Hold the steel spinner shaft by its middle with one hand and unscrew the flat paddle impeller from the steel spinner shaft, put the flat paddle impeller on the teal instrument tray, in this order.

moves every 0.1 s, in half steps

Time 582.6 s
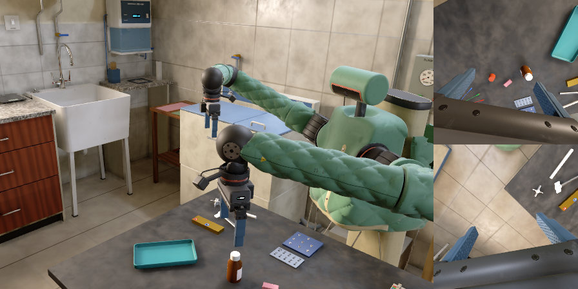C521 R497624612500600500526500403110e518587736 L513628442500600500474500597110e637593420

R502498502500500500460 L503496504500500500460
R502498498500502498460 L504500513500504500460
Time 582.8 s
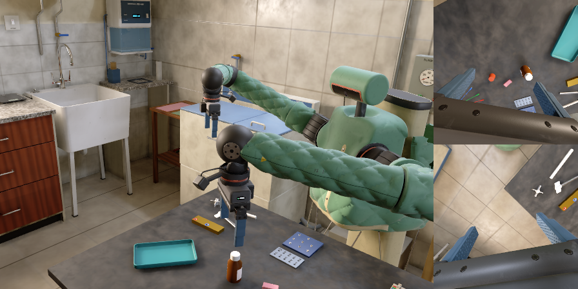C521 R497624612500600500526500403106e518587736 L513628442500600500474500597110e637593420

R494496487498508498460 L502506524500508500460
R486494468497514494469 L502516546500516500460
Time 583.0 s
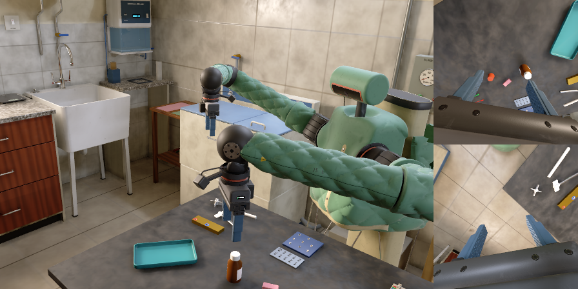C521 R496624610501600499522499402070e518587734 L514629445500600500478500598069e637593420

R479494451495522493500 L504526572500524500468
R475492437494528491500 L506532592500532500500e473494507
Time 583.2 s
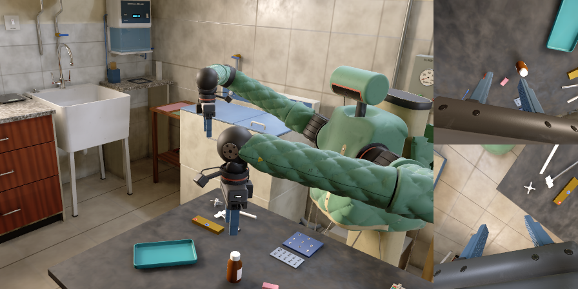C521 R493623604504600497513497401064e515586730 L514632453500600500488500599048e635594420

R472490432494532489500e468490434 L505534601500536500500e469492507
R472490430494532487500e470490430 L508536606500536500500e463494508
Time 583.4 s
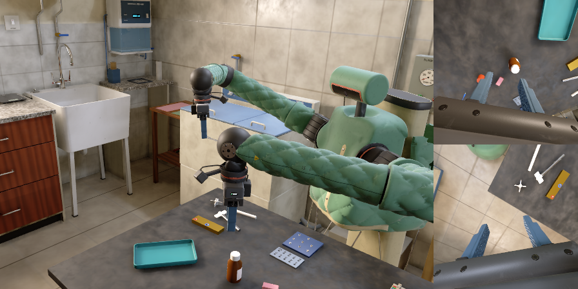C521 R490622597509600495501495400064e512584724 L514636464500600500501500600048e633592421

R471490428494532487500e470494430 L509540608500536500500e459498509
R471490428494532487500e469498428 L509538608500536500500e453496512
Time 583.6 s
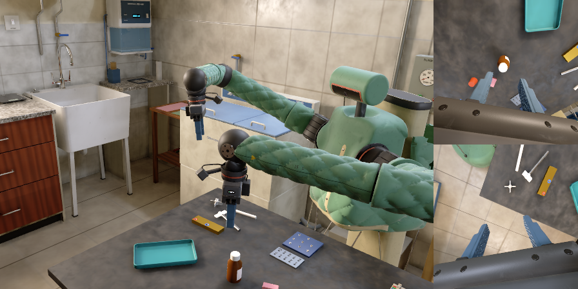C521 R487621589513599492489493401064e510583717 L515641475500600499514501599048e630592421

R471490428496532487500e471498428 L506536606502536500500e449494513
R471490428498532486500e471500426 L506538605502536500500e446494515
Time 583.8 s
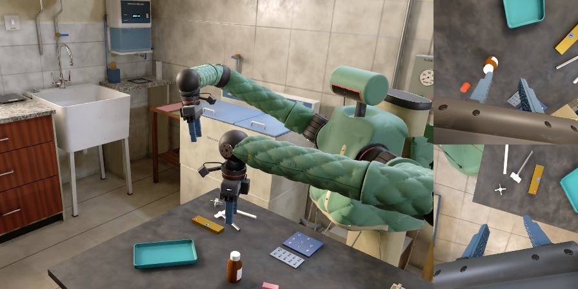C521 R484621581517598489477493403064e507582710 L515645486500600500528500596048e626591422

R471490428498532486500e473502424 L506538605500536500500e440494518
R471490428497532484500e475504425 L508538604500536502500e437494521
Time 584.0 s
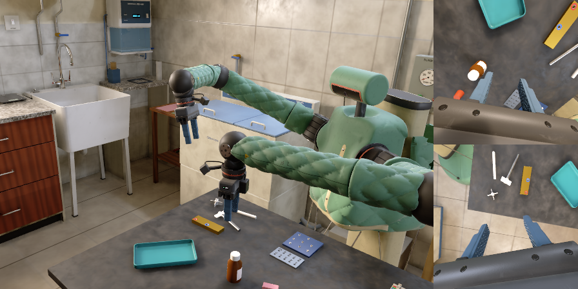C521 R481620575520597487469494405064e505582703 L516649494500600499537501593048e621590424

R471490428497532484500e476504423 L509538608502538502500e433494524
R471490428499532484500e478504421 L509538608502538500500e428494527
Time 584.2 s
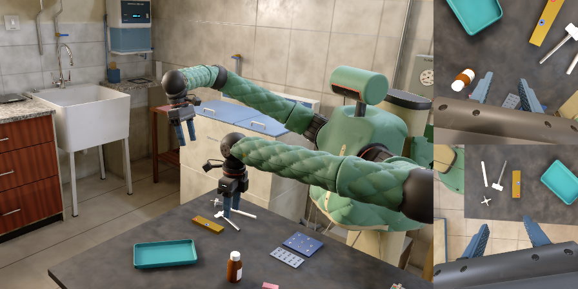C521 R477619565525595483455496411064e503581696 L517654508500600500552500585048e615589426

R471490428499532484500e480508420 L506538606500536500500e420496532
R472490430499530484500e482510420 L506538603500536500500e421498534
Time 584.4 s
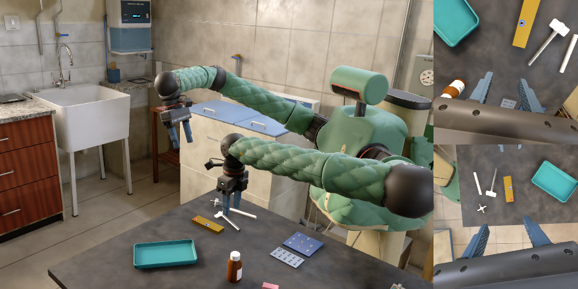C521 R474618557529594480445500417064e501581688 L517658518500600499563501578048e608588429

R471488428501530484500 L506538606502536500500e417500539
R472488432501528484500 L507536600502534500500e418502541
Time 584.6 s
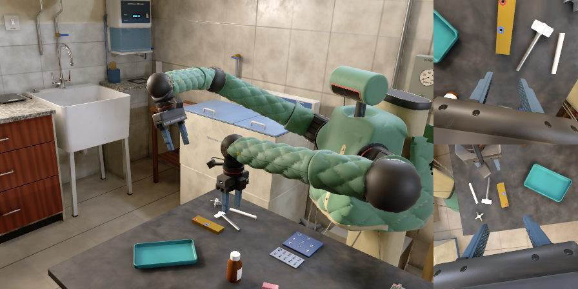C521 R471618551532592479438503421064e500581681 L517662526500600500570500571048e600587433

R474488433501528484500 L507536598500534500500e416504543
R479492449502524487500 L506528580500528502500e432504538
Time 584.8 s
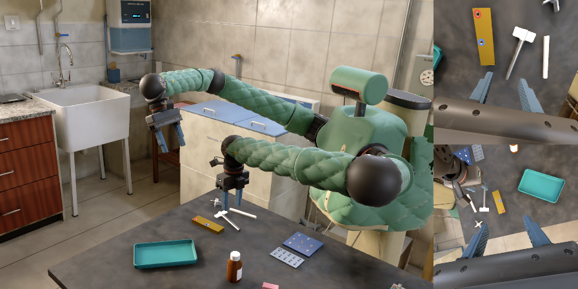C521 R468617542536590475429509430064e499581673 L518667539500600499580500560048e592587438

R488494466501516492500 L504518556500518502500e452510527
R495494481499508496500 L503506530500510500500e470508515
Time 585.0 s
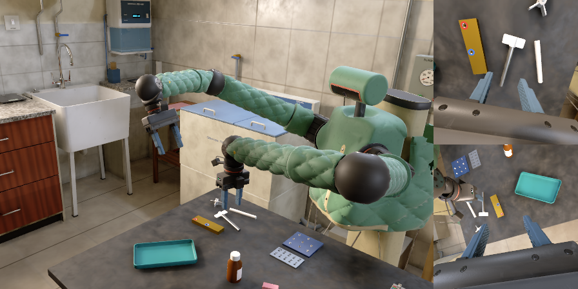C521 R466616539537589474427511433064e499582668 L518669543500600499583501555048e587587441

L502500514
hold
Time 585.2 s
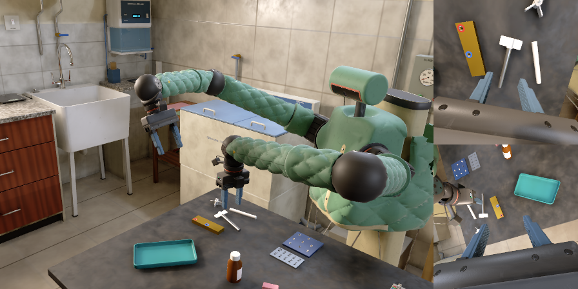C521 R466616538538589474426512434064e499582667 L518669544500600499584500554048e586586442

hold
hold
hold
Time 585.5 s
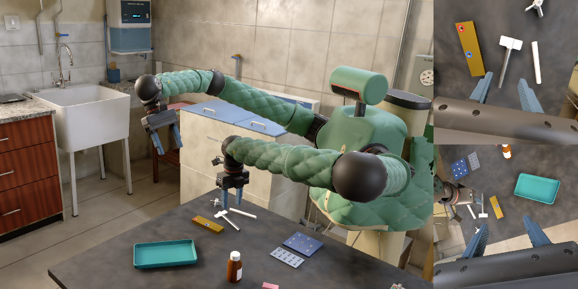C521 R466616538537589474426511434064e499582667 L518669544500600499584500554048e586587442

R503496504
R503494506 L503496504
L503494504
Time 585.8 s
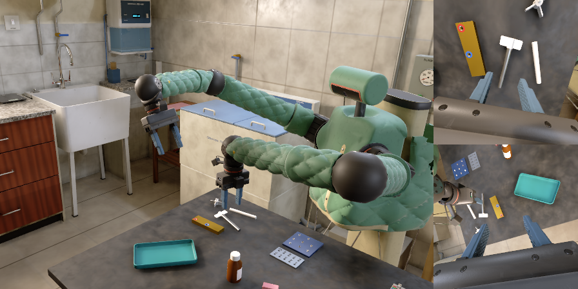C521 R466616539537589474426511434064e499582668 L518669544500600500584500554048e586587442

hold
hold
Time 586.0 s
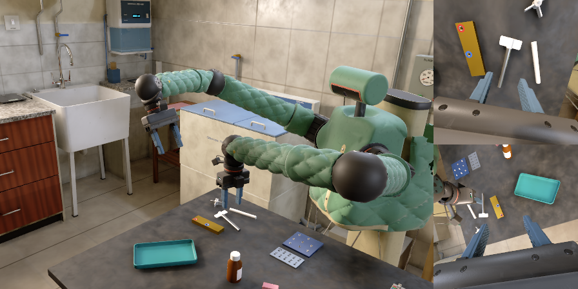C521 R466616539537589474426511433064e499581668 L518668544500600499584500554048e586586442

hold
L502514500500500500482
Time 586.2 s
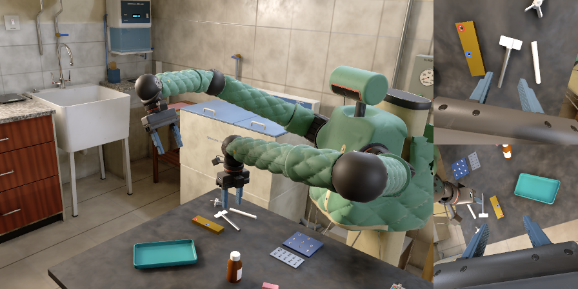C521 R466616539537589474426511433064e499582668 L518669544500600500584500554048e586586442

L502530498
L503552495502502500500
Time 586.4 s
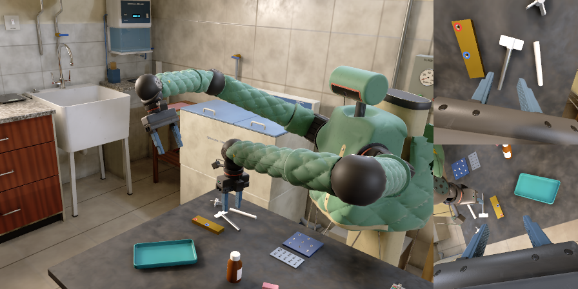C521 R466616539537589474426511433064e499582668 L518673544500600500584500554033e585588441

L503564493e485540495
L503564493e485534496
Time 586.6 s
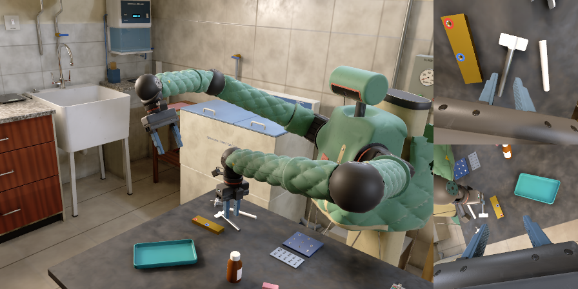C521 R466616539537589474426511433064e499582668 L519679543501600501584499554030e584592440

R503496504 L500548498
L502532502
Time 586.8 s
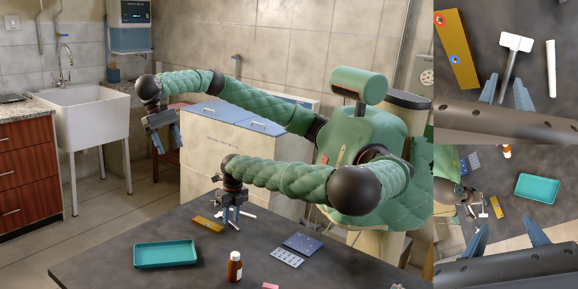C521 R466616539537589474426511433064e499582668 L518686542500600501584499554030e583594440

L503516504
hold
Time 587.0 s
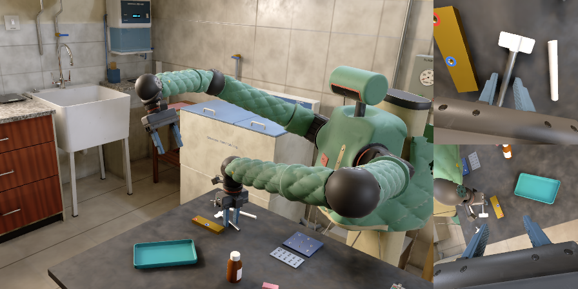C521 R466616539537589474426511433064e499581668 L519687543500600500584500554030e583596440

L500500502
hold
L500500502500500500470
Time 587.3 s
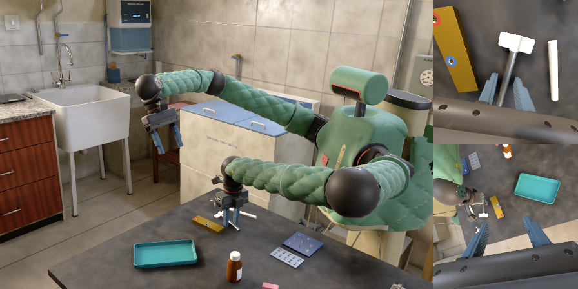C521 R466616539537589474426511433064e499581668 L519687543500600500584500554030e583596440

hold
hold
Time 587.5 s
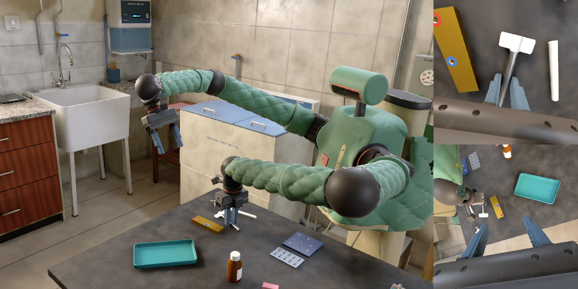C521 R466616539537589474426511433064e499582668 L519687542500600500584500554011e583596440

hold
hold
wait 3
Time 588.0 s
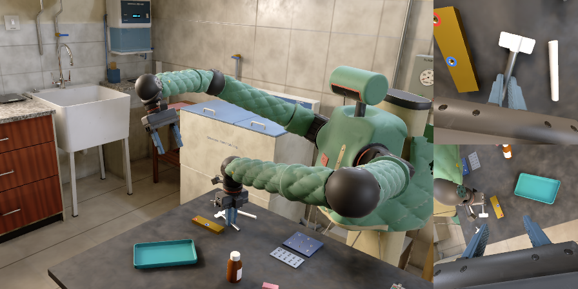C521 R466616539537589474426511433064e499582668 L519687542500600500584500554011e583596440

R506502499501508494500 L502490502500500502500
R511508496504518487500 L502478502
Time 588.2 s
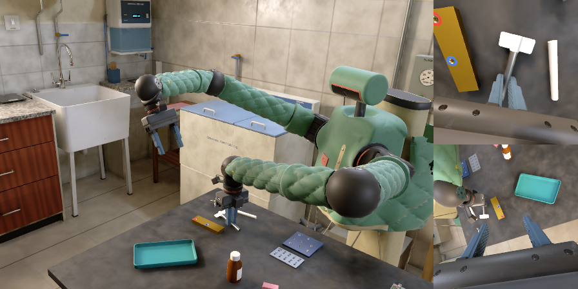C521 R467617538539588473424514437064e499582668 L519686542499600501584500554011e583595440

R521518490506532477500 L500456500503498504500
R528522485509542468500 L497440496505496505500
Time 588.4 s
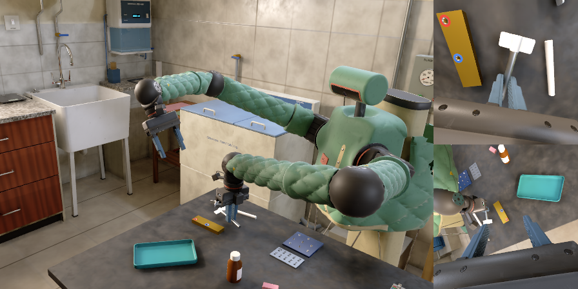C521 R469619537543585470418523447064e499583668 L518681542498600502584501554011e585594439

R531528480513550459500 L491432483510490510500e541490479
R533530478516552455500 L482432467515486516500
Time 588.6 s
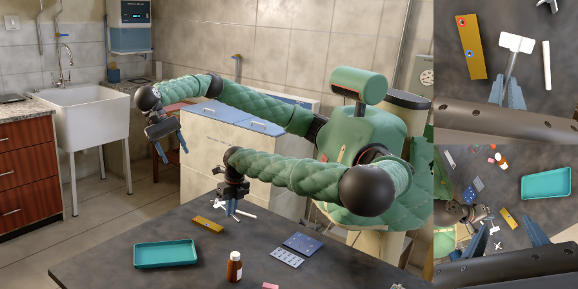C521 R472622534550579466415539465064e498585669 L517674540494600506582502558011e589593437

R535534478518552452500e488532492 L473434448520480523500
R535532478520550452500 L466442435525476526500
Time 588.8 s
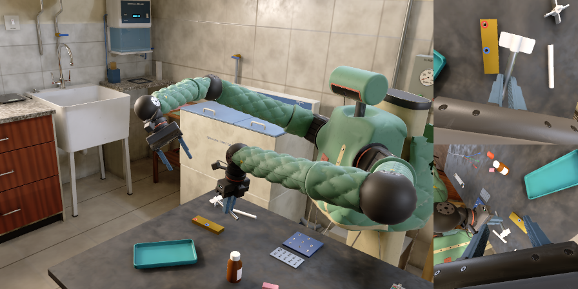C521 R476626532557573461418555484064e497588669 L514668533485598513577504564011e598594432

R535528478520546452500 L463442429527476528500
R535532480520542454500 L463442429529476527500
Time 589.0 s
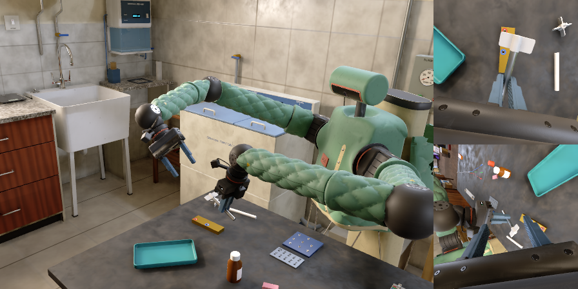C521 R479630529562566457428569501064e496590670 L510662526474594521570504571011e609598425

R535532480519534460500 L466446433529476525500e585542461
R537532477517526467500 L467446437528478523500e576536469
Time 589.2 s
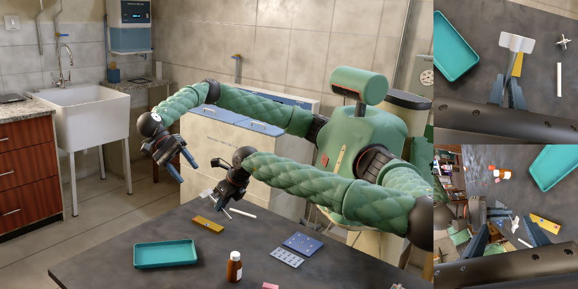C521 R483633527566560454439578515064e495593670 L506657518463589528564502577011e619602421

R531522480508516478500 L476458453523484518500
R522512488504508489500 L485472470516490511500
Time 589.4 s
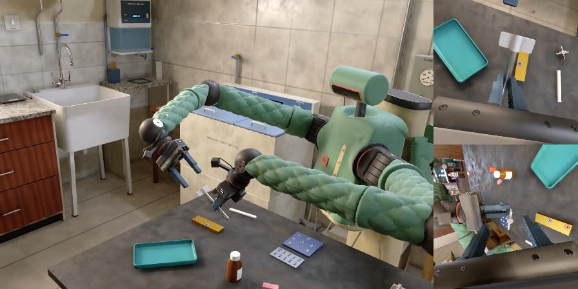C521 R486636525567557452445581520064e495594670 L504653514457584533560499580011e626605419

R513506496 L494484487507496507500
hold
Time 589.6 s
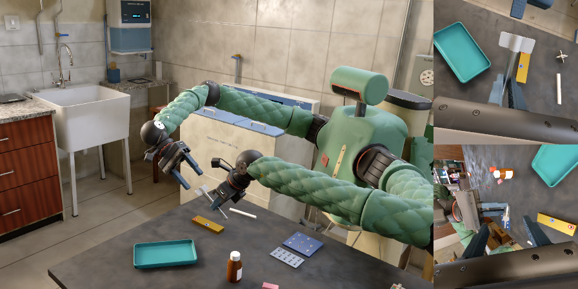C521 R487636524567556452446582521064e495595669 L503652512455583534559499581011e628607418

hold
hold
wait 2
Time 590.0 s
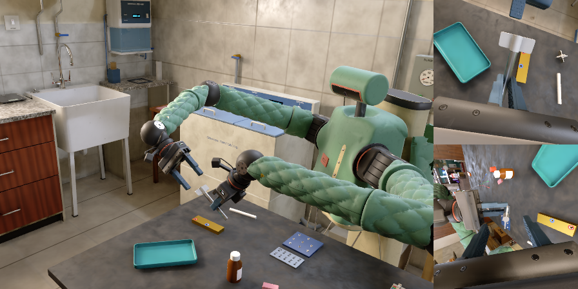C521 R487636524567556452446582520064e494595669 L503652512455583534559499581011e629607418

hold
L501496506
hold
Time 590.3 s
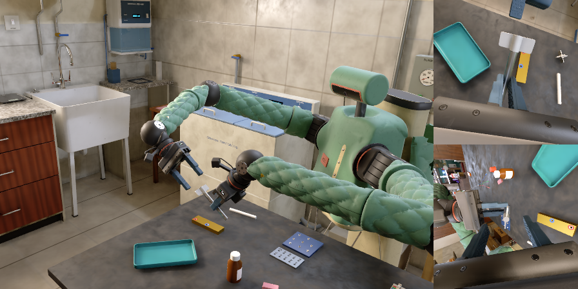C521 R487636524567557452446582520064e494595669 L503652513455583534559499581011e628607418

hold
R502498502
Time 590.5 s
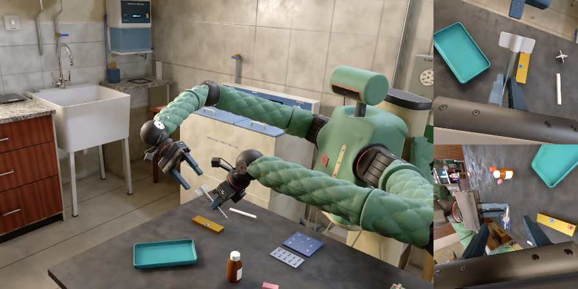C521 R487636524567556452446582520064e494595669 L503652513455583534559499581011e628607418

R504498499500500500466
R511504496
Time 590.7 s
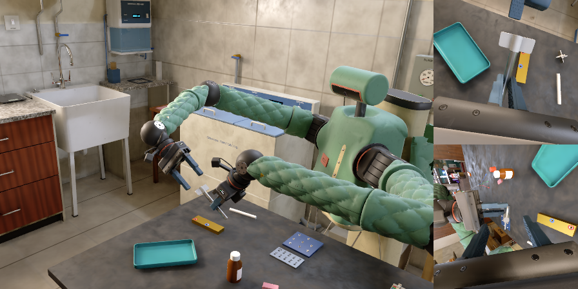C521 R487637524567557452446582521056e494595669 L503652513455583534559499581011e628607418

R521510490
R530518485500502500500e496512478
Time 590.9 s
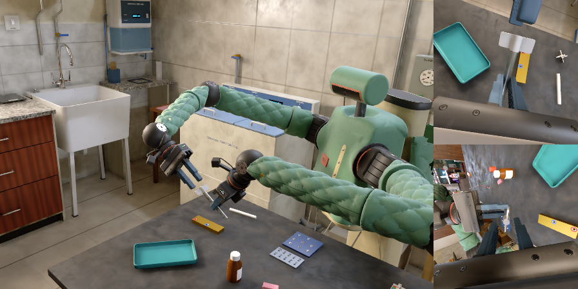C521 R489638522567556452446582521030e494595668 L503652513455583534559499581011e628607418

R533520482e498508476
R530516485
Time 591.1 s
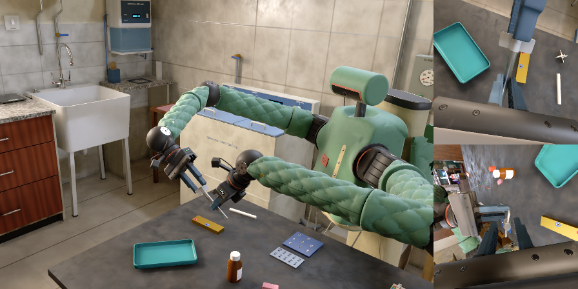C521 R493641520567557452446582521030e494595667 L503652513455583534559499581011e628607418

R519510491
R510504498
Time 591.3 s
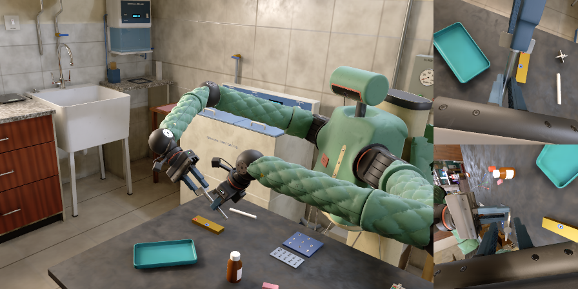C521 R494642519567557452446582521030e494595666 L503652513455583534559499581011e628607418

hold
hold
R502496502500500500470
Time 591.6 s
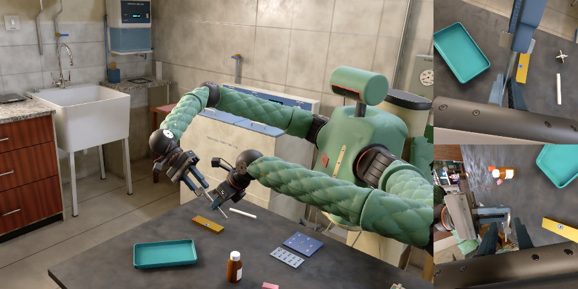C521 R494642519567556452446582521030e494595666 L503652513455583534559499581011e628607418

hold
hold
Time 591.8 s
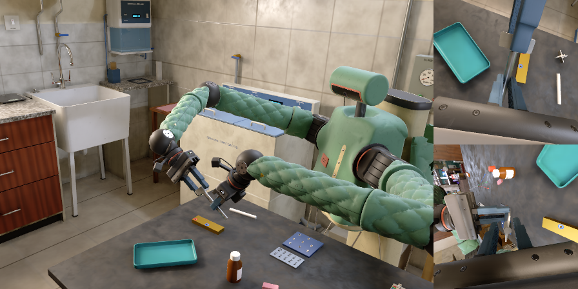C521 R494642519567557452446582521018e494595666 L503652513455583534559499581011e628607418

hold
hold
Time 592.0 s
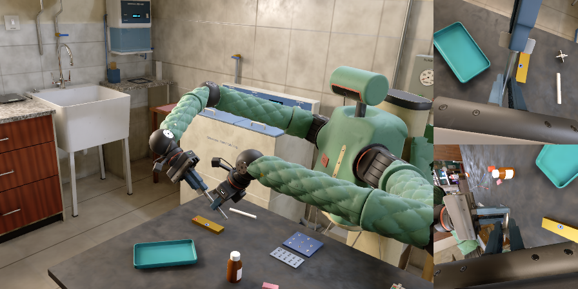C521 R494642519567557452446581522012e494595666 L503652513455583533559499581011e628607418

hold
R503496504467474520500
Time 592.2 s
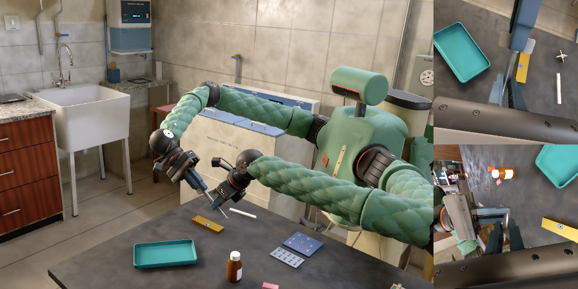C521 R494642519567557452446581522012e494595666 L503652513455583534559499581011e628607418

R503496504436446543500
R501498504422434552500e479590496
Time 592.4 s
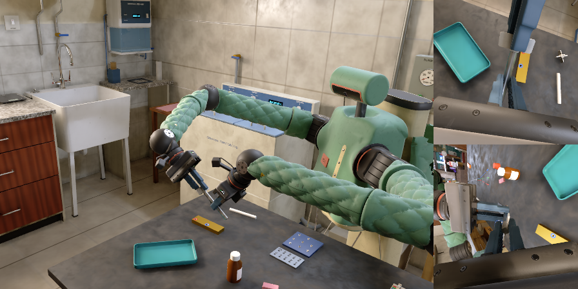C521 R495642519566557452432573494013e493601667 L503652513455583533559499581011e628607418

R500496502422434552500
R502496502424436552500
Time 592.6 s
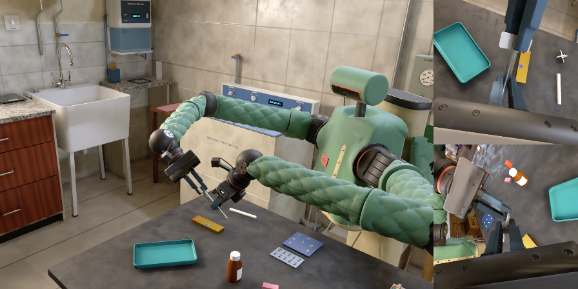C521 R494642519567557452426552458012e491609668 L503652513455583533559499581011e628606418

R502496502427440549500
R502496502453460533500e494552487
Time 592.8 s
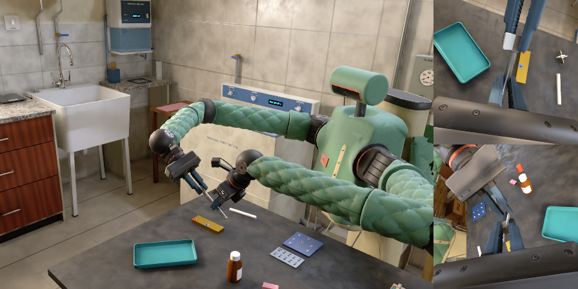C521 R494642519567557452429531437012e490617668 L503652513455583534559499581011e628607418

R500496502480486512500
hold
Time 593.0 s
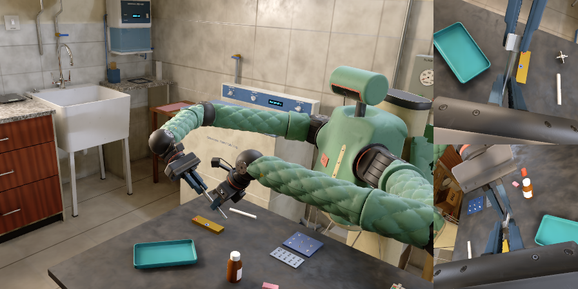C521 R494642519567556452435515426012e490619668 L503652513455583534559499581011e628607418

R502496502500500500500 L503498504500500500500
hold
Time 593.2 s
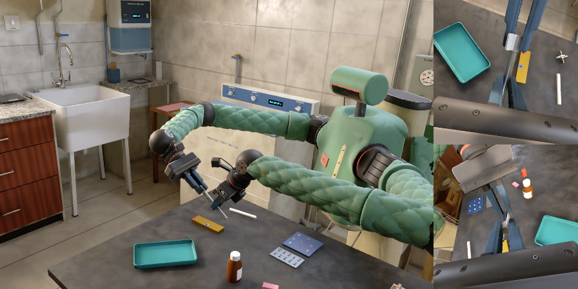C521 R494642519567556452435515426012e490619668 L503652513455583534558499581011e628607418

hold
R500496502500500500540
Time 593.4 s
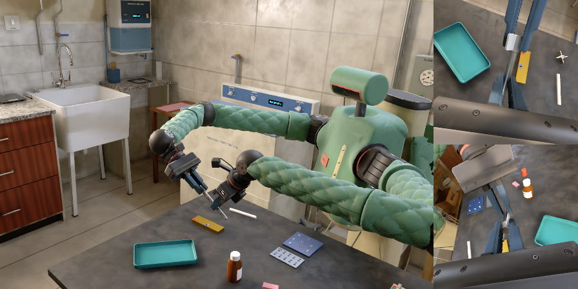C521 R494642519567557452435515426012e490618668 L503652513455583534558499581011e628607418

R501496504500500500540
R500496502500502500540
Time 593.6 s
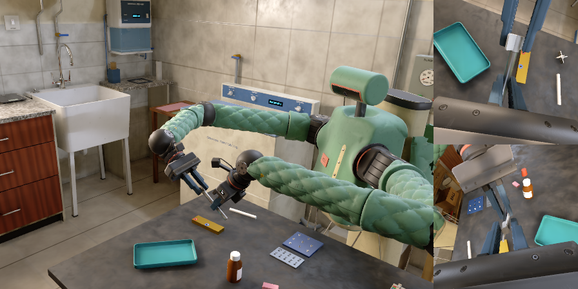C521 R494642519567557452435515426032e490618668 L503653513455583534559499581011e628607418

R502498502500502500533
hold
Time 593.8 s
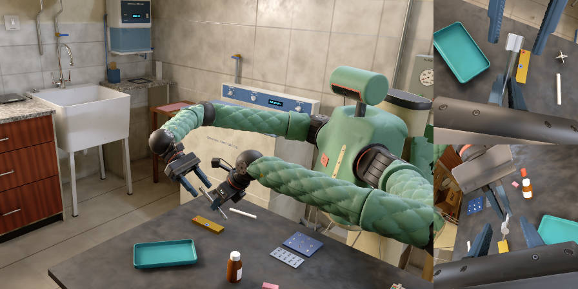C521 R494642519567557452434515426054e490618668 L503653513455583534559499581011e628607418

hold
R503496504
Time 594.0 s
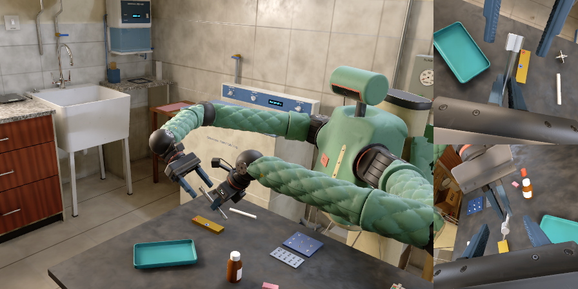C521 R494642519567557452434515426065e490618668 L503653513455583534559499581011e628607418

R510492510502502498500
R517484517505504495500
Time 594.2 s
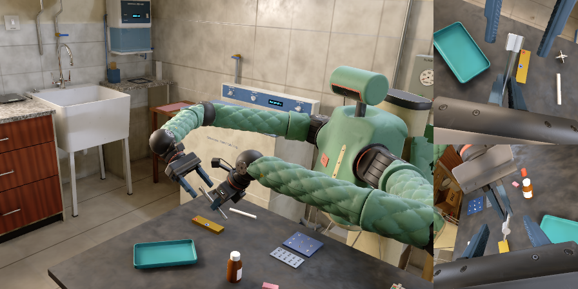C521 R495642519567557452434516427065e490618669 L503653513455583534559499581011e628607418

R526470512507506495500
R533458504507506495500
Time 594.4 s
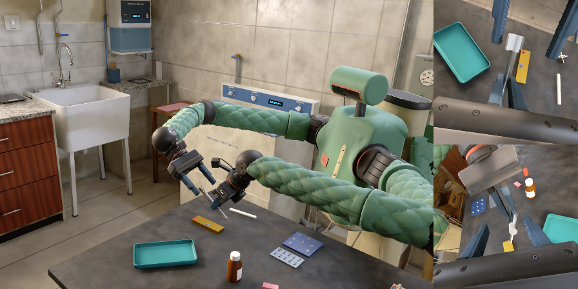C521 R497640521567556452433519428065e490616670 L503653513455583534559499581011e628607418

R539462514507506495500
R538478530507506495500e504484524
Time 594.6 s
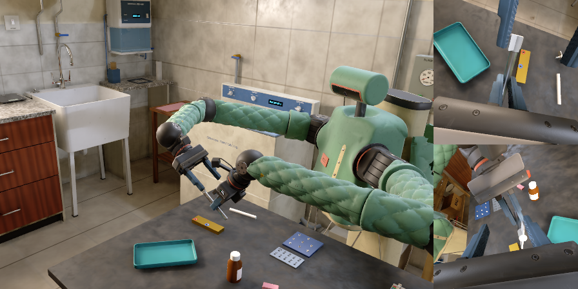C521 R501636521567557452432522431065e491614672 L503652513455583534559499581011e628607418

R526502544507506495500
R512522549507506495500
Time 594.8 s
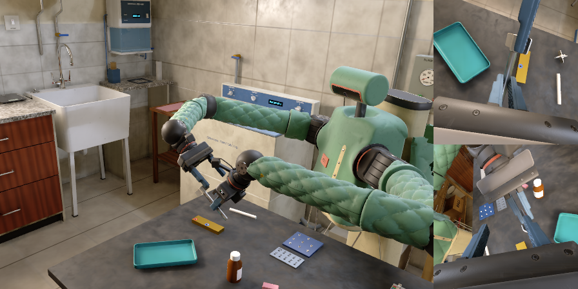C521 R504636525567557452430525433065e491612676 L503653513455583534559499581011e628607418

R490538538507506495500
R475544523507508495500
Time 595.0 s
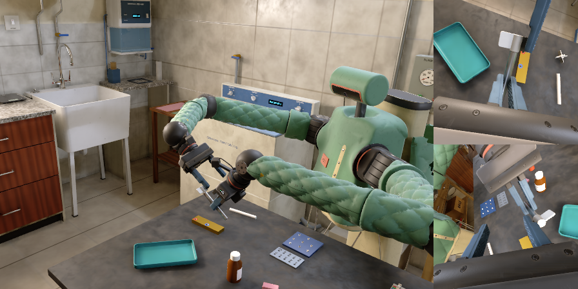C521 R504639530567557452429528435065e491613680 L503652513455583534559499581011e628607418

R467536498507506495500
R467516475507506495500
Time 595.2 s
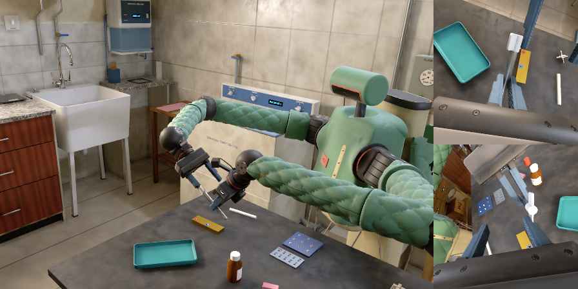C521 R501643530567556451428531437064e491616680 L503653513455583533559499581011e628607418

R476490457507506495500e496494442 L502494502
R488470451507506495500
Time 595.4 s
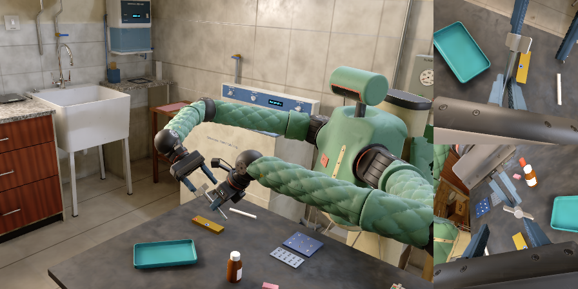C521 R497644525567556452428535440064e491615675 L503653513455583534558499581011e628607418

R507452458507506495500
R522446474507508495500
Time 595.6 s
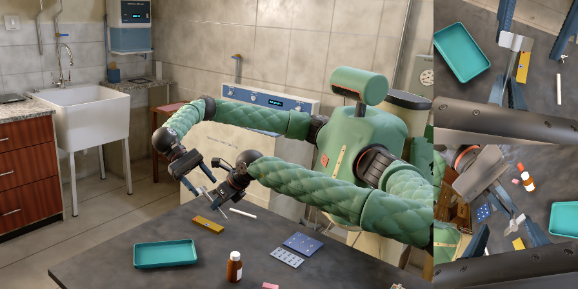C521 R497640520567556452427538443065e491612670 L503652513455583534559499581011e628607418

R534452498505508495500
R540466521505506495500 L501496504
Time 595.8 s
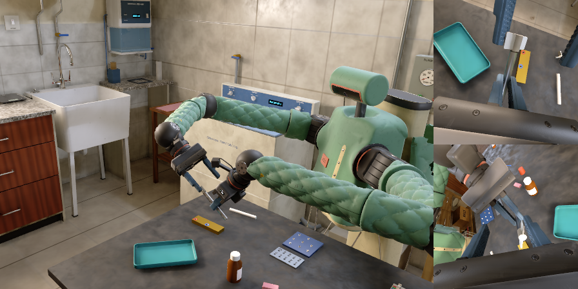C521 R499636519567556452427540445065e491608670 L503652513455583534559499581011e628607418

R532492541507506495500e503490530
R521514549507506495500
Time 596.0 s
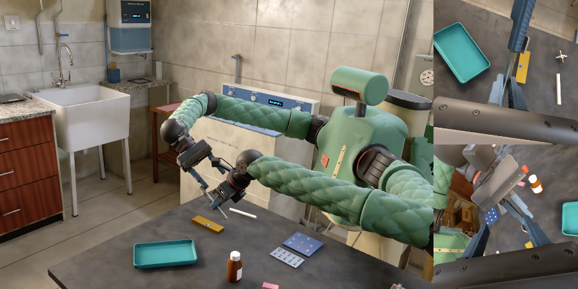C521 R504633523567556451426543448065e492606674 L503652513455583534559499581011e628607418

R502532544507506495500
R485542533507506495500
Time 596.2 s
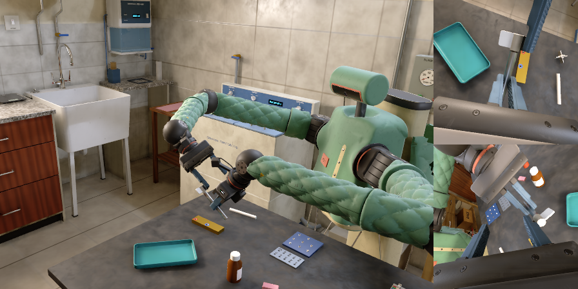C521 R504637528567556451426546451064e492607679 L503652513455583534559499581011e628607418

R471536509507506495500
R465526486507506495500 L502496502
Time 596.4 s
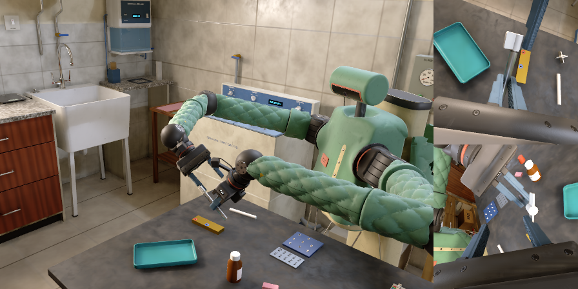C521 R501641529567556451426549454064e492609680 L503652513455583533559499581011e628607418

R469504463507506495500
R479482449507506495500
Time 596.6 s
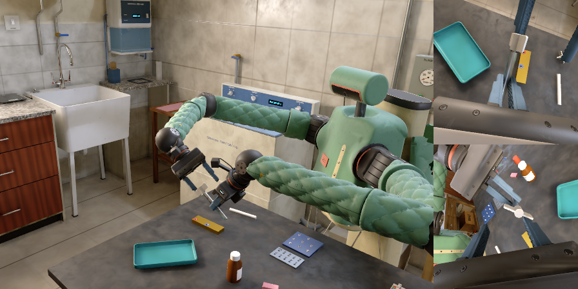C521 R498643525567556451426552457064e491610675 L503653513455583533558499581011e628607418

R497458450508506497500e501478433
R514448463508506497500e505466448
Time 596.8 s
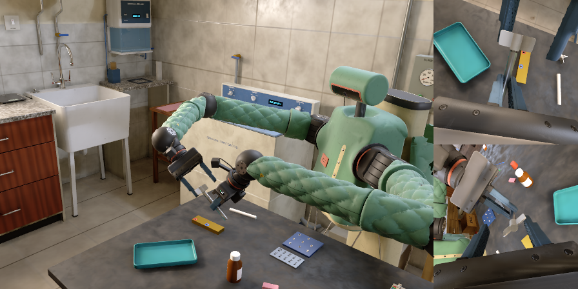C521 R496640521567556451426554459064e491608669 L503652513455583534558499581011e628607418

R528448487507506495500
R536462510507506495500
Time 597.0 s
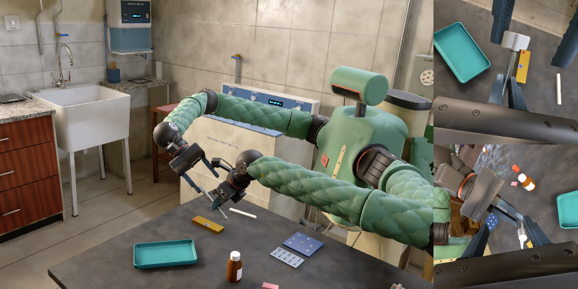C521 R499634517567556452426557463065e492603667 L503652513455583534559499581011e628607418

R534482535507508495500
R529502550507508495500
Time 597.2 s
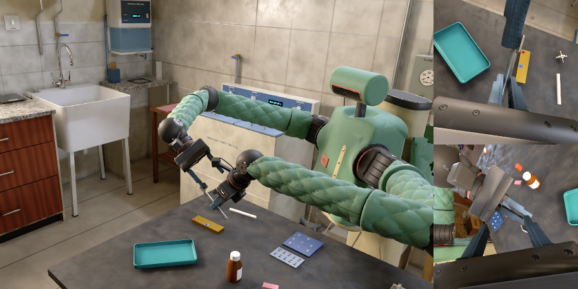C521 R503632520567556452426559467065e493601671 L503652513455583534559499581011e628607418

R511526553507506495500
R495538541507504495500
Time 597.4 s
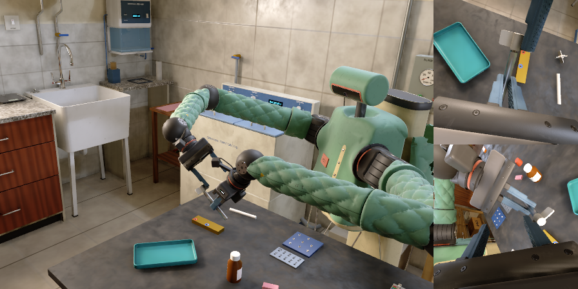C521 R504634525567556451427561470064e493601676 L503652513455583534559499581011e628607418

R478540516507506495500
R468530491507506495500e493518473
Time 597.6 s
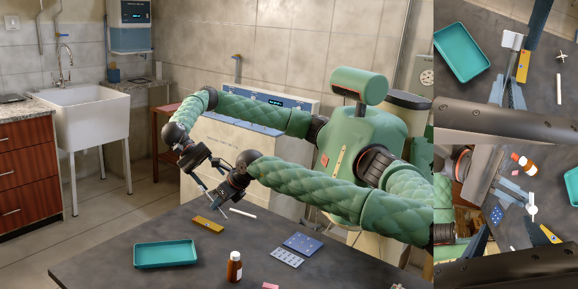C521 R502639527567556451427563473064e493604678 L503653513455583533559499581011e628607418

R464512468507506495500e495506448
R472492454507506495500e494504432
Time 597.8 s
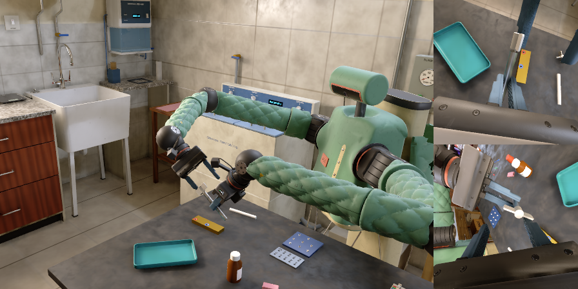C521 R499641526567556452428565475064e492604674 L503653513455583533558499581011e628607418

R485470448507506495500e498496431
R502454455508506497500e504482440
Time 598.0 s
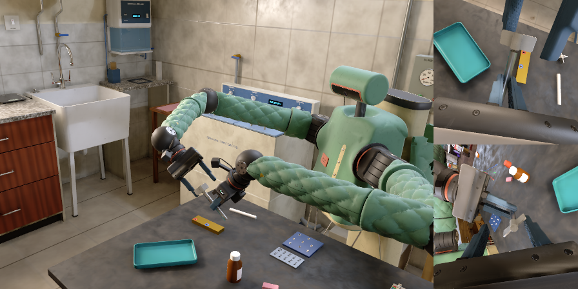C521 R496639519568556452429568480064e492603668 L503652513455583534558499581011e628607418

R520450476508506497500e506478464
R533456500505506495500e507476493
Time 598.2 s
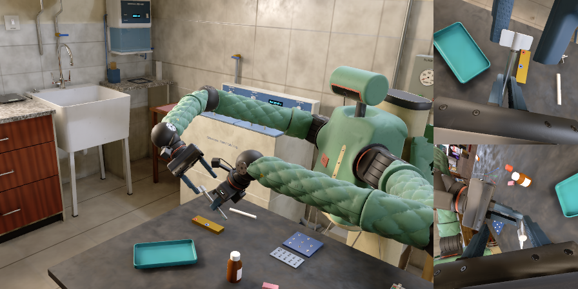C521 R498634515567557452430569483065e493599665 L503652513455583534559499581011e628607418

R538472530e504486522 L501496504
R537494548502502500500e501502540
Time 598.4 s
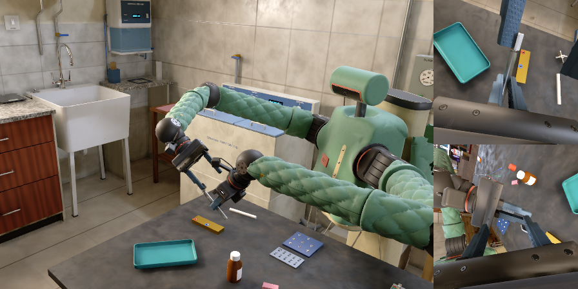C521 R502631517567556452431570485065e494596668 L503652513455583534559499581011e628607418

R520520555e497518543
R505534550500500500500
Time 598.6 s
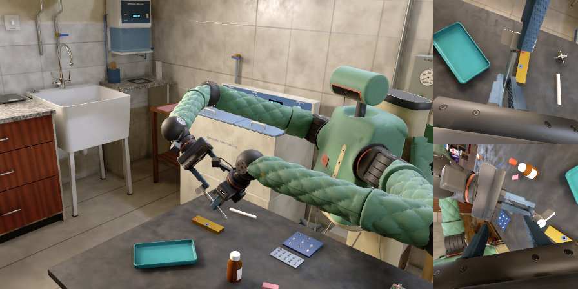C521 R504633523567557452430570486064e494596674 L503652513455583534559499581011e628607418

R491534532
R488524512
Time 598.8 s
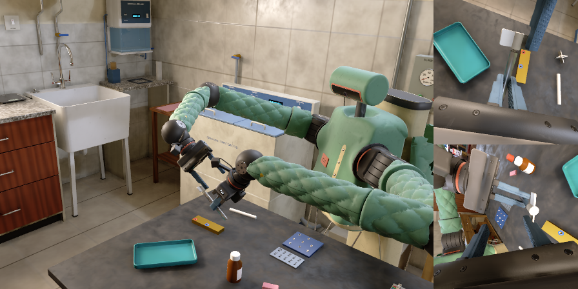C521 R503637527567556451430570486064e494599677 L503653513455583534559499581011e628607418

R492512501
L502494502
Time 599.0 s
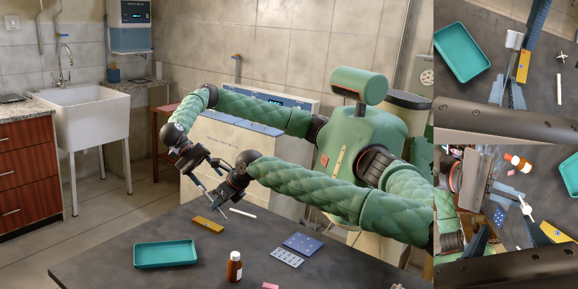C521 R502639526567556452430570486064e494600677 L503653513455583533559499581011e628607418

hold
hold
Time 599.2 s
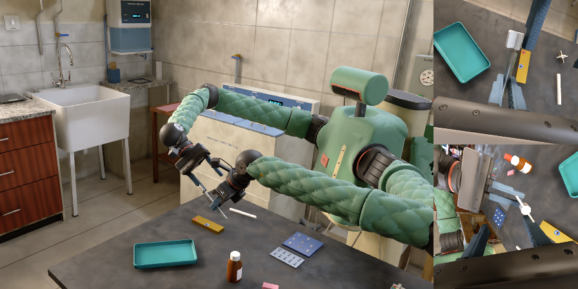C521 R502638526567556452430570486064e494600677 L503652513455583534559499581011e628607418

R487504496502502498500
R473508486506504497500
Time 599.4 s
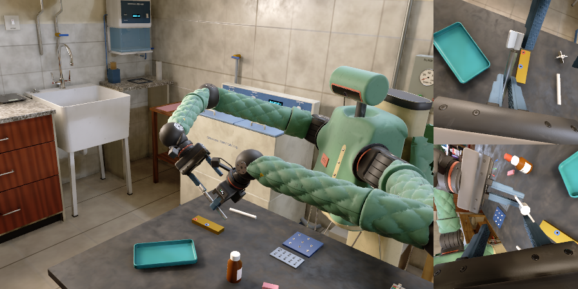C521 R501639526567556452431571486064e493600676 L503652513455583534559499581011e628607418

R468500467508506497500
R473484452508506497500
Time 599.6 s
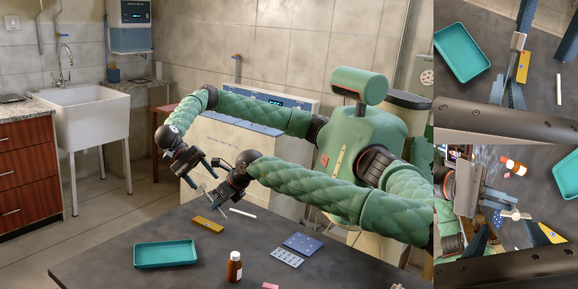C521 R497640523567557452432572490064e493601672 L503652513455583534558499581011e628607418

R489468449506506497500e502484431
R505456459506506497500e507474444
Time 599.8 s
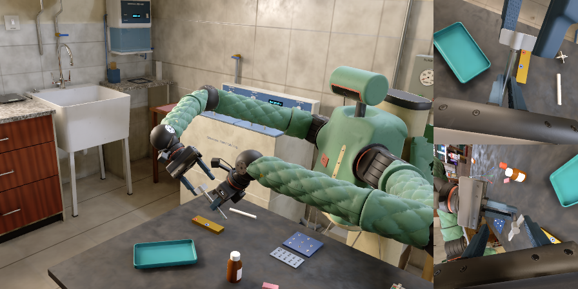C521 R495637517567557452432573493065e493599666 L503653513455583534558499581011e628607418

R524452484506506497500e507474472
R536462508506506497500e506480499
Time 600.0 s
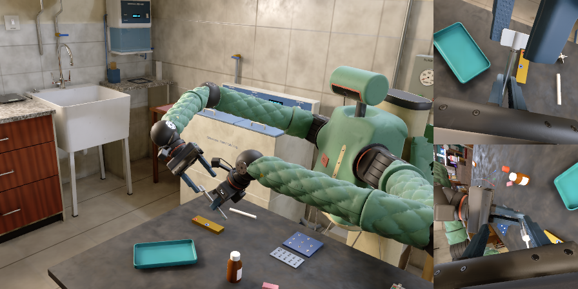C521 R497633514567557452433574496065e495594663 L503652513455583534559499581011e628607418

R536478534506506497500e504486524
R533498551508504497500e500500536
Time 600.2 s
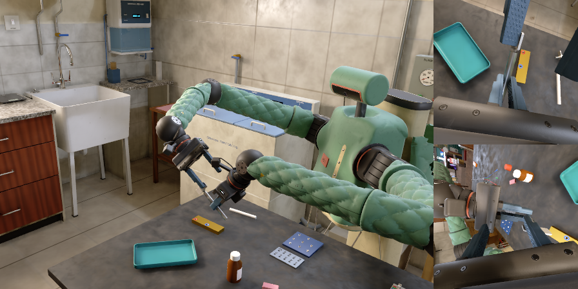C521 R501630517566558452434575499065e496592667 L503652513455583534559499581011e628607418

R517520554508504497500e498510537 L500498502
R500534545505506495500
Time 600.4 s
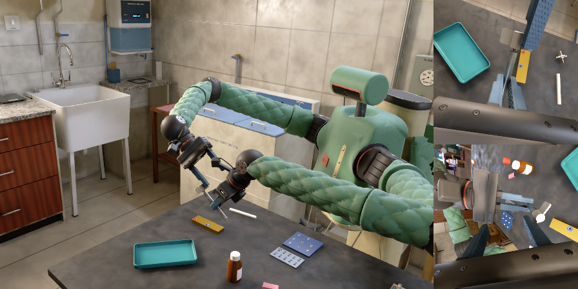C521 R503632522566558453435576502064e496591672 L503652513455583534559499581011e628607418

R479538522505506495500
R467532498507504495500
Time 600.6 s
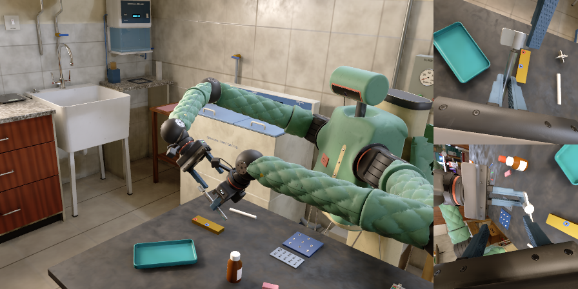C521 R502636525566558452436577505064e495594675 L503653513455583533559499581011e628607418

R462516470508504497500
R467500451508506497500
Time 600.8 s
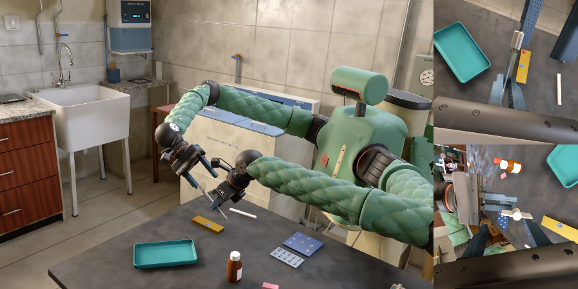C521 R497639522566558453438578508064e495595670 L503653513455583533558499581011e628607418

R481478447506506497500 L504494501
R496462454506506497500
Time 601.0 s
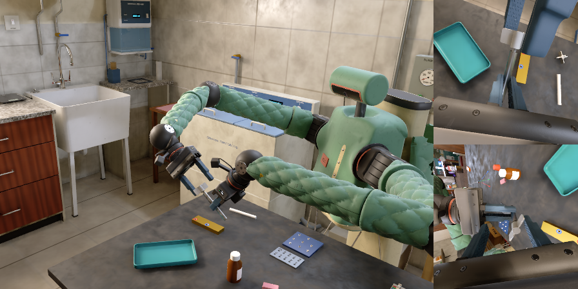C521 R495637516566558453439579512065e495595664 L503653513455583534558499581011e628607418

R516454475506506497500e508480462
R532458498505506495500e508476488 L501496506
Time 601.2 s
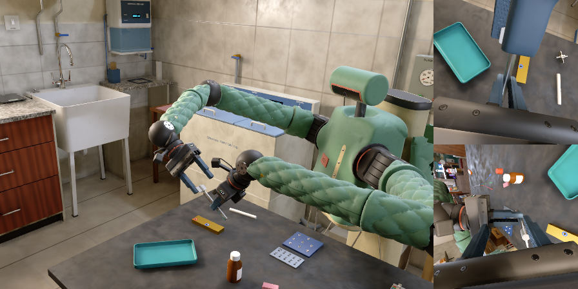C521 R496633513566559453440579515065e496591661 L503652513455583534559499581011e628607418

R539472526505506495500
R538488546505506495500
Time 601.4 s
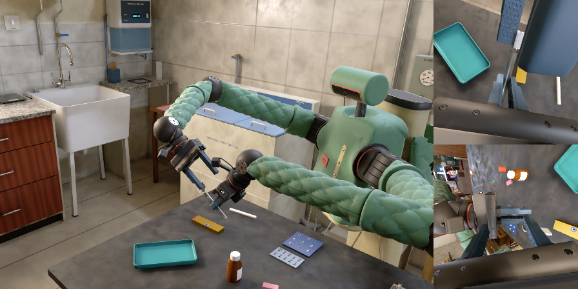C521 R500630515566558453442580517065e497588664 L503652513455583534559499581011e628607418

R526510554505506495500
R508526547506504497500
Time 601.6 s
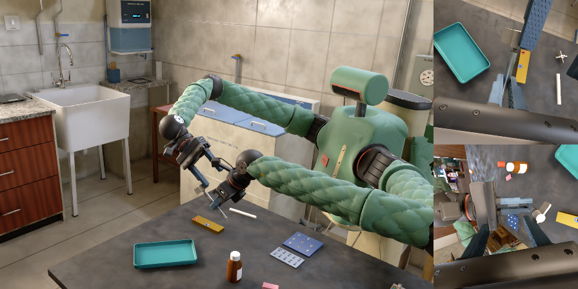C521 R503631520566558452444580520064e497588669 L503652513455583534559499581011e628607418

R487536529506504497500
R470536505505504495500
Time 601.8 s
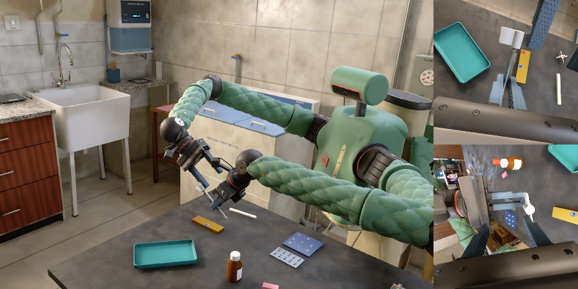C521 R502634523566558452445580523064e496589672 L503652513455583533559499581011e628607418

R460526479507506495500e490526453 L502496500
R458510459507506495500e494516432
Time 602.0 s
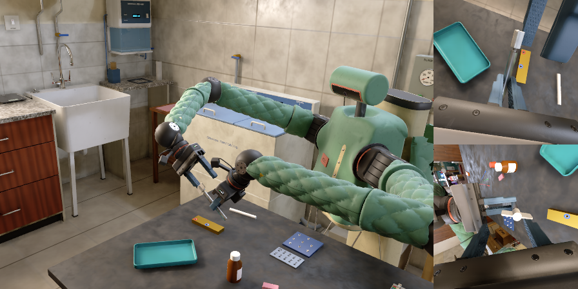C521 R497638521566558452448581526064e496591669 L503653513455583533558499581011e628607418

R473486448506506497500
R487470449506506497500
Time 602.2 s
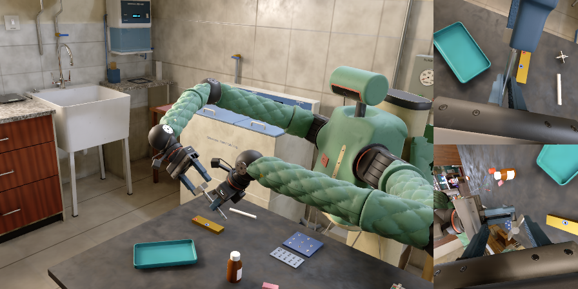C521 R493638516566558453449581529065e496591663 L503653513455583534559499581011e628607418

R511458468506506497500
R529456491506506497500
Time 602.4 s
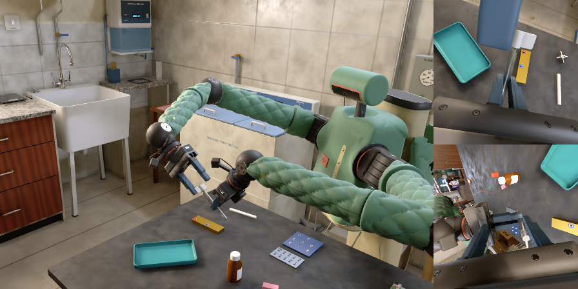C521 R493635512566558453451581531065e497589659 L503652513455583534558499581011e628607418

R540464519505506495500 L501496506
R541478540505506495500
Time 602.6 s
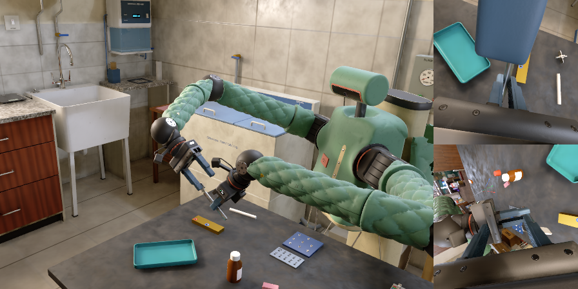C521 R498630513566558452453581534065e498586661 L503652513455583534559499581011e628607418

R531500551505506495500e500494536
R517518550505504495500e498504533
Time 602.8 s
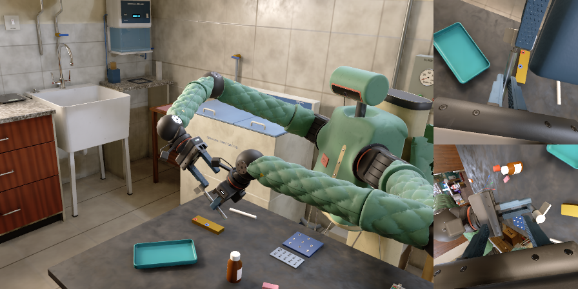C521 R501630518566558452455581537064e498584666 L503652513455583534559499581011e628607418

R494532534505504495500
R474540515508504497500 L502498500
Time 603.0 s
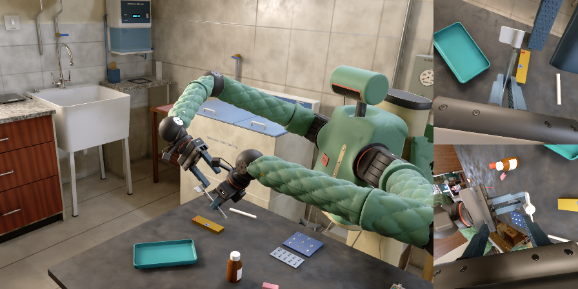C521 R502632521566558452457581538064e498584669 L503652513455583534559499581011e628607418

R459532487508506497500
R456520467507506495500
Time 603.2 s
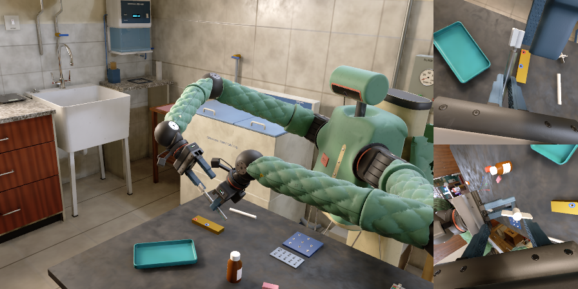C521 R497637520566558453459581542064e497587667 L503653513455583533558499581011e628607418

R465498453505506495500
R479480451506504497500
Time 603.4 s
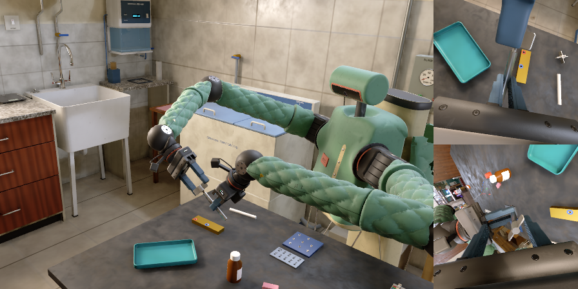C521 R492638515566558453462581545065e496588661 L503653513455583534559499581011e628607418

R504462463506506497500e509486446
R524456484506506497500
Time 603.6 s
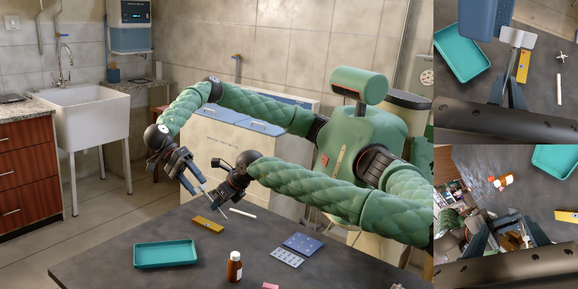C521 R492635511566558453464580548065e498586656 L503653513455583534558499581011e628607418

R540458509506506497500
R542470531506506497500 L501496504
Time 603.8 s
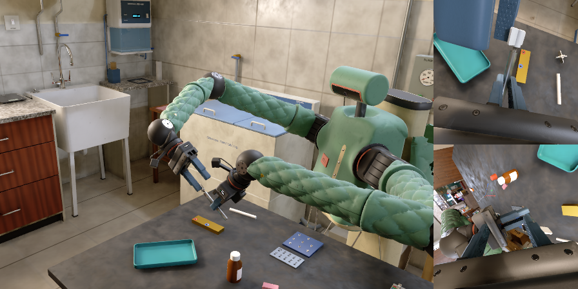C521 R496631511566559453465579550065e499582657 L503652513455583534559499581011e628607418

R535492547505506495500
R523512551505504495500
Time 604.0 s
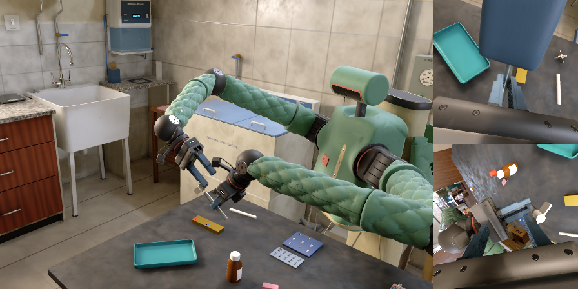C521 R500630515566559452468579552064e500580663 L503652513455583534559499581011e628607418

R501528538505504495500
R482536523505504495500
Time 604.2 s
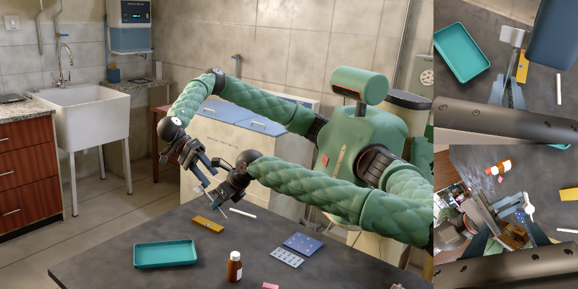C521 R500633520566558452470578554064e499581666 L503652513455583534559499581011e628607418

R475530506504504497500
R480520499
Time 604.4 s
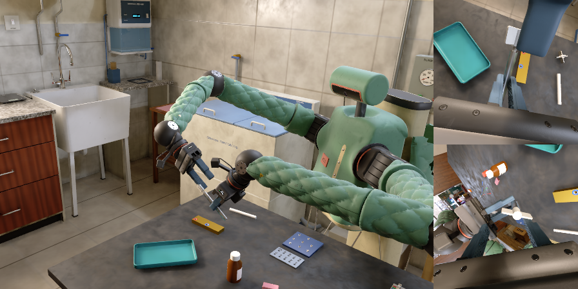C521 R497636520566558452472578556064e498583667 L503653513455583534559499581011e628607418

R489516506e493516483 L504494501
R493520517
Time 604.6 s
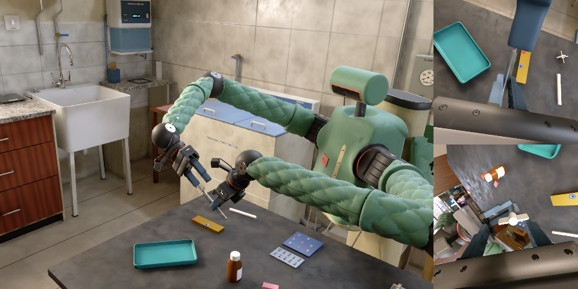C521 R496639520566558452472578556064e498584666 L503653513455583534559499581011e628607418

R490514510500500500500
R485508495 L501496504
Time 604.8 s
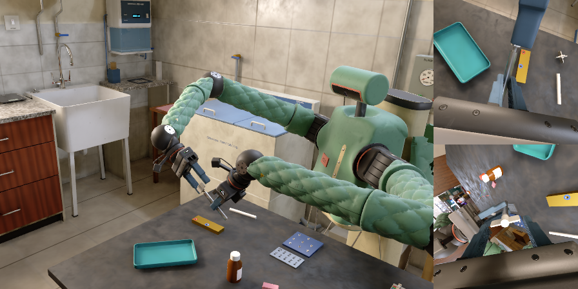C521 R494640522566558452472578556065e498585667 L503652513455583534559499581011e628607418

R488502490
hold
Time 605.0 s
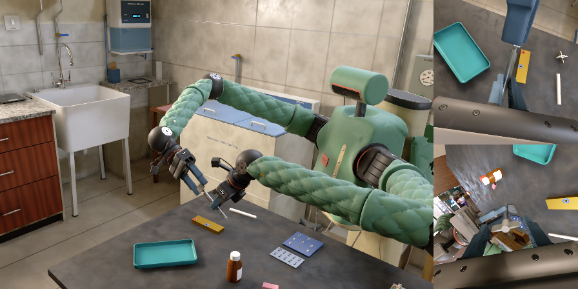C521 R493641520566558452472578556065e497586665 L503652513455583534559499581011e628607418

hold
hold
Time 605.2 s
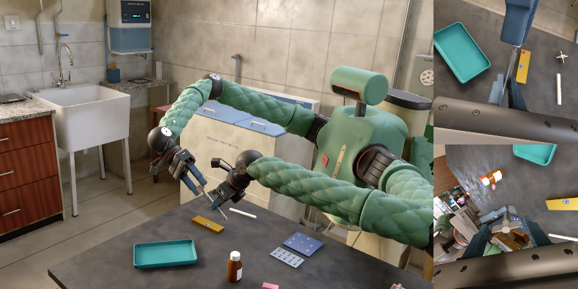C521 R493641520566558452472578556065e497586665 L503652513455583534559499581011e628607418

hold
hold
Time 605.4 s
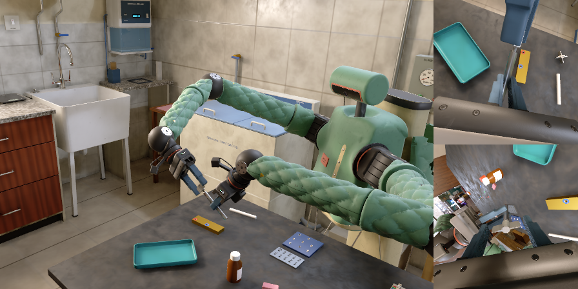C521 R493641520566558452472578556065e497586665 L503652513455583534559499581011e628607418

R500498500498498502500
R500496500499496504476
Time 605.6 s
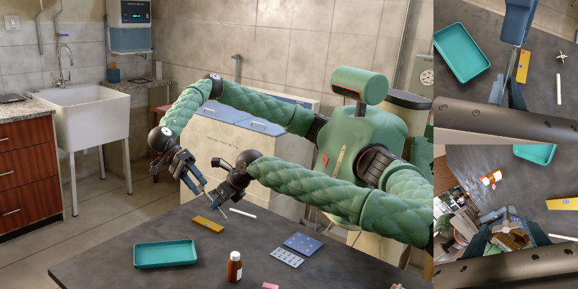C521 R493641520566558452471578556065e497586665 L503652513455583534559499581011e628607418

R502496502
hold
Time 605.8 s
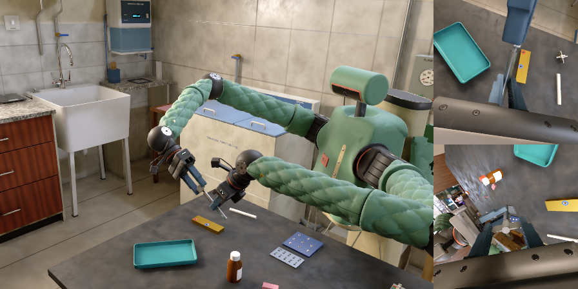C521 R493641520566559453470578555049e497586664 L503652513455583534559499581011e628607418

hold
R501496504494496503500
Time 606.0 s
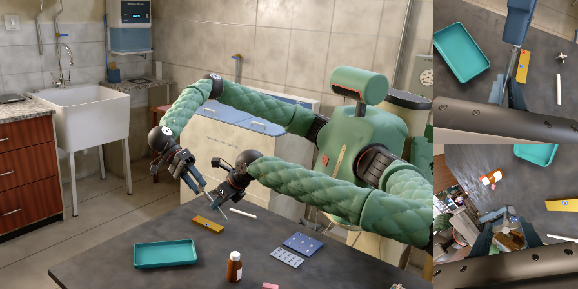C521 R493641520566559453470578555049e497586664 L503652513455583534559499581011e628607418

R502496502471474521500
R502498502444450540500
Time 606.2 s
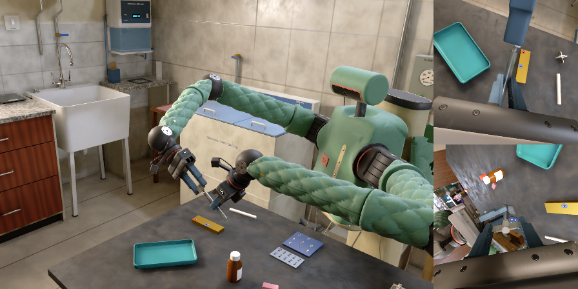C521 R493641520565559453461579547049e497588665 L503652513455583534559499581011e628607418

R502498502429438549500e476580500
R501498504425434549500
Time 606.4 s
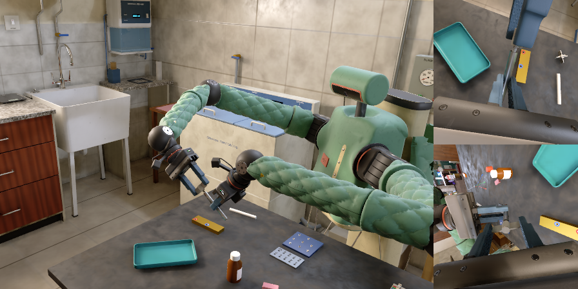C521 R493641520566559453440578515049e494595667 L503652513455583534559499581011e628607418

R501496504428436551500
R503496504428436551500e481582493
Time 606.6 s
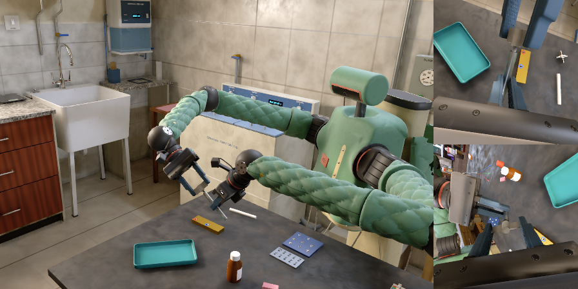C521 R493641520566559453427565480049e493603668 L503652513455583534559499581011e628607418

R502498502428436551500
R502498502428436551500e488572490
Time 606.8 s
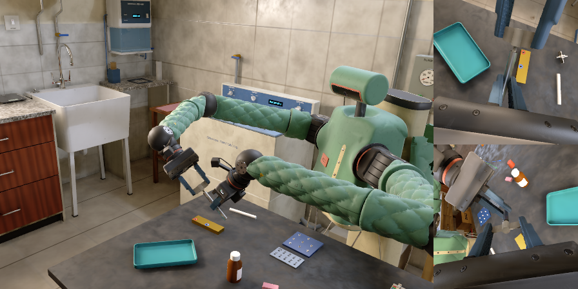C521 R493641520566559453425542449049e491609668 L503652513455583533559499581011e628607418

R500498502426434551500
R499496504428436551500
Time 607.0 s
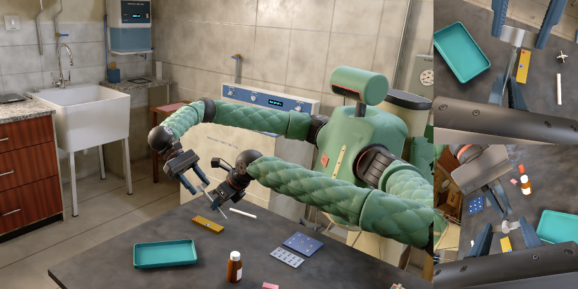C521 R493641520566559453435512425049e490616668 L503652513455583533558499581011e628607418

R499494504426436551500
R499494504431440548500e494564479 L503496504
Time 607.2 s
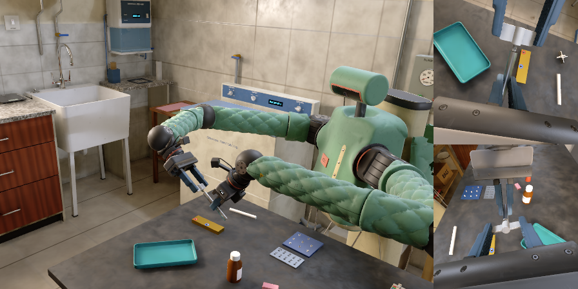C521 R492641520566559453456479413049e489624668 L503652513455583534558499581011e628607418

R500496502458462530500
R502496502484484513500
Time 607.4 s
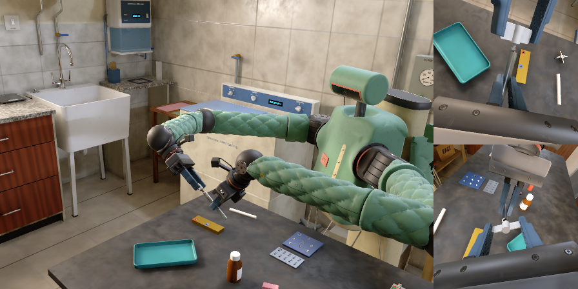C521 R492640520566559453473459413049e489627667 L503652513455583534559499581011e628607418

hold
hold
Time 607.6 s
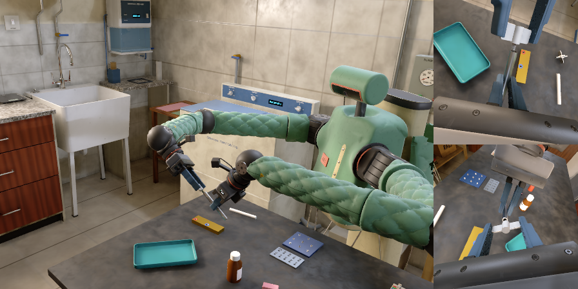C521 R492641520566559453475458413049e489628667 L503652513455583534559499581011e628607418

hold
hold
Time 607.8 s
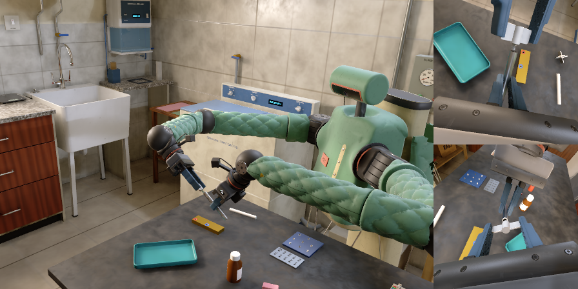C521 R492641520566559453475458413049e489627667 L503652513455583534559499581011e628607418

R495490507 L502498502
R490486510 L504498501
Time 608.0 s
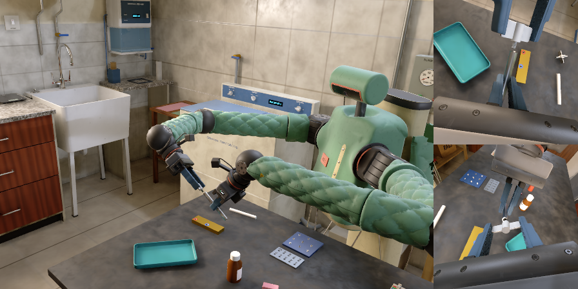C521 R491640521566559453475458413049e489627667 L503653513455583534559499581011e628607418

R480482512502502500500 L509502503498500500500
R471486509504506499500 L511506506496502499500
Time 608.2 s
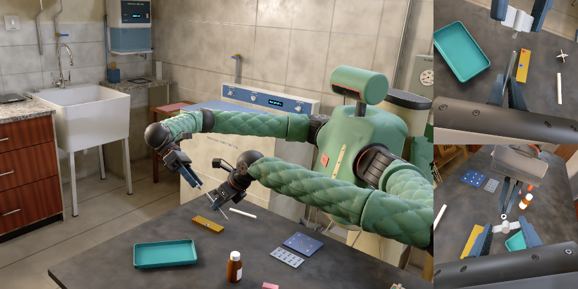C521 R489638522565559453474459412049e489627667 L504653513455583533559500581011e629607418

R462502490511518496500 L518516521488508492500
R458526469517528495500 L523526541481512485500e445474520
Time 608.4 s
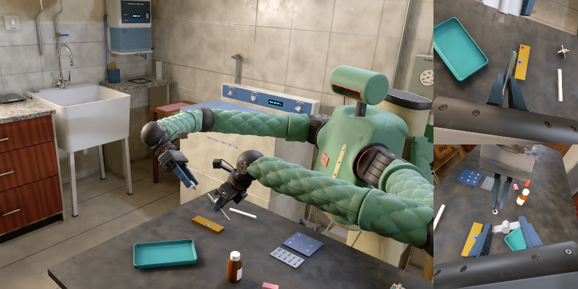C521 R484639520563561451467464413049e489625667 L506655515459586531561501579011e627607418

R454548447523536492500 L529538562474518480500e420462530
R452560433527544491500 L533542573467522475500e398456542
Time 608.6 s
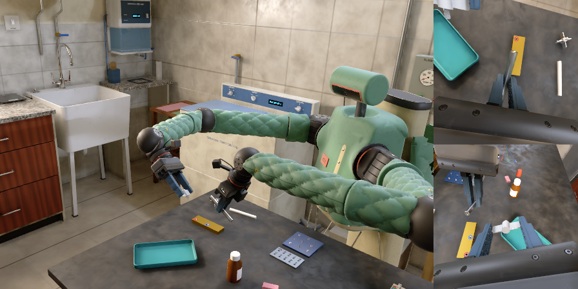C521 R479645514558563449454473415049e489625662 L509660522468592524567504574011e620602421

R455564427527548491500 L536542577467524473500e385456552
R457566426527548489500 L538544579469524471500e381456561
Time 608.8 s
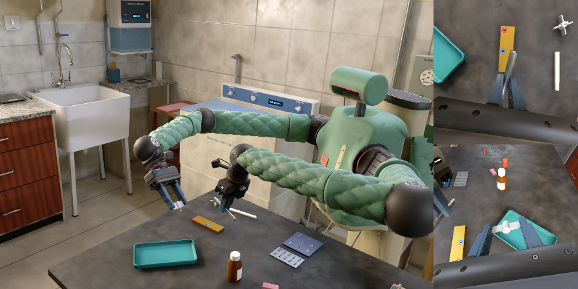C521 R474653506552566446439484422049e490623656 L512665530479597515574505568011e609597426

R458568432523548490500 L537546575471524471500
R463568441519544491500e507506434 L532546566473522472500
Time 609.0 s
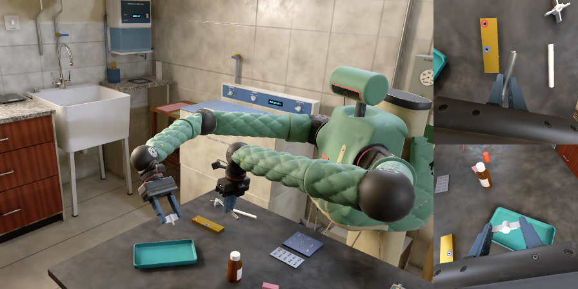C521 R470660499546569443427492432049e490623650 L516670537490599506579504561011e597592433

R472568456515536493500 L525548549480518477500
R483568472511526496500 L516548532487512484500
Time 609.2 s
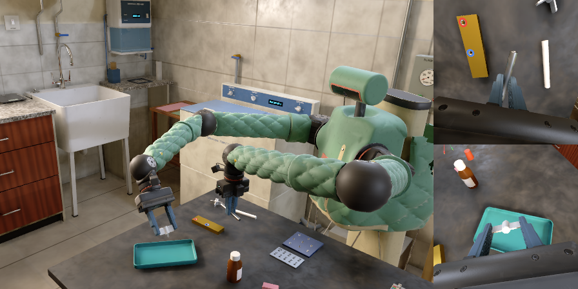C521 R467667494541570442420498441049e491622645 L518676541498600500583501556011e588591439

R494554489506516497500 L509538515492506491500
R500534498502508498500 L505526507495504495500
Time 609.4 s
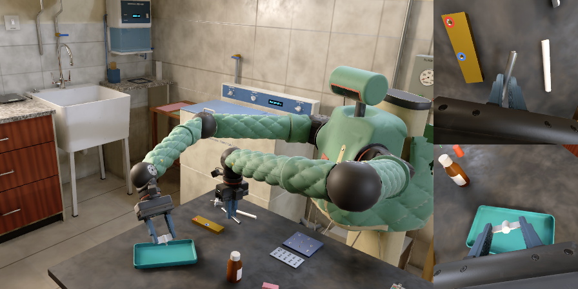C521 R467673493539571441417500445049e491624644 L519680543501600498584500554011e583592441

R501514504500504500500 L502510502
hold
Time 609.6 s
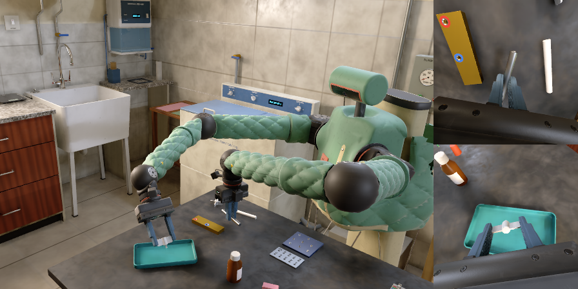C521 R467674493538571441416500446049e491625644 L519681542502600497585500553011e582592441

hold
R502498502
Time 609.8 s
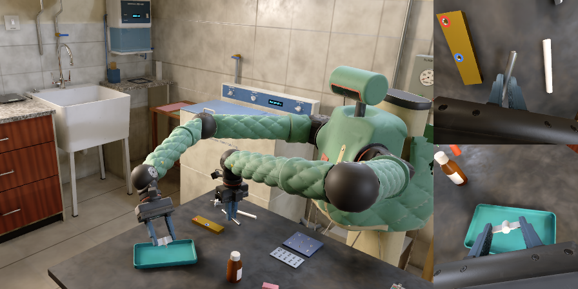C521 R467674493538571441416500446049e491625644 L519681542502600497585500553011e582592441

L500498502
hold
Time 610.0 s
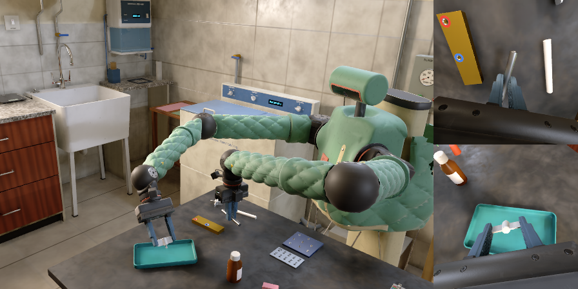C521 R467675493538571441416500445049e491626644 L519681542502600497584500554011e582593441

hold
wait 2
R502506502 L502502502
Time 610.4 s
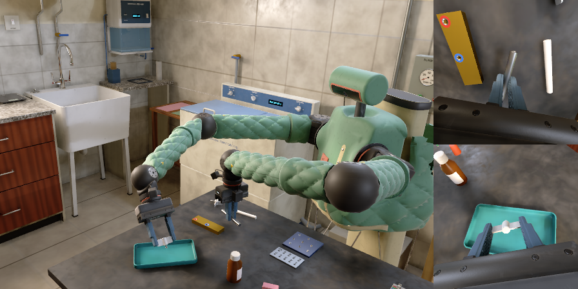C521 R467675493538571441416500445049e491626644 L519681542502600497584500554011e582593441

R502516502502500500500 L502508500
R500528502 L500516502e490512502
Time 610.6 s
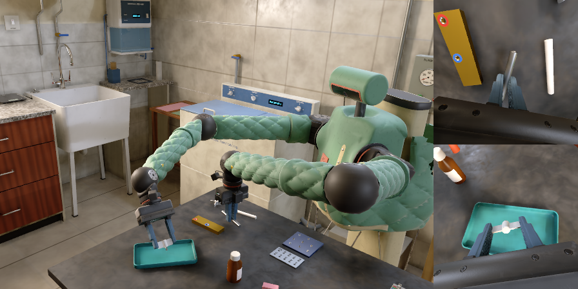C521 R467677493538571442416500445049e491627644 L519683542502600497584500554011e582593441

R501530504 L500520502e489512504
R503524504 L503518504
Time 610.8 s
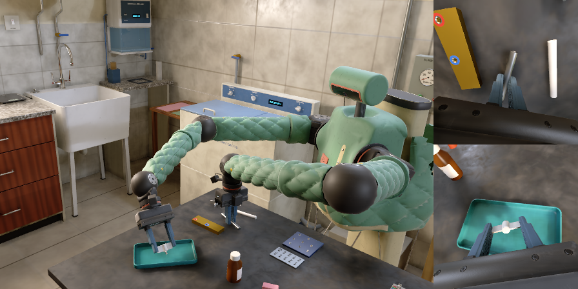C521 R467681493539572442416501445049e491628644 L518685542502600497584500554011e581594442

R503512504 L503510504
R502504502 L502502502
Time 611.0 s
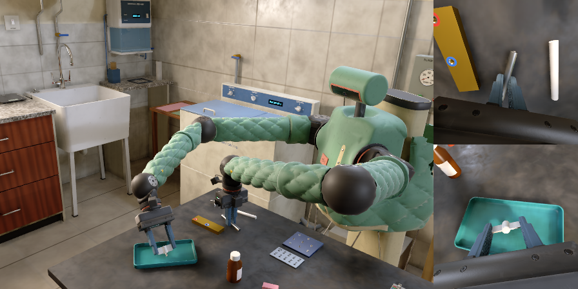C521 R467682493538572442416500445049e491629644 L519687542502600497584500553011e581594442

hold
hold
hold
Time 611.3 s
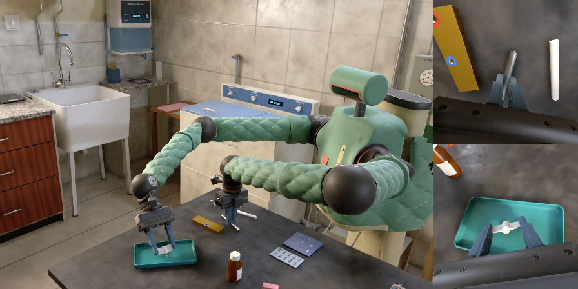C521 R467682493538571442416500445049e491630644 L519687542502600497584500554011e581594442

R502498502500500500512 L500498502500500500510
hold
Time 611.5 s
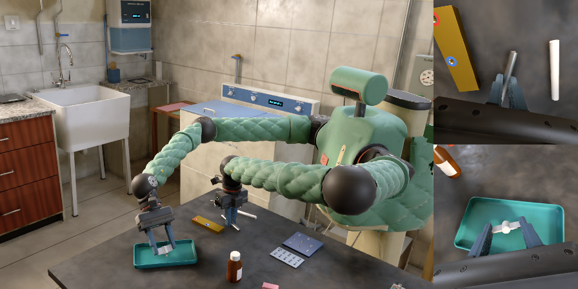C521 R467682493539571442416501445051e491630644 L519687542502600497585500553020e581595442

hold
hold
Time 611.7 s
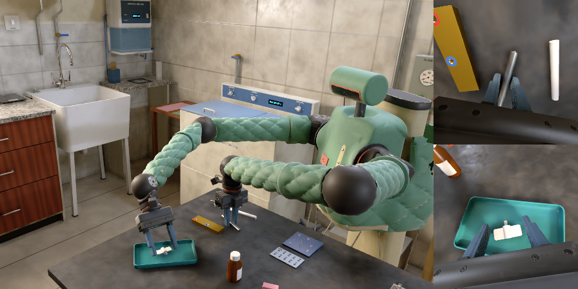C521 R467683493539571442416501445061e491630644 L519687542502600497584500553021e581595442

R501490504 L502492502
R499480506 L502484502
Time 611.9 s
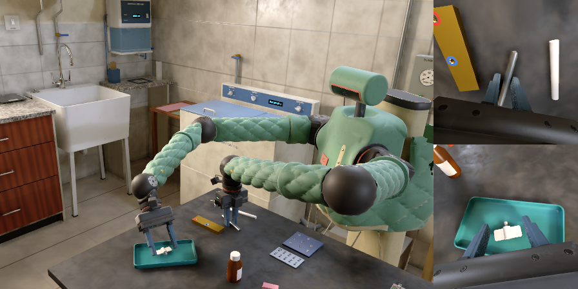C521 R467682493539572442416501445061e491630644 L519686542502600497584500554021e581595441

R494462511 L503464504
R491440518e502476500 L501442504
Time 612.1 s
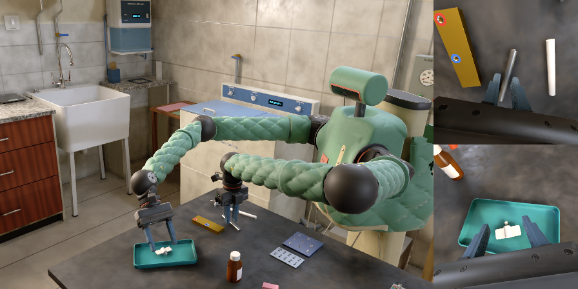C521 R466679494539571442416501445061e491628644 L519684542502600497584500554021e582593441

R488420524 L501422504
R488408526 L502412502e515468504
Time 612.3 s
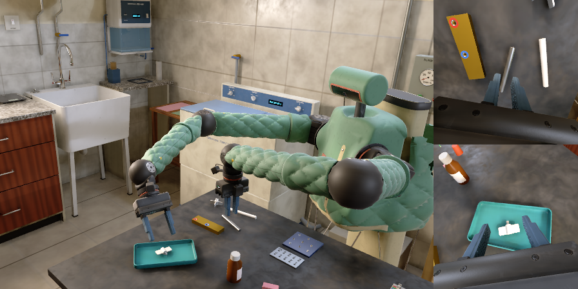C521 R465672496538572442416500446061e491623647 L519676542502600497585500553021e584590441

R490418522 L502420502e513470504
R491436518 L500440502e507480503
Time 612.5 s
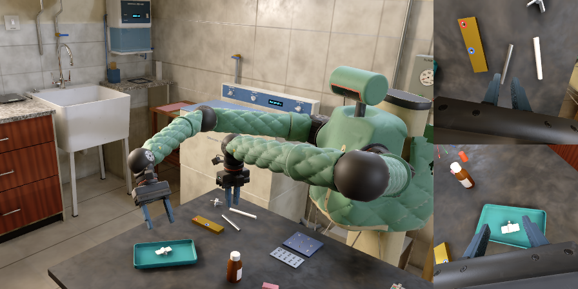C521 R463661499538572442416500445061e491618648 L519666542501600497584500554021e586586441

R494464511 L500466502
L500484502
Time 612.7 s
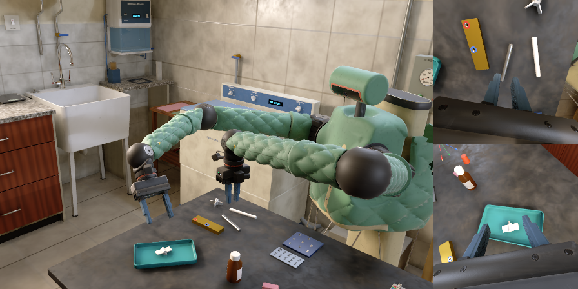C521 R462658500538572442416500445061e491616649 L519663542502600497584500554021e587584442

hold
R502496502
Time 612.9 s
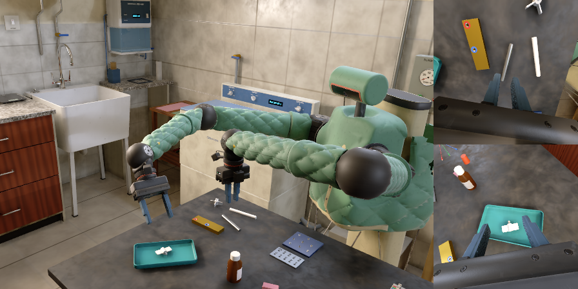C521 R462659500538572442416501445061e491616649 L519663542502600497584500554021e587584442

hold
hold
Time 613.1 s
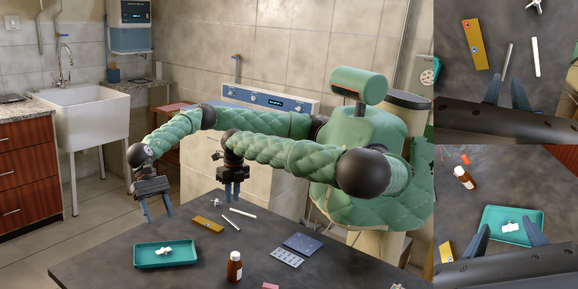C521 R462658500538572442416501445061e491616649 L519663542502600497584500554021e587584442

hold
R503496504 L503496504
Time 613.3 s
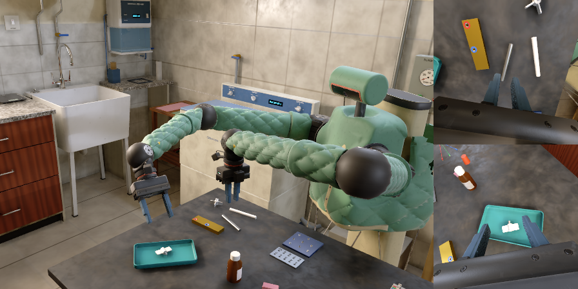C521 R462658500538572442416501445061e491616649 L519663542502600497584500554021e587584442

hold
hold
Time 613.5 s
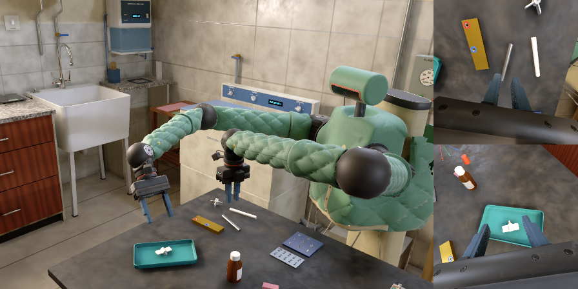C521 R463658500538572442416501445061e491616649 L519663542502600497584500554021e587584442

hold
hold
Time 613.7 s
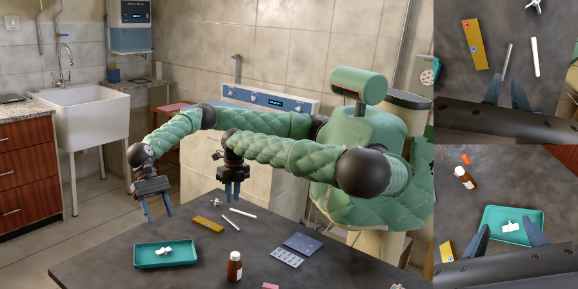C521 R463658500538572442416501445061e491616649 L519663542502600497584500554021e587584442

done
